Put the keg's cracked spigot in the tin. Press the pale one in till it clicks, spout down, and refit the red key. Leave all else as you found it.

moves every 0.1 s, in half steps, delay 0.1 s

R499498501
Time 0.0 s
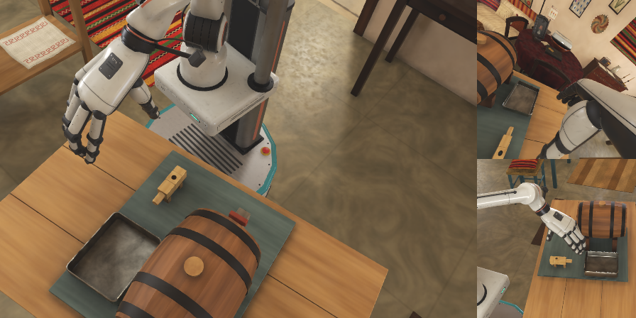C556 R460675377500600499428499430136t521485675i530648677m506649678r482650673l460647646e501618505

Ri499500500m500497500
Ri497500500m500473498r500485502l500497502
Ri494500500m501438479r501441491l502469509
Ri493500499m502425446r502417458l509424494
Rm503448440r503433425l510415454
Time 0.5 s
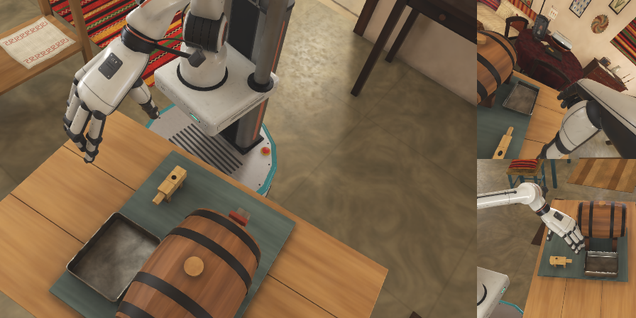C556 R460675377499600500428499430117t521484675i525648677m506598664r483604669l462624654e501618505

Rm502479459r502471437l506449436
Rm501496485l501488453
R500500503m500499491r501500493l500502483
Ri500501500r501500497l501502492
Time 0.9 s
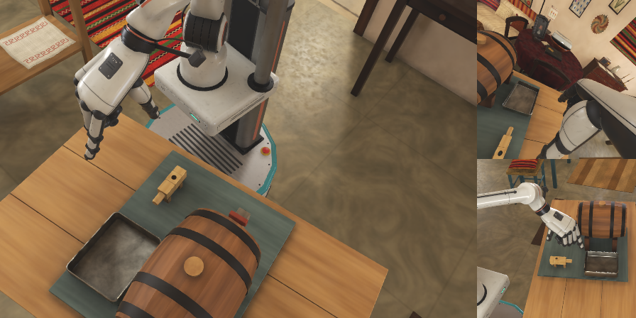C556 R460675377499600500428499430097t521484675i522643678m509562611r485557596l469554590e501618505

R506500500497504500500t500506501i500496500l501501495
R515504498496508499500t500511501i500490500
R531508496491516498500t500514501i500488500
R545514492487524499500t500513500i500489500
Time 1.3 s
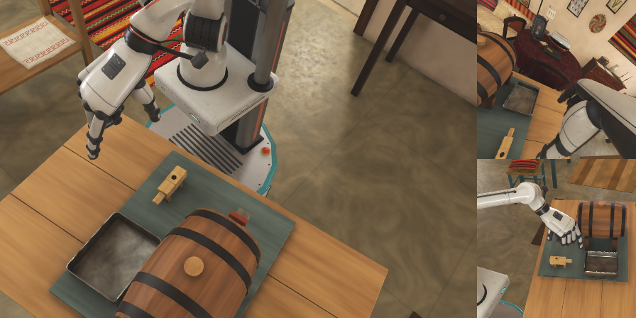C556 R462676376500600497425498433084t522493676i522635678m509562606r486557594l470556585e501618506

R555516490484528499500t500512500i500488500
R559518489486530498500t500512500i500488500
R562518489486532498500t500502500i499500500
R563520487484532497500t500512500i500491500m500500498r499501498l500500498
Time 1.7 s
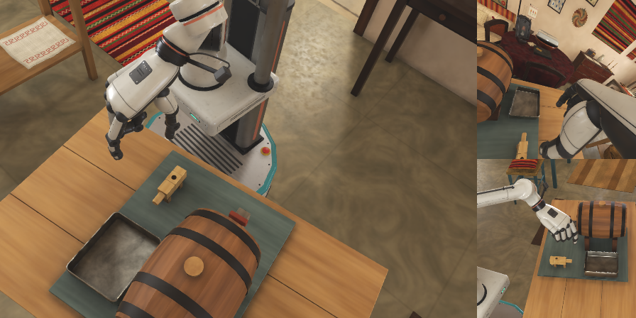C556 R474679373499599486413492452060t522509677i522620678m509562606r486557594l470556585e500618505

R563520487484532497500t500502500i500497500m500500499r499500500l501500500
R562520489484532497500t500504500
R562520489484532497500t500509499i500492499r500500499l501500500
R562522489484532497500t500502500i500501500m500500501r500501500l500500501
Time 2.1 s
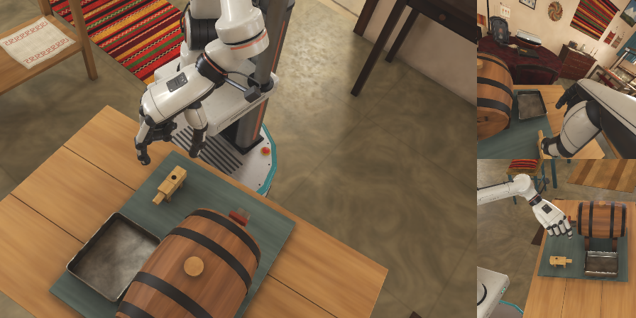C556 R488684369496596473404489476054t522514677i522617678m509562605r486557594l470556585e500618499

R562522486486530498500l500500501
R562522486487530496500r500500501
R564520486486532495500
R563522487484532497500l500500499
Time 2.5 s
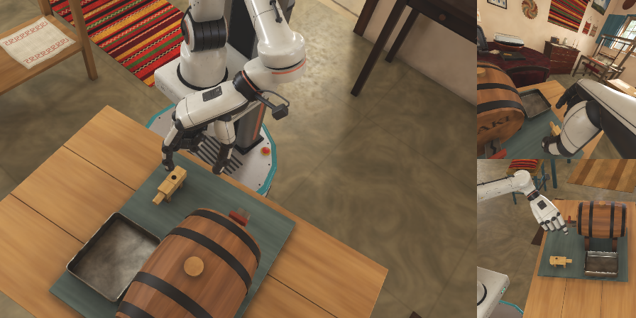C556 R504688365489592462401489504053t522516677i522618678m509562606r486557594l470556585e505619487

R563522487484530497500
R564522486484532497500
R562522486486532495500
R563524484486532495500l501500500
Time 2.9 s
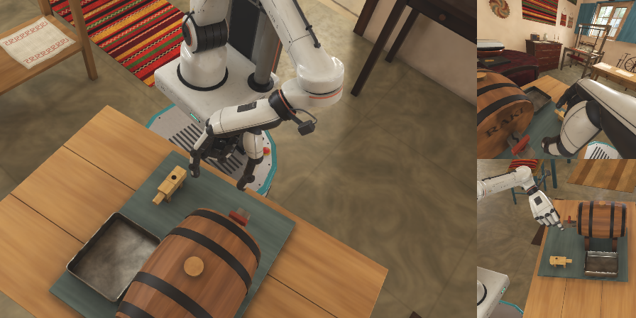C556 R515692362481588456404492526053t522515677i522618678m509562606r486557594l469556584e514623474

R559520486486530498500
R556520486487526496500
R543516491490520496500
R529510494493514496500
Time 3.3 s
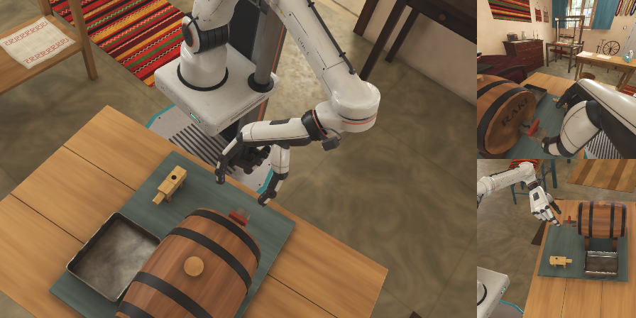C556 R529697358472583451413498548053t522515677i522618678m509562606r486557594l470556585e523629463

R515504495494508497500
R506502497
hold
hold
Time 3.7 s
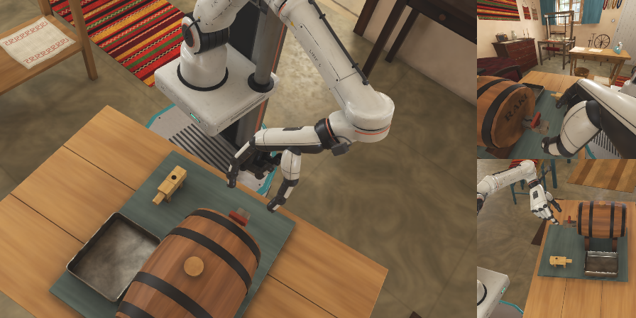C556 R531697357470582450415500552053t522515677i522618678m509562606r486557594l470556585e525631461

R499498501500500500500
hold
Rt500501500
R494502495t500505500i500496500
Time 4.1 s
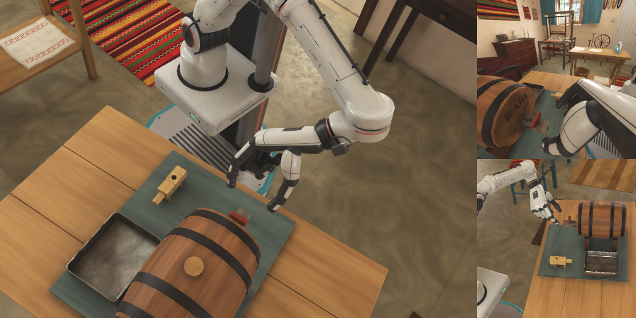C556 R531697357470582450415500552053t522515677i522618678m509562606r486557594l470556585e525631461

R488506484
R479512467t500505500i500496500
R469514453t500504500i500495500
R468516455t500504500i500495500
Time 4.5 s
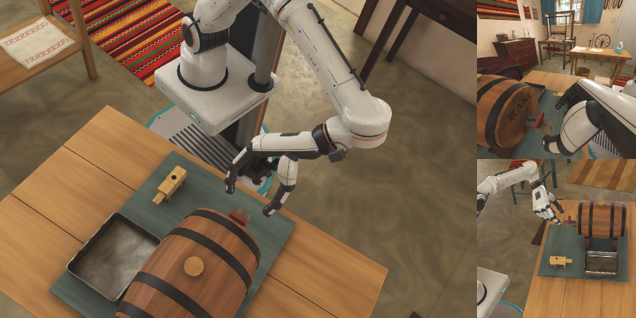C556 R528699352470582451415500552045t522521677i522613678m509562606r486557594l470556585e525633456

R479512467t500504500i500495500
R488506484t500504500i500495500
R494502495t500504500i500494500
Rt500504500i500494500
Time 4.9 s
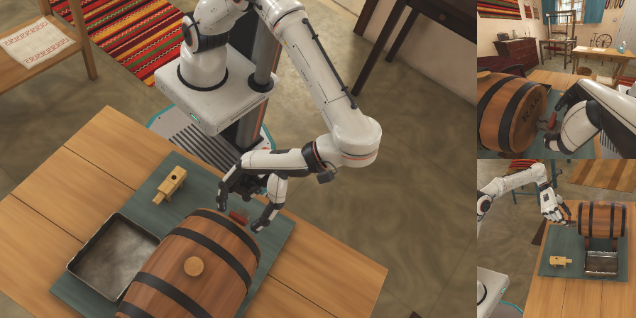C556 R524702345470582451415500552037t522526677i522607678m509562606r486557594l470556585e525635453

R500498503t500505500i500494500
Rt499505500i499494500
Rt499505500i499494500
Rt500505500i500494500
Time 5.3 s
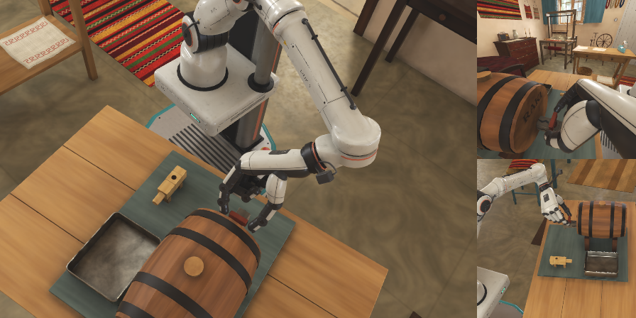C556 R524702345470582451415500552028t521531677i521600679m509562605r486557594l470556585e525635453

Rt500505500i500493500
Rt501500500i500498500
Rt501506499i501492498m500500499r500500499l500500499
Rt501512497i502487496m500500495r500500496l500500496
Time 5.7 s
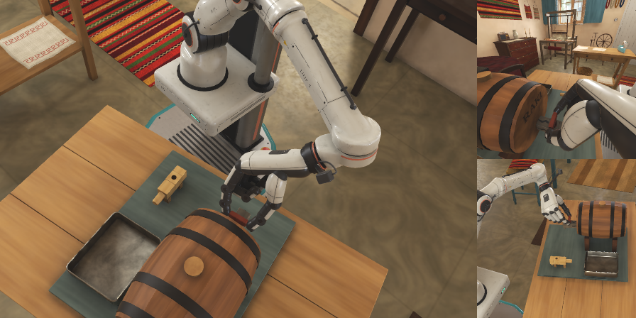C556 R524702346470582450415500552024t521533677i522596679m509562605r486557594l470556584e525635453

Rt501517496i502483495l501500496
Rt501517496m500500495r500500496l501501496
Rt501517496m500500496r500500496l501501496
Ri502484496m500500496r500500496
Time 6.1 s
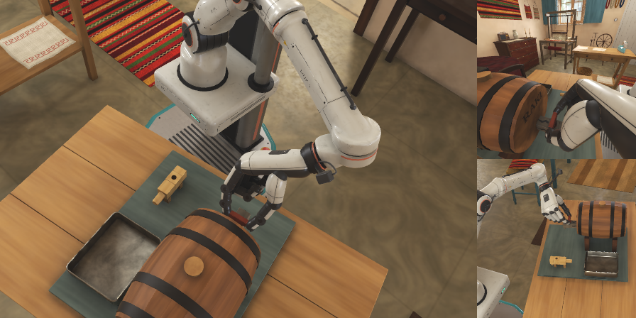C556 R524702345470582451415500552022t521535676i522594678m509562599r486557589l470556580e525635453

Rm500500496r500501496l500501497
Rm500500496r500501496l500501497
R497496503m500500496r500501496l500501497
Rm500500496r500501496l500501497
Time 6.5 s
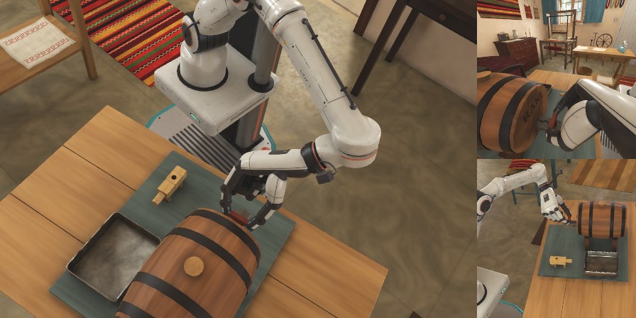C556 R524702345470582451415500552022t521535676i522595678m509562594r486558584l470558575e525635453

hold
Rm500501497r499502498l500501498
hold
R499496501
R499482501m500501500r500502499
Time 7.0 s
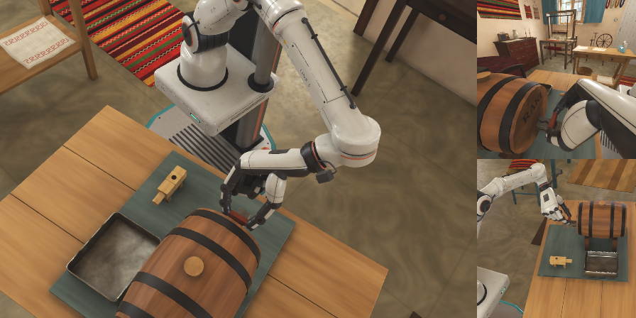C556 R524702346470582451414500552022t521535676i522594678m509563589r486559580l469559572e525635453

R500466503
R506454505
R516454509
R545472519
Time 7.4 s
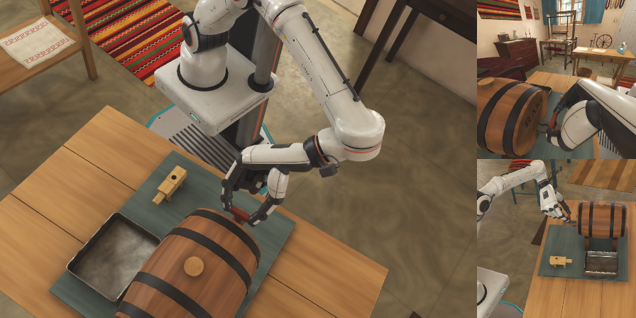C556 R525694346470582451414500552023t521535676i522595678m509564589r486561579l469559572e525634455

R571496529
R577528532
R562554527
R535578515
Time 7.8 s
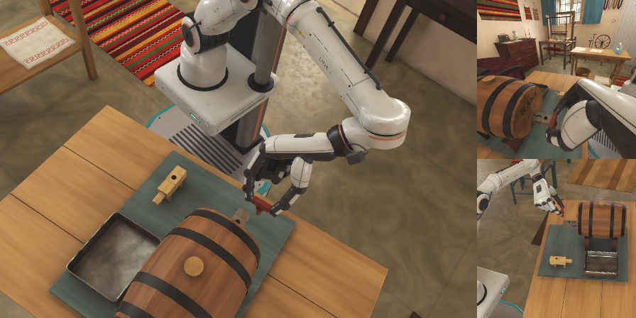C556 R540698352470582450415500552023t521535676i522595678m509564589r486561579l469559572e531637455

R512590508
R500590503
R497578503
R497558503
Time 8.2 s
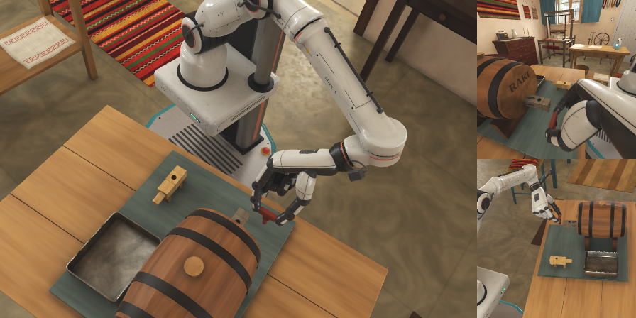C556 R542715353469581450415500552023t521535676i522595678m509564589r486561579l469559572e534640452

R499536501
R499516501
hold
hold
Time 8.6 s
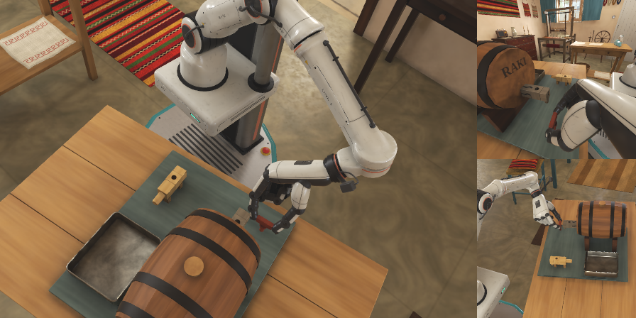C556 R542722353470581450415500552023t521535676i522595678m509564589r486561579l469559572e535641451

hold
R499506501
R500514500
R500516500
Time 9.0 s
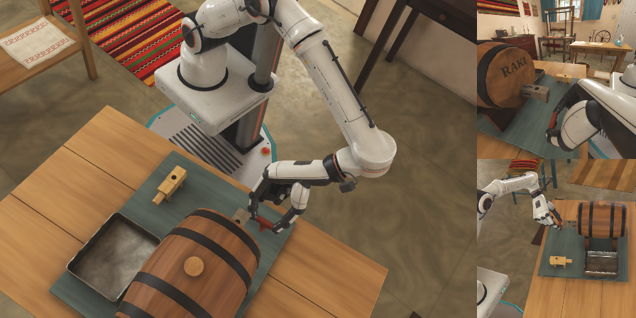C556 R542723353470582451415500552023t521535676i522595678m509564589r486561579l469559572e535641451

R499512501
hold
hold
R499498501
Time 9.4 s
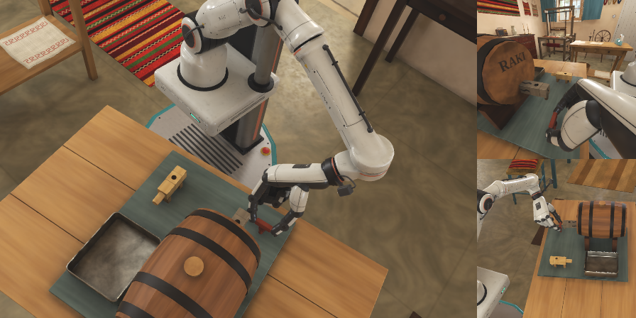C556 R542725353470582450414500552023t521535676i522595678m509564589r486561579l469559572e535641450

hold
Rt501512497i501488497
R499500501t500504499i500496499
Rt500499500i500501500
Rt500499500
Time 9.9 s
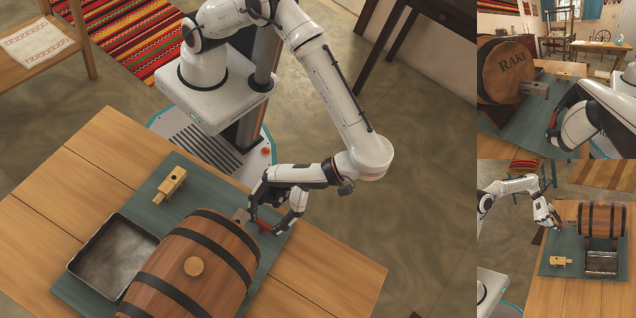C556 R542726353470582451415500552024t521534676i521595678m509564589r486561579l469559572e535641450

Rt500498500i500502500
Rt500498500i500502500
Rt500495500i500507500m500499502r500499502l500499502
Rt500494500i500509500m500499508
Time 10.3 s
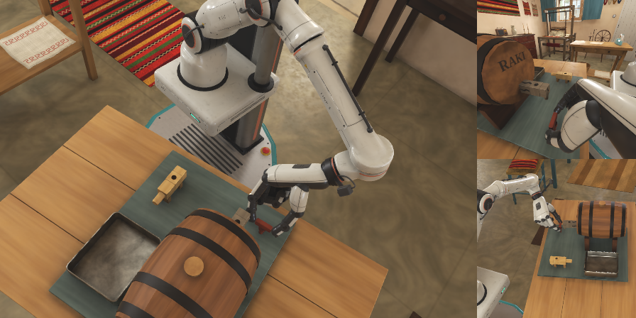C556 R542726353470582451414500552028t521532676i521598678m509564589r486561579l469559572e535641450

Rt500496500m500499508r500497508l501497507
Ri500503500m500500509r500498506l501498505
R499494501t501498500i500502500m500500508l502497505
R499478501t501495500i500504500m500499506r500500503l501499506
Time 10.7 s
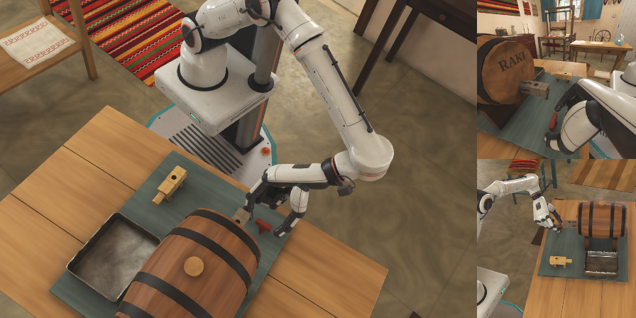C556 R542726353470582451414500552036t521527676i521606678m509562600r486558587l469556578e535641450

R496458502i500504500
R486436504m500500502r500500503l500501504
R471426506r500500503
R452430508r500500503
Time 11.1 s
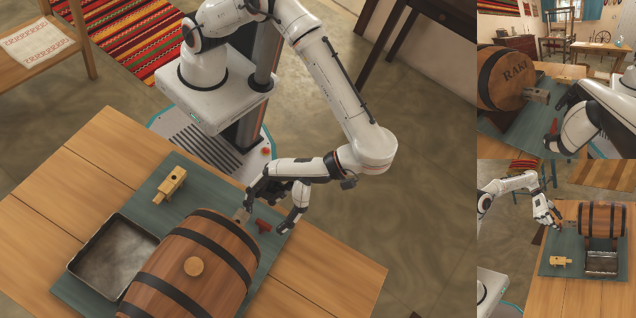C556 R540715353471582450414501552042t522522676i521610678m509562605r486558590l470555584e532637454

R444446508
R456464506r500499502
R472478504
R486490504
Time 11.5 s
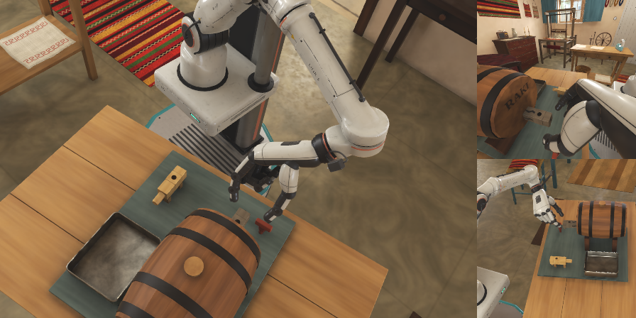C556 R531705354471582450414501551043t522522676i521610678m509562606r486557593l470556585e526632458

R493496502
R497498503
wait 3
Rt499498501i501504501m500500502
Rt499489502i503514502m499503522
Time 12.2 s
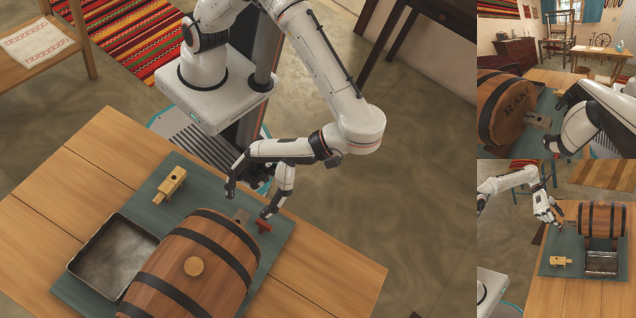C556 R529704355470582451414500552043t522522676i521611678m509562606r486557594l470556585e526632459

Rt499476502i506527501m498523552
Rt500471499i508526499m499568564
Rt501475497i509522497m501579544
Rm502552515
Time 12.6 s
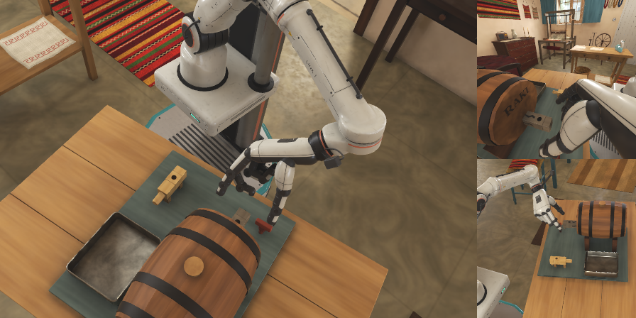C556 R529704355470582451414500552109t521494678i529640679m507608673r486557594l470556585e526632459

Rm501525501
hold
hold
hold
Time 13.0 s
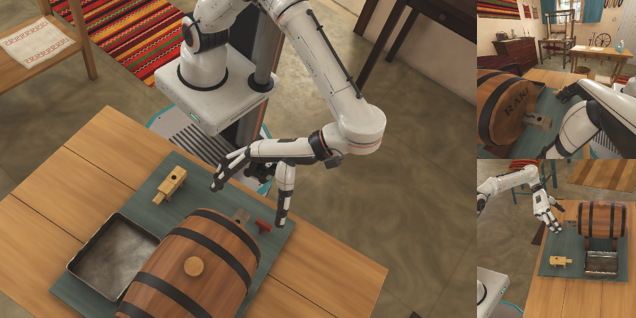C556 R529704355470582451414500552136t522484675i533649677m509649678r486557594l470556585e526632459

hold
R492504490t499508502i500495501m500499500
R485510478t499513502i500489501m500493500
R476518464t500517501i500485501m500488500
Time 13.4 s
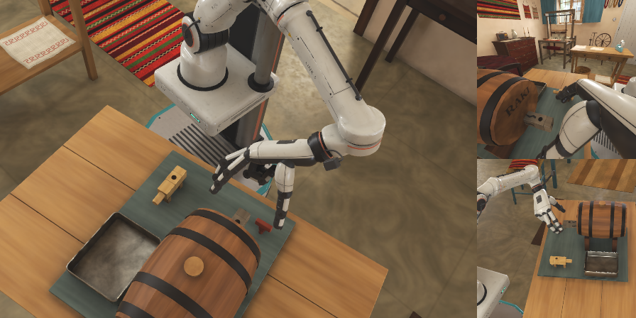C556 R528705352470582451415500552131t521492677i533642678m509647678r486557594l470556585e526633457

R473522459t500512500i500488500m500489500
R476520462t500510500i500488500m500488500
R483512474t500511500i500488500m500488500
R491504489t500513500i500488500m500488500
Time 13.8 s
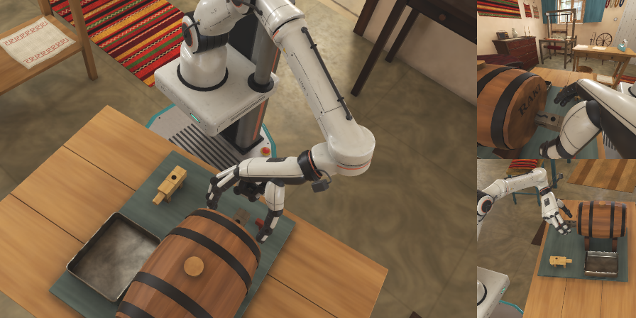C556 R523709344470582451415500552098t521508677i533625678m509630678r486557594l470556585e526637451

R496500499t500511500i500488500m500488500
Rt500510500i500488500m500488500
Rt500509500i500488500m500488500
Rt500509500i500488500m500488500
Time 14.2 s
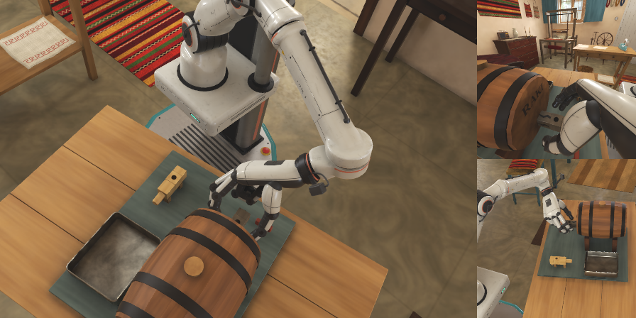C556 R523710344470582451415500552068t521522677i533609678m508614678r486557594l470556585e526637451

Rt500509500i500488500m500488500
Rt500509500i500488500m500488500
Rt500510500i500488500m500488500
Rt500510500i500488500m500487500
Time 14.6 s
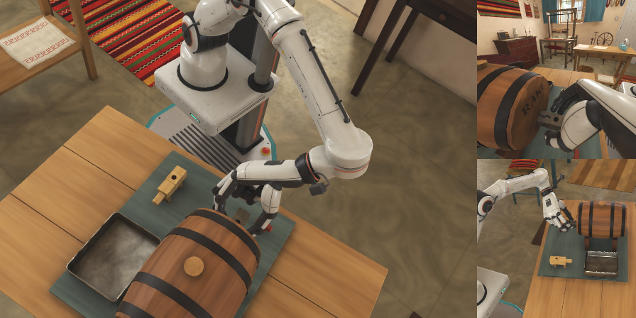C556 R523710344470582451414500552041t521533677i533593678m508598678r486557594l470556585e526636451

Rt500511500i500494500m501487500
Rt500511500i500499500m500494500
Rt500500499i500497499m500499499
Rt501513496i499489497m499494497r500500498l501500498
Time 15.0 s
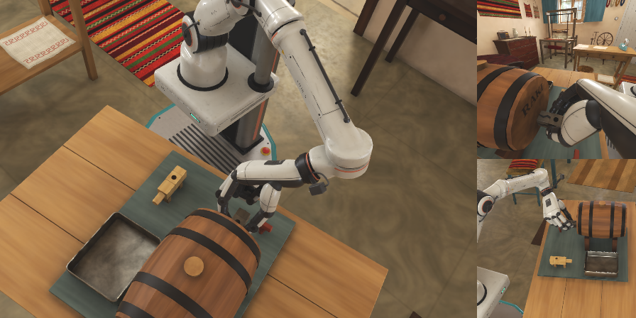C556 R523710344470582451415500552027t521540677i534589679m509589678r486557594l470556585e526636451

Rt502526491i498483495m499487494r500500496l501500496
Rt504536487i497479493m499483492r500500496
Rt504536487r500500496l501501496
R500498503t504537486i496478492m500483492r500500496l501501496
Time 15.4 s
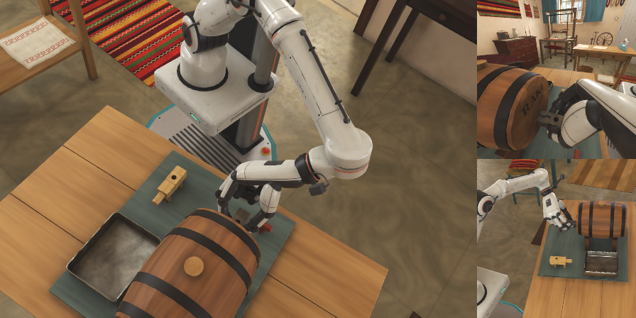C556 R523710344470582451415500552024t521542676i535587678m508587677r486557589l470556580e526637451

R503498508t504538486m500482493r500500496
R509498517r500501496l500501497
R514498526m498482492r499501496l500501497
R516496533
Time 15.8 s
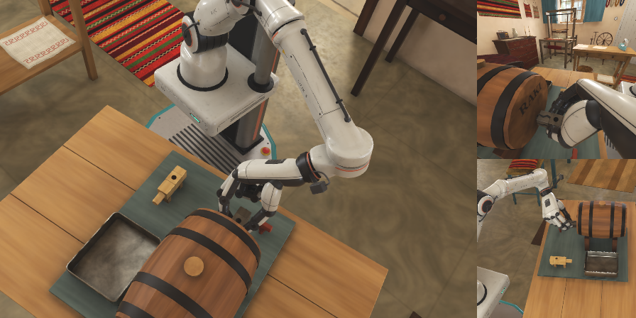C556 R524710347470582450415500552023t522542676i535587678m509587678r486557584l470558576e526636453

R513496545500498500500r499501497l500501497
R504496558503494500500
R465494563506488500500
R423494557507484498500r500502499l500501499
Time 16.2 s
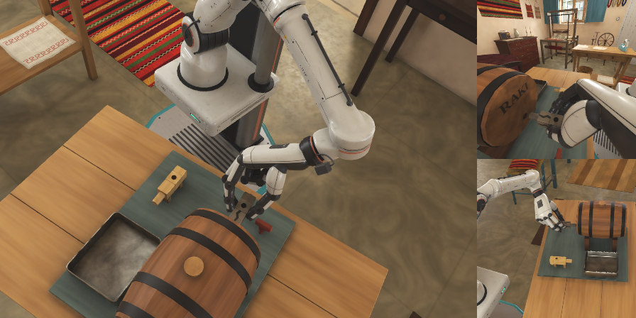C556 R521710359474582450411499546023t521542676i534586678m509587678r486558581l469559573e522629462

R402492554507482498500
R402492551508482500500
R403492550508480500500i496478492r500502499
R399494546508480500500
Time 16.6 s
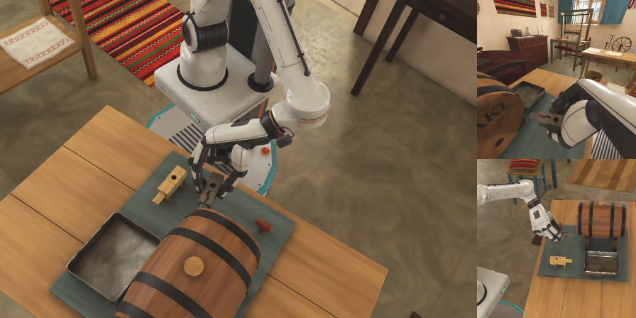C556 R504709368482585450406499533023t521542676i534586678m509587678r486560580l469560573e508620481

R394496531510478501500
R393500508511474499500
R400504476511472499500
R411508449510472501500
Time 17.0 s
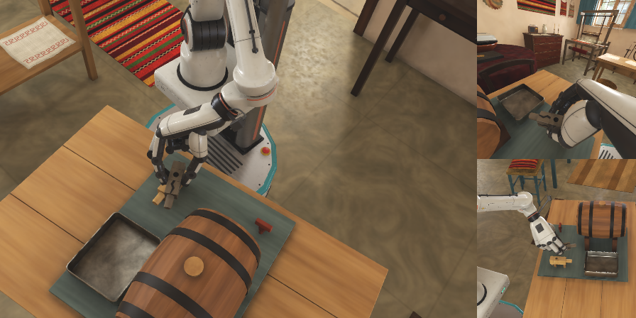C556 R482710370493589454401499513023t521542676i535586678m509587678r486561580l469560572e501618494

R424512426510474501500
R436514412507476501500
R443514408507478501500
R445514406506478500500
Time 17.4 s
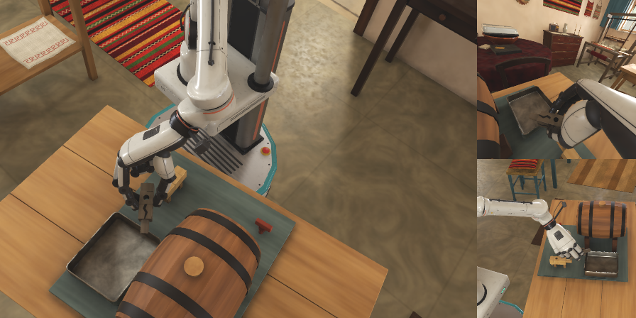C556 R469713353502592461400499494023t521542676i535586678m509587678r486561580l469560572e500620481

R448512409504478501500
R449512416504478501500t505539485
R462508435501484501500
R474504457499490501500
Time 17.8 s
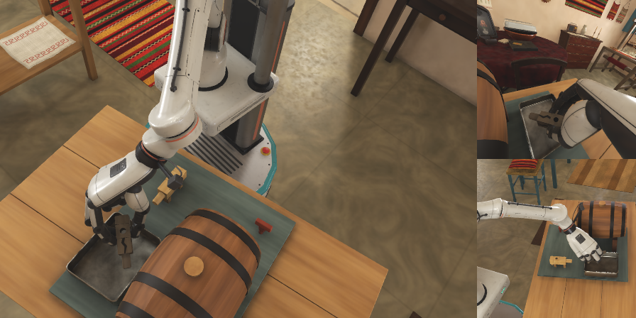C556 R459717336508594467402501479023t521542676i535586678m509587678r486561580l469560572e496624466

R488498481
R495496493497498500500
hold
hold
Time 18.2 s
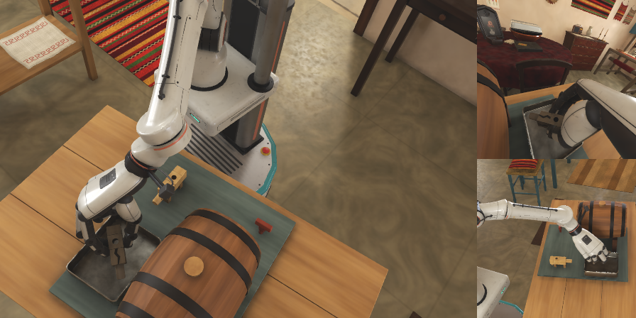C556 R458717333509594466403500476023t521542676i535586678m509587678r486561580l469560572e496625464

R500512503
R500528503
R499542504
R497544503
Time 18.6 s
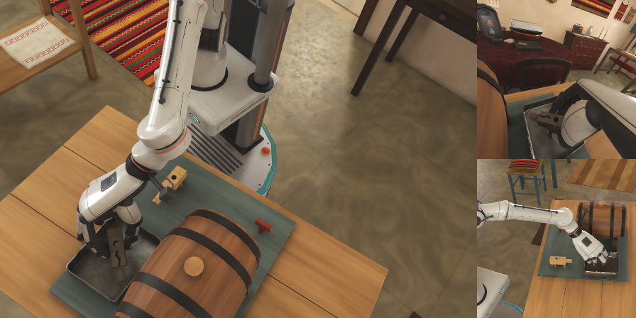C556 R458723333509594466403500476023t521542676i535586678m509587678r486561580l469560572e495626463

R497536503
R499520501
R500508503
hold
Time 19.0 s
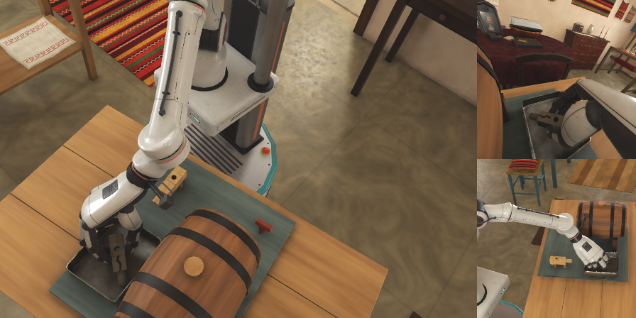C556 R457729333509594466403500476023t521542676i535586678m509587678r486561580l469560572e495627461

hold
Rt506539485i495477491
R500496503
hold
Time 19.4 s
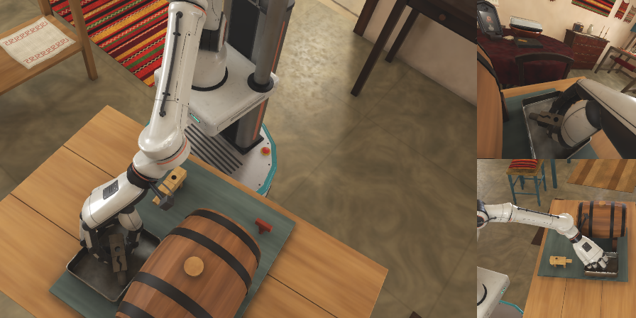C556 R457729333509594466403500476023t521542676i534587678m508587678r486561580l469560572e495627461

R500496503
R500496503
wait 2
R500498503t504530490i497482494m500487494
R500500503t501510497i499494498m500495498
Rt500499500i500501500m500501500
Rt500499500i500501500
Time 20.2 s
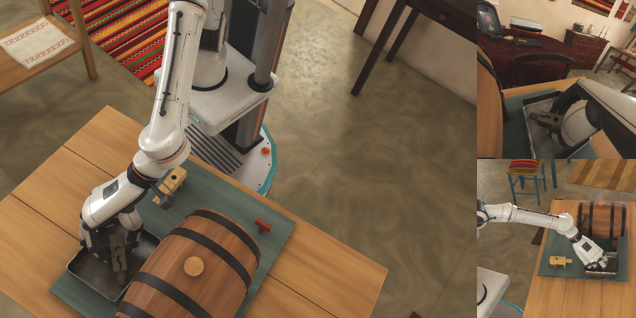C556 R457729333509594466403500476025t521541676i533587679m509587678r486561580l469560572e495627461

Rt500499500i500502500m500502500
Rt500499500i500502500m500502500
Rt500496500i500507500m500506500r500499502l500499502
Rt500491500i500511500m500510500r500500505l500500504
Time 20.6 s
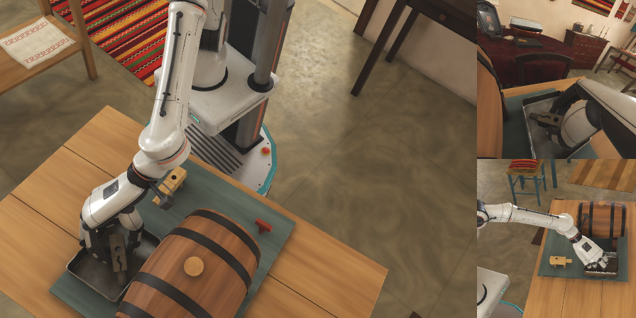C556 R457729333509594466403500476030t521539677i533590679m509590678r486561580l469560572e495627461

Rt500494500r500498505l500498505
Rt500498500i500504499m500505500r500497509l501497508
R500488503t501500500i500502499m500503500
R500472503t500494500i500507500m500507500r500499507l501498504
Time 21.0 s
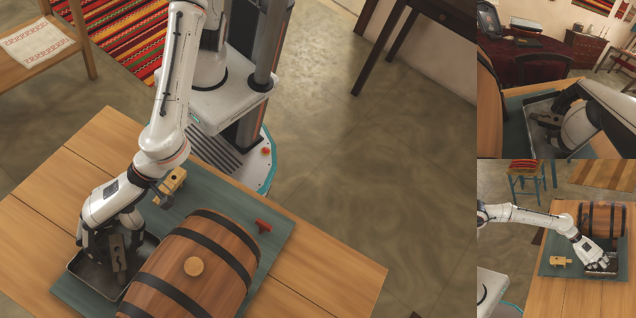C556 R457728333509594466403500476046t521532677i533600678m509600678r486558589l469556580e495627461

R502448504500502500500t500490500i500511500m500511500r500500503l501500502
R503428508r500500502l501500502
R514426526496510502500i500504500m500504500
R531448555493522502500
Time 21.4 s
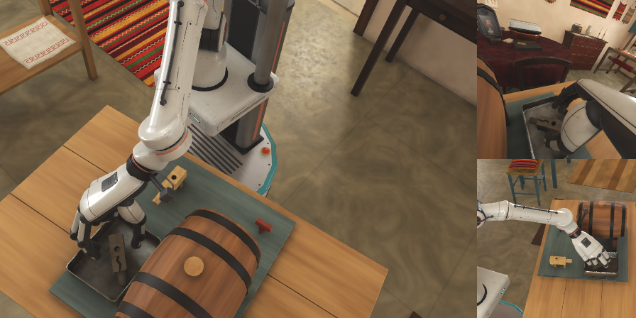C556 R458715335507593464402499480067t521523677i534611678m509611678r486557593l470556584e497624467

R545480573490528502500
R546496577490532502500
R548504581490534502500
R546506580492532500500
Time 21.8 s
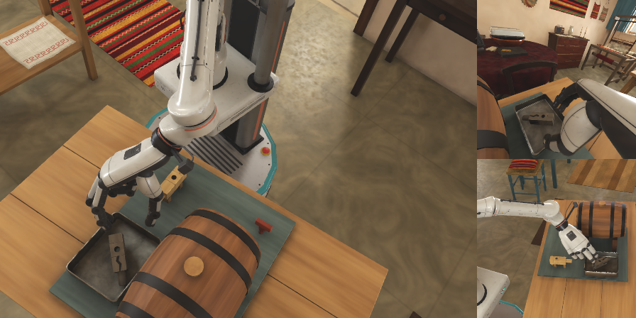C556 R467712349498590457400498500067t521522677i534611678m509611678r486557593l470556584e501620479

R546506580492532500500
R548506581492534500500
R548506578492534500500
R546508577492534500500
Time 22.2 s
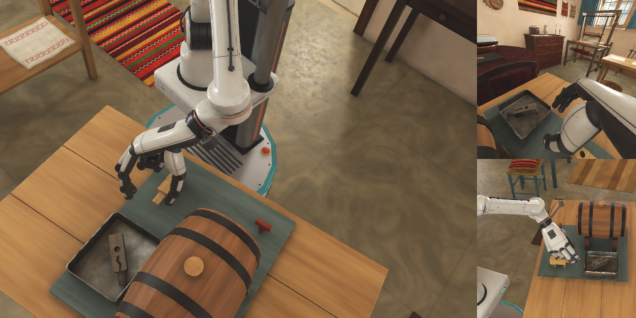C556 R476713366486586451403498525067t521522677i534611678m509611678r486557593l470556584e503619487

R545508576493532502500
R540506569493528502500
R532504556494524500500
R522504539497516500500
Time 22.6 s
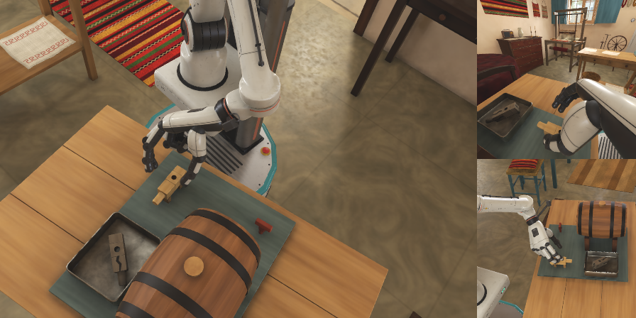C556 R486714382472582450412499548067t521522677i534611678m509611678r486557593l470556584e504619489

R512504522499510499500
R506502511
R500500506501502499500
hold
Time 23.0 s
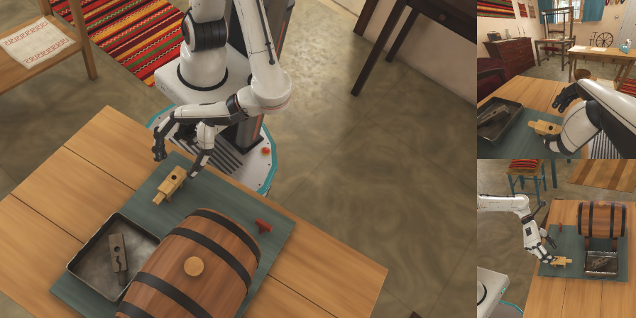C556 R488714385470581450414500552067t521522677i534611678m509611678r486557593l470556584e504619489

R499500501
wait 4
R499500501
hold
R497500500
hold
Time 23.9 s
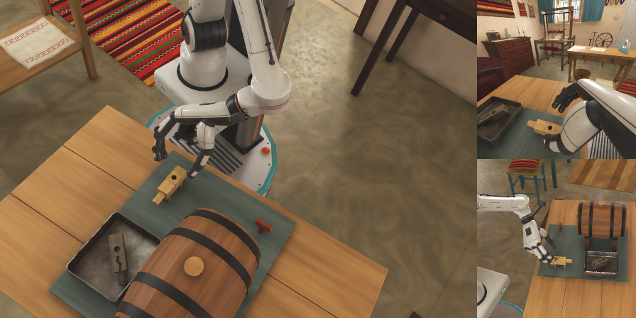C556 R487714385470582451414500552067t521522677i534611678m509611678r486557593l470556584e504619489

R499500501
R499502501t500504500i500497500m500497500
R497512497t500506500i500495500m500495500
R494526492t500506500i500495500m500495500
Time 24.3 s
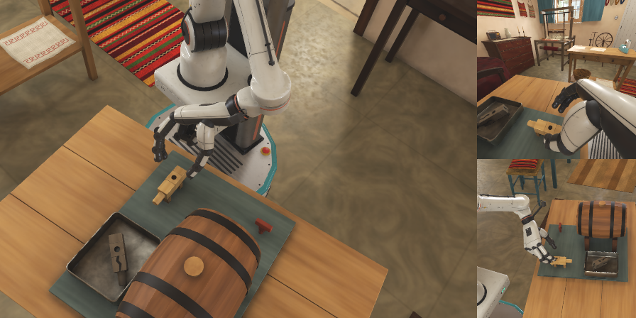C556 R487716384470582451415500552059t521527677i533607678m509607678r486557593l470556584e504619488

R491542486t500504500i500495500m500495500
R488552484t500504500i500495500m500495500
R490546488i500495500m500495500
R493530493t500504500i500495500m500495500
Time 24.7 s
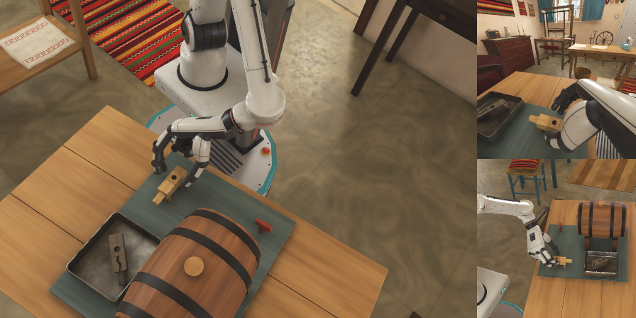C556 R485726381470582451415500552049t521531677i533601678m509601678r486557593l470556584e507620481

R497512497t500504500i500495500m500495500
Rt500504500i500495500m500495500
R499498501t500504500i500495500m500495500
Rt500504500i500495500m500495500
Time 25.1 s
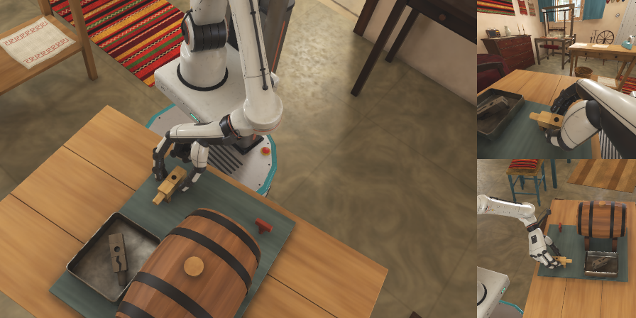C556 R485727380470582451415500552038t521536677i533595678m509595678r486557593l470556584e507620479

Rt500505500i500495500m500495500
Rt500505500i500495500m500495500
Rt500505500i500495500m500495500
Rt500501500i500494500m500495500
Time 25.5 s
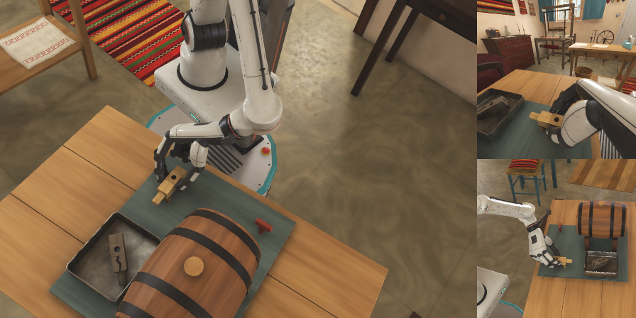C556 R485727380470582451415500552028t522540677i534589678m509589678r486557593l470556584e507620479

Rt500507498i500496499m500496498
Rt502523493i498491496m500491495r500500497l500500497
Rt504537487i497485494m499485493r500500496l501500496
Rt504539485i497482493m499483492r500500496
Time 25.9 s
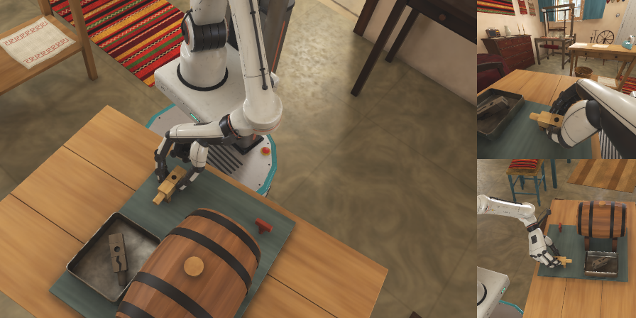C556 R485728380470582451414500552024t522542676i533588678m509588677r486557591l470556582e507620479

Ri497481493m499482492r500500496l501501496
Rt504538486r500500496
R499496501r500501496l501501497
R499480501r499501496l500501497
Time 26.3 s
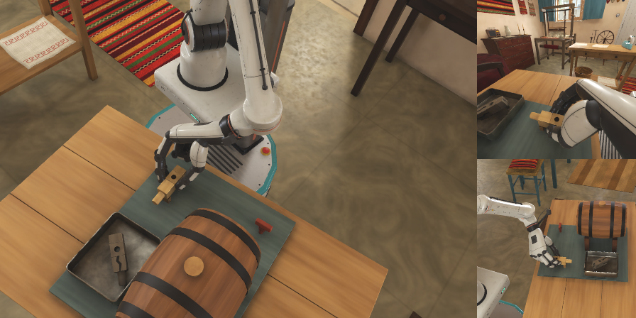C556 R485727380470582451414500552024t522543676i533588678m509588677r487557586l470557577e507620480

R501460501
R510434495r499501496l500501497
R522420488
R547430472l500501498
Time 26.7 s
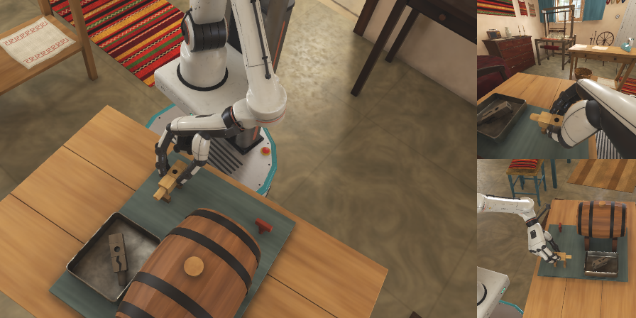C556 R488713379470582451414500552023t522543676i533587677m509588677r486558581l470558574e505619484

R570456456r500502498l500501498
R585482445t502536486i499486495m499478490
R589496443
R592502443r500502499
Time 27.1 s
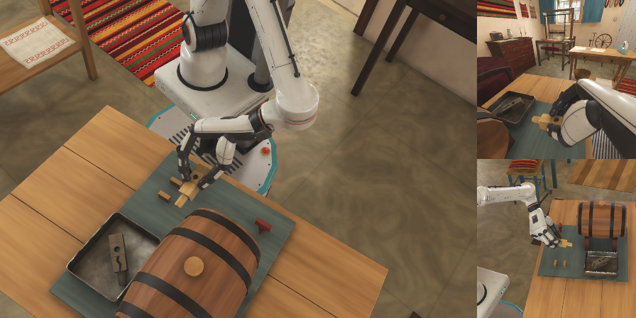C556 R504709368470582451415500552019t523545676i533583676m509589678r486560580l469559572e513623473

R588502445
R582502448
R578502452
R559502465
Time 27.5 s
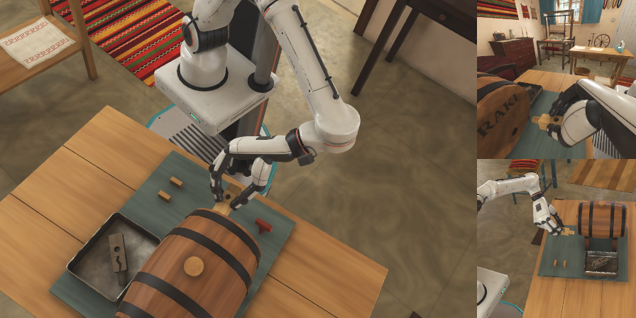C556 R523709357469582452415499553019t523545676i533583676m509589678r486561579l469559572e523630460

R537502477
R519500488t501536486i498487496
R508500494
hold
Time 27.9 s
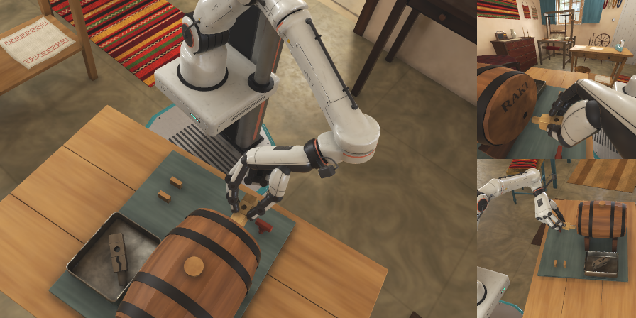C556 R528710353470582451415500552019t523546676i534583677m509589678r486561579l469559572e526633456

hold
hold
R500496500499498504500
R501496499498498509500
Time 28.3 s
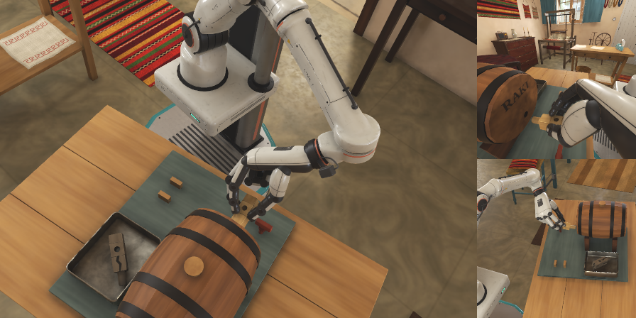C556 R528709353469581450414499552019t523546676i534583677m509589679r486561579l469559572e526633457

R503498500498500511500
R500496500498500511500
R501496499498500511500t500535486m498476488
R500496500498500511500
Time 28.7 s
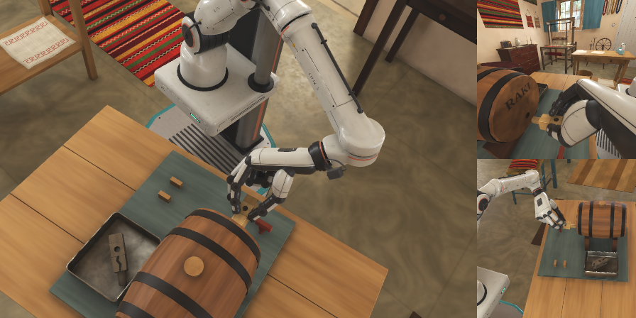C556 R528709353463578449414493551019t523546676i534583677m509589678r486561579l469559572e529635455

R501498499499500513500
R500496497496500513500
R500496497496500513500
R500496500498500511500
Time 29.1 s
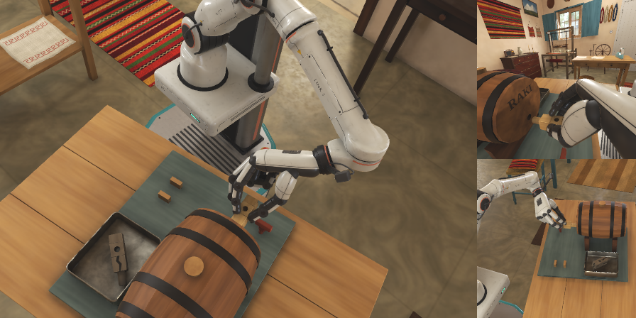C556 R528708352456573448415485551019t522546676i534583677m508589678r486561579l469559572e531637453

R501496499498500511500
R500498497498500511500
R497500494499500510500
R492498490499500507500
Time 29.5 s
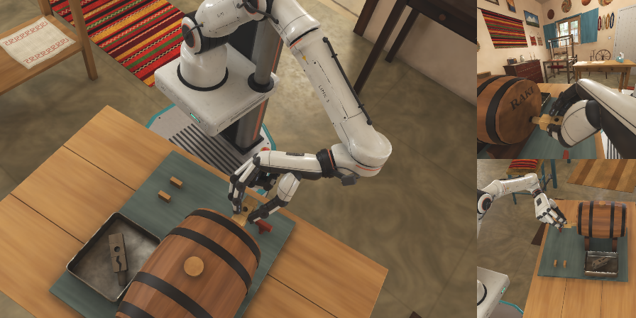C556 R528708351450569447417479551019t522546676i534583677m508589678r486561579l469559572e533640451

R490496488
R490498488
R494500492
hold
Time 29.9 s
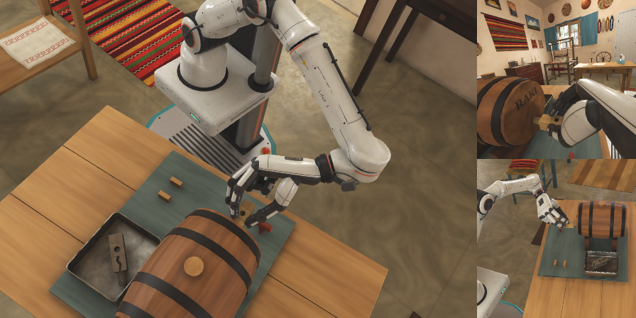C556 R527707348449568447417478551019t522546676i534583677m508589678r486561579l469559572e534641450

hold
hold
R490498491t500534487
R483498480
R483498477
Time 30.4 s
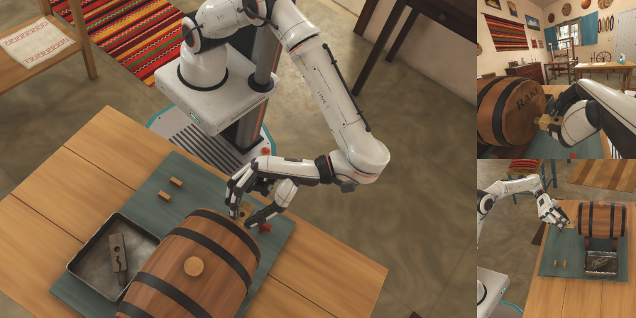C556 R525707346449568447417478552019t521546676i534582677m508589679r486561579l469559572e533642448

R486498482
R488498486
R490498488
hold
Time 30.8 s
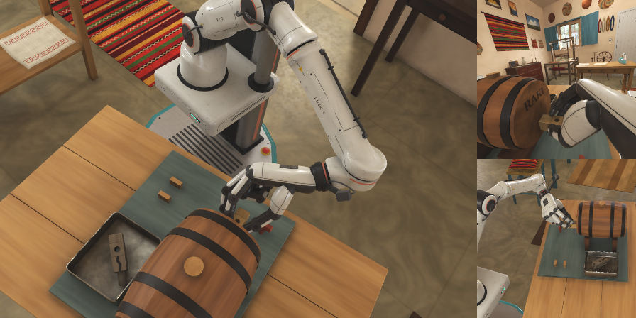C556 R524707343449568447417478552019t520546676i534582677m507589678r486561579l469559572e533643447

hold
hold
R496500502
R499500507
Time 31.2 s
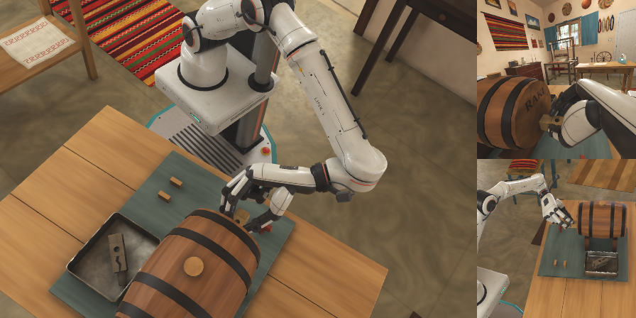C556 R524707343449568447417478552019t520546676i534582677m507589678r486561579l469559572e533643447

R499500507
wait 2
Rt500518495i498494498m500487495
R497500503t499500500i500500499m500499500
Rt500499500i500501500m500501500
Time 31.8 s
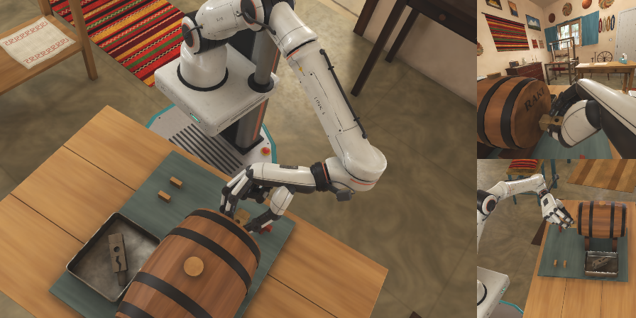C556 R524707343449568447417478551020t521544676i534582677m507589679r486561579l469559572e533643447

R499500507t500499499i500502500m500502499
R506500517t500499499i500503500m500502499
R514498529t499499499i500504500m500503500
R525498544t500493500i500511501m500507500r500498505l501498505
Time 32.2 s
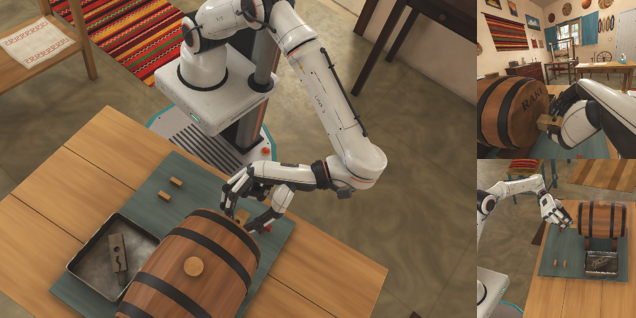C556 R525707346449568447417478551026t521541676i534585677m507592678r486561579l469559572e533641449

R531498552t500486501i500516501m501512500l500498504
R526498545t500482501i500519501m501515500r500497509l501498508
R517498532i500516501m501512500r500499506l500499504
R506500517t500494500i500509500r499500505
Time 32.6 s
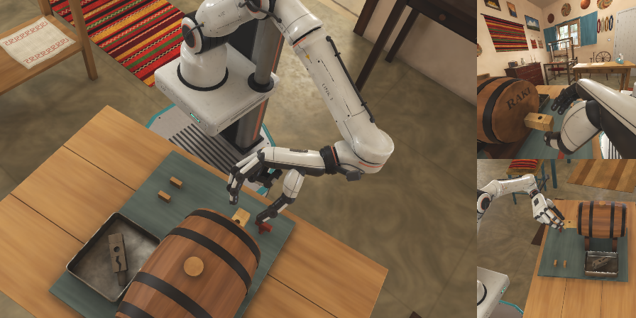C556 R531707355449568447417478551063t521524677i534607678m508608678r486558588l469556580e534638454

Rr500500503l500500502
Rr500500503
Rr500500503l501500502
R499498501i500501500r500499502l501500502
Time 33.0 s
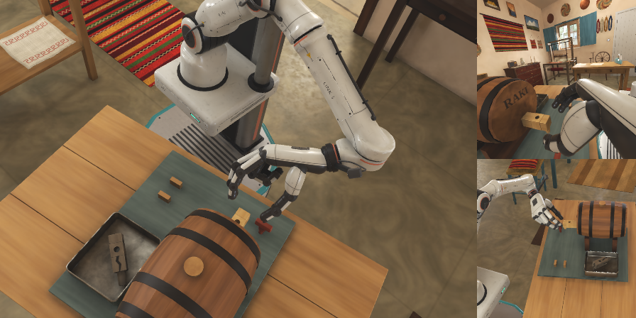C556 R531707356449568447417478552067t521522676i534610678m509610678r486558593l469556582e534638454

Rt500496501i499506502m500494497
Rt500485502i495518502m499471482l500499502
Rt500474501i493527501m499460460
Rt501473499i491524498m500463442
Rt500478497i492518496m502483452l501500501
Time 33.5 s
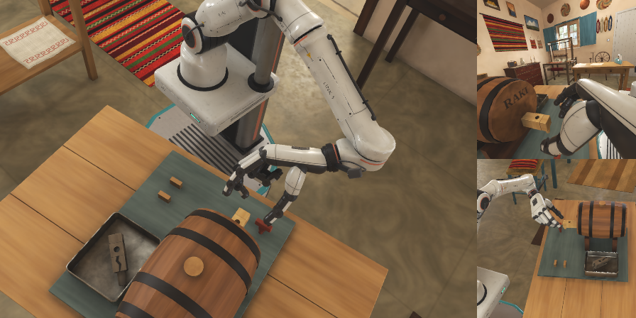C556 R531707356449568447417478552083t521500678i528636680m507573645r486557593l469555584e534638454

Rm501494473
Rm500499490
hold
hold
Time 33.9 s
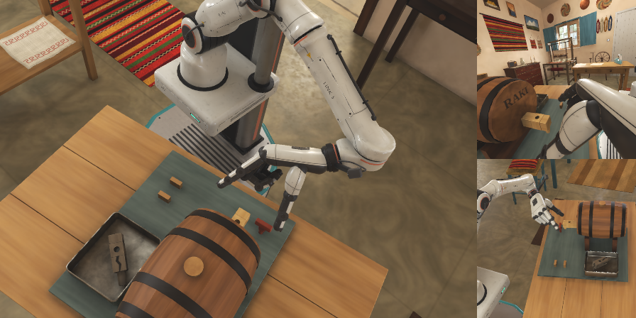C556 R531707356449568447417478552099t521484675i521646677m508562606r486557593l470555585e534638454

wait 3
R509504502501500496500t500508501i500496501
R519510506502500489500t500513501i500490501
R532518510502500480500t500515501i500489501
R539522511502500474500t500513500i500491499
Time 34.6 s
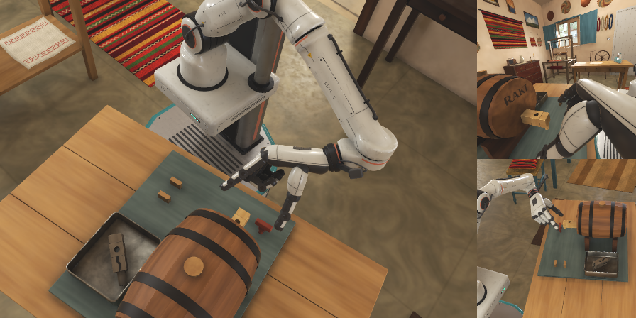C556 R534709357453571448416482552083t521495676i521637679m508562606r486557593l470555585e535638454

R543522512503500473500t500513500i500491499
R539520511504500474500t500513500i500490500
R530516508505498480500t500506500i500488500
R519510506504498487500t500504500i500495500
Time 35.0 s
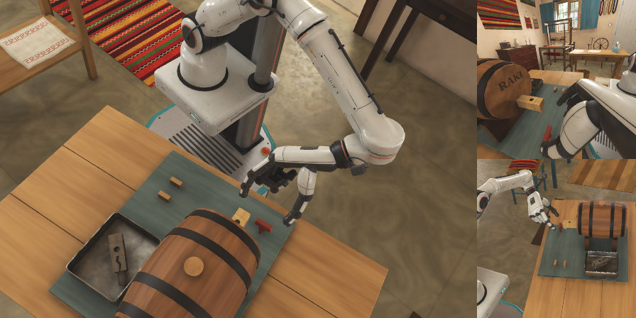C556 R544715359466579449415496552060t521512677i521624678m508562606r486557593l470555585e535638455

R507504504502498491500t500503500i500496500
R501500501t500504500i500497500m500500499l500500499
R499498501500500497500t501512500i501487500m500500496r500500497l500501497
Rt500503500i500497500m500500499r499500500l501500500
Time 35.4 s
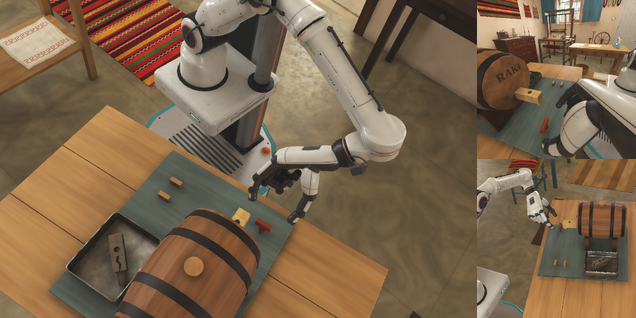C556 R546716359470581450414500551052t521516677i522617678m508562605r486557593l470555584e535637456

Rt500497500i500503500m500500501r500500501l500500501
hold
hold
R494508495t500504500i500497500
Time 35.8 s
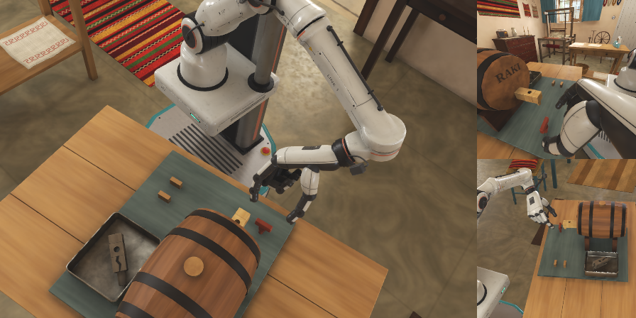C556 R546716359471582450414500551053t521516677i522617678m508562605r486557593l469556584e534637456

R490520488t500506500i500495500
R483532480
R480536477t500504500i500495500
R482532478t500504500i500495500
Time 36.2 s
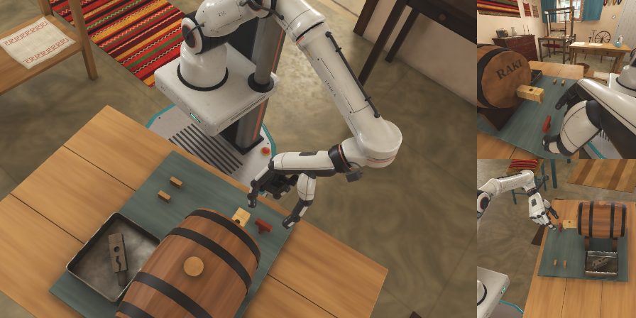C556 R543723355470582450414500551044t522521677i522612678m508562605r486557593l469556585e535640452

R488522486i500495500
R494510495t500504500i500495500
Rt500504500i500495500
Rt500504500i500495500
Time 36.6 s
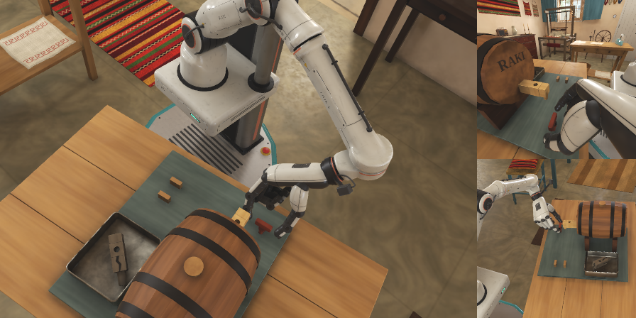C556 R542726353471582450414500551036t522526677i522605678m508562605r486557594l469556585e535641451

Rt500505500i500495500
Rt499505500i499495500
Rt499504500i499495500
Rt500504500i500494500
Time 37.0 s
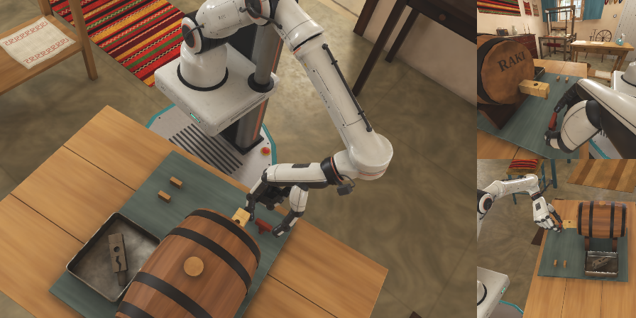C556 R542726353471582450414500551028t521531677i522600678m509562605r486557594l469556585e535641451

Rt500504500i500494500
Rt501505500i500494500
Rt500502499i500496499
Rt501508498i501490497m500500497r500500497l501500498
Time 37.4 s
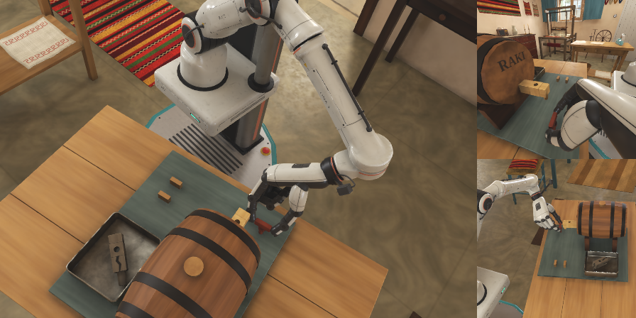C556 R542726353471582450414500551023t521534677i522596679m509562605r486557594l469556585e535641451

Rt501514497i502485496m500500495r500500496l501501496
Rt501517496i501485496r500500496
Rt501517496m500500495r500500496l501501496
R499496501i502485496m500500496r500500496l501501497
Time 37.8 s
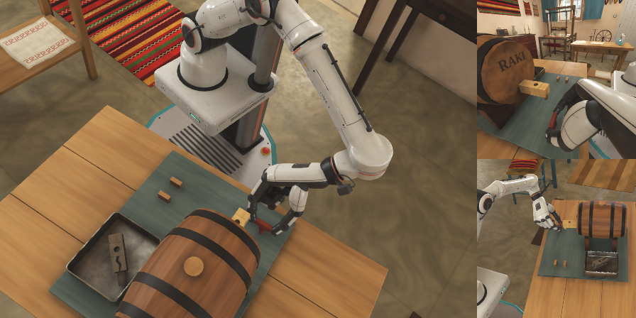C556 R542726353471582450414500551022t521535676i521594678m509562600r486557589l470557581e535641451

R499480501m500500496r500501496l501501497
R499460501m500500496r500501496l500501497
R499436501m500500496r499501496l500501497
R499416501m500500496r499501496l500501497
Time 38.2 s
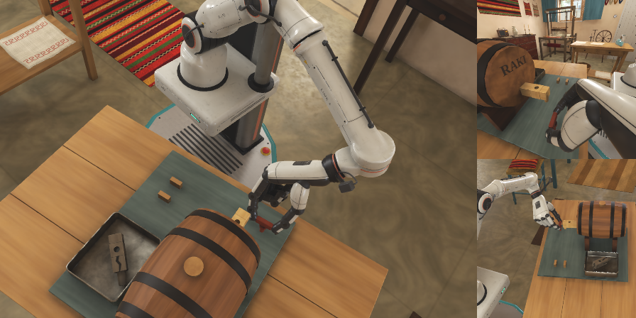C556 R542718353471582450414500551022t521535676i522594678m509562594r486558583l470558576e534639453

R499400501m500501496l500501497
R493396499r500502498
R476406491m500502498r500502498
R454424482
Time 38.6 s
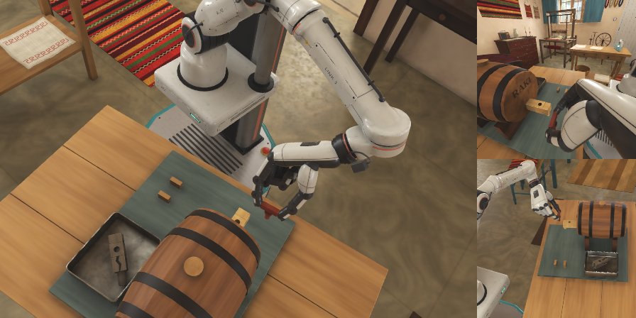C556 R541699353471582450414501551022t521535676i522594678m509563590r486559581l469559573e531636456

R435456473
R426488471499502501500
R439502477
R461500486
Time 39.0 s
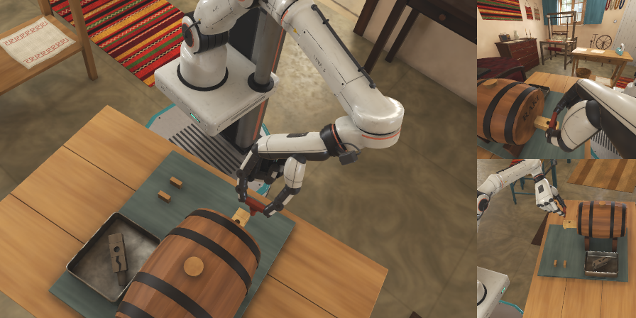C556 R528692347471582451414500552023t521535676i522594678m509564589r486560580l469559573e525634455

R480500495
R490500499
hold
hold
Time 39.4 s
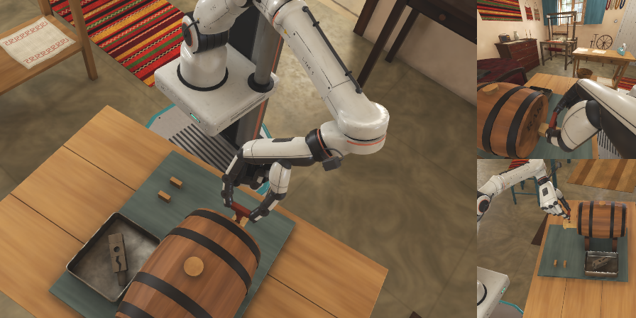C556 R524692346470582450414500552023t521535676i522594678m509564589r486560580l469559573e524634455

hold
R499502501500502500500
R499506501
R499510501499502501500
R499510501
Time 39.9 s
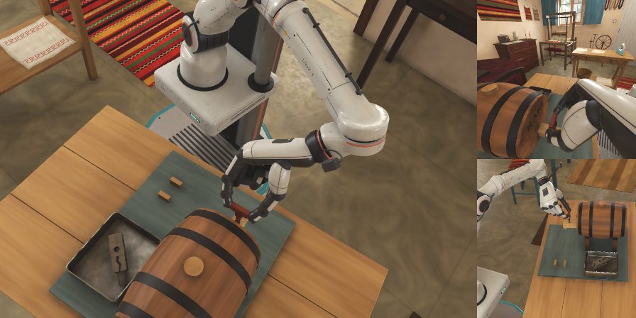C556 R524693346470581450415500552023t521535676i522594678m509564589r486560580l469559573e525634454

R499510501
R499510501
R499510501
R499508501
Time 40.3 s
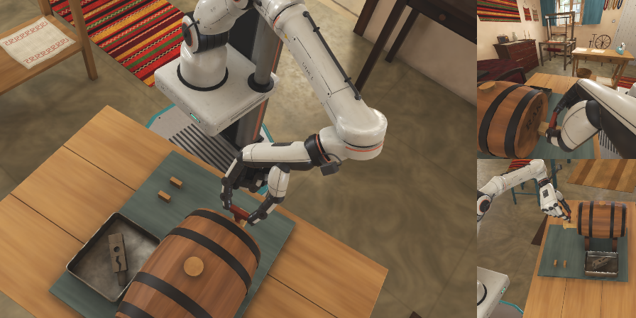C556 R524695346469581450415500553023t521535676i522594678m509564589r486560580l469559573e525634454

R497508503
R499510504
R500510503
R499510501
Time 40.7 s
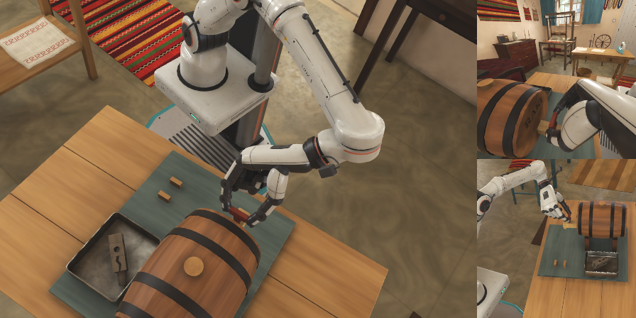C556 R524698346469581450415500553023t521535676i522594678m509564589r486560580l469559573e525635454

R499510501
R499510501
R499510501
R499508501
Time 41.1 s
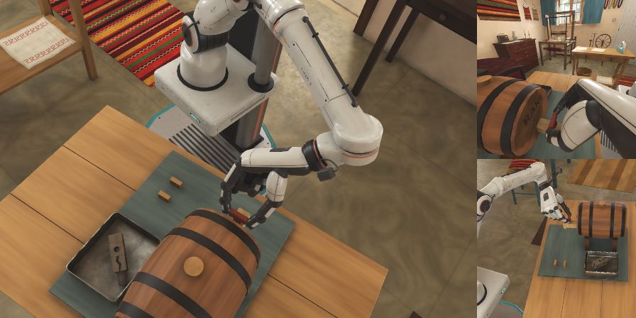C556 R524700346469581450415500553023t521535676i522594678m509564589r486560580l469559573e525635453

R499508501
R499506501
hold
hold
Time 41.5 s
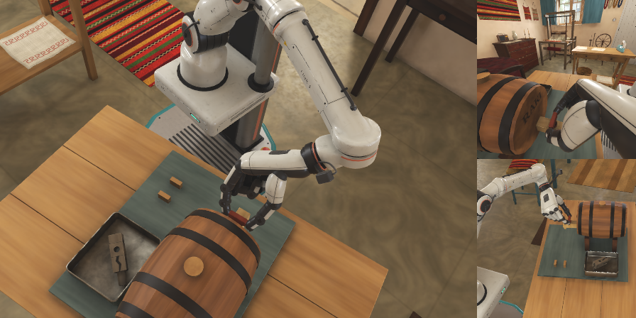C556 R524702346469581450415500553023t521535676i522594678m509564589r486560580l469559573e525635453

hold
Rt501509498i501491498
R500500503t500501500i500499500
Rt500499500i500501500
R499496504t500499500i500502500
R506490514t500498500i500502500
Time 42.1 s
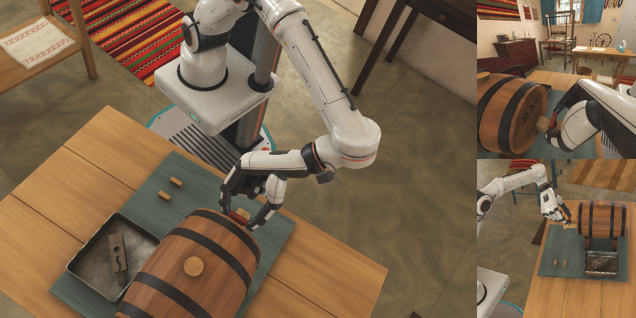C556 R524702346469581450415500553026t521533676i522596678m509564589r486560580l469559573e525635453

R514480526t500498500i500502500
R526466545t500492500i500509500m500499505r500498503l500499502
R534454561t500488500i500514500m500498510r500498509l500499505
R537454566t501491500m500497511r500498508l500498504
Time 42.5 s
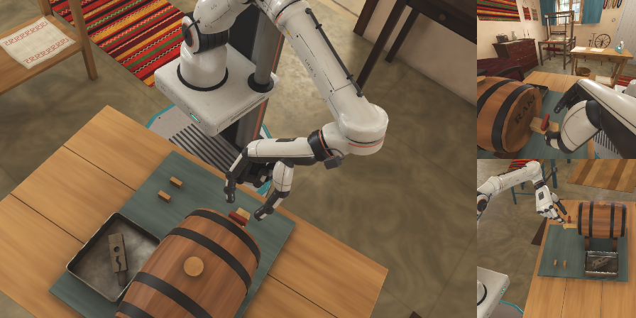C556 R529696354469581450415500552038t521525676i522606678m509563595r486558584l469558575e525631460

R534458558m500500508r500499504l502496505
R526470543t500499500m500500506r500500503l501498505
R515480528503502500500r500500503l501498504
R506490514r500500503
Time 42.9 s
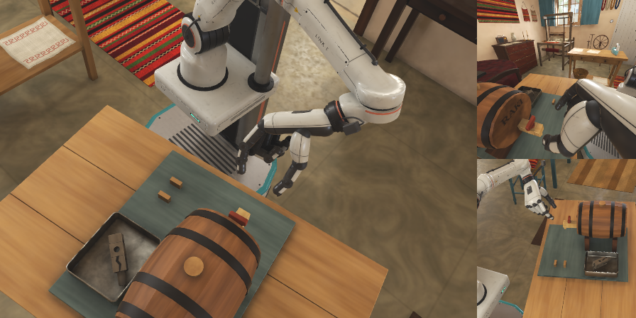C556 R535689364469581450415500552045t521521676i522612678m509562604r486557590l470555581e525628465

R502494507m500500501r500500503l500500502
Rr500500503
Rl500501502
hold
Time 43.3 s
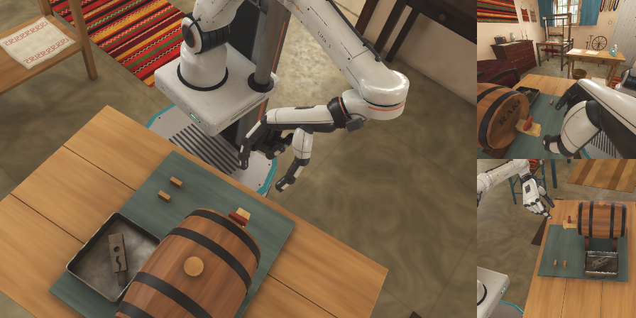C556 R535688365469581451415500553045t521521676i522612678m509562605r486557594l469555584e525628465

hold
hold
hold
hold
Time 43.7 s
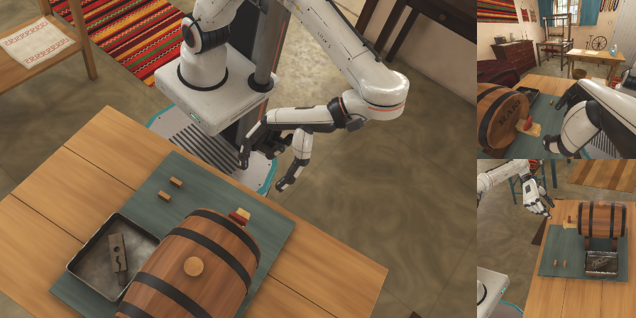C556 R535688365469581451415500553045t521521676i522612678m509562605r486557594l469555584e525628465

hold
hold
hold
hold
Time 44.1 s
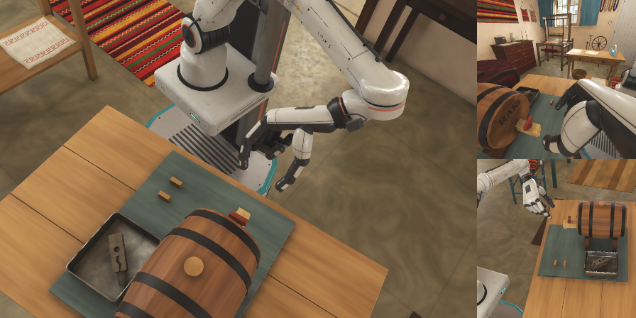C556 R535688365469581451415500553045t521521676i522612678m509562605r486557594l469555584e525628465

done
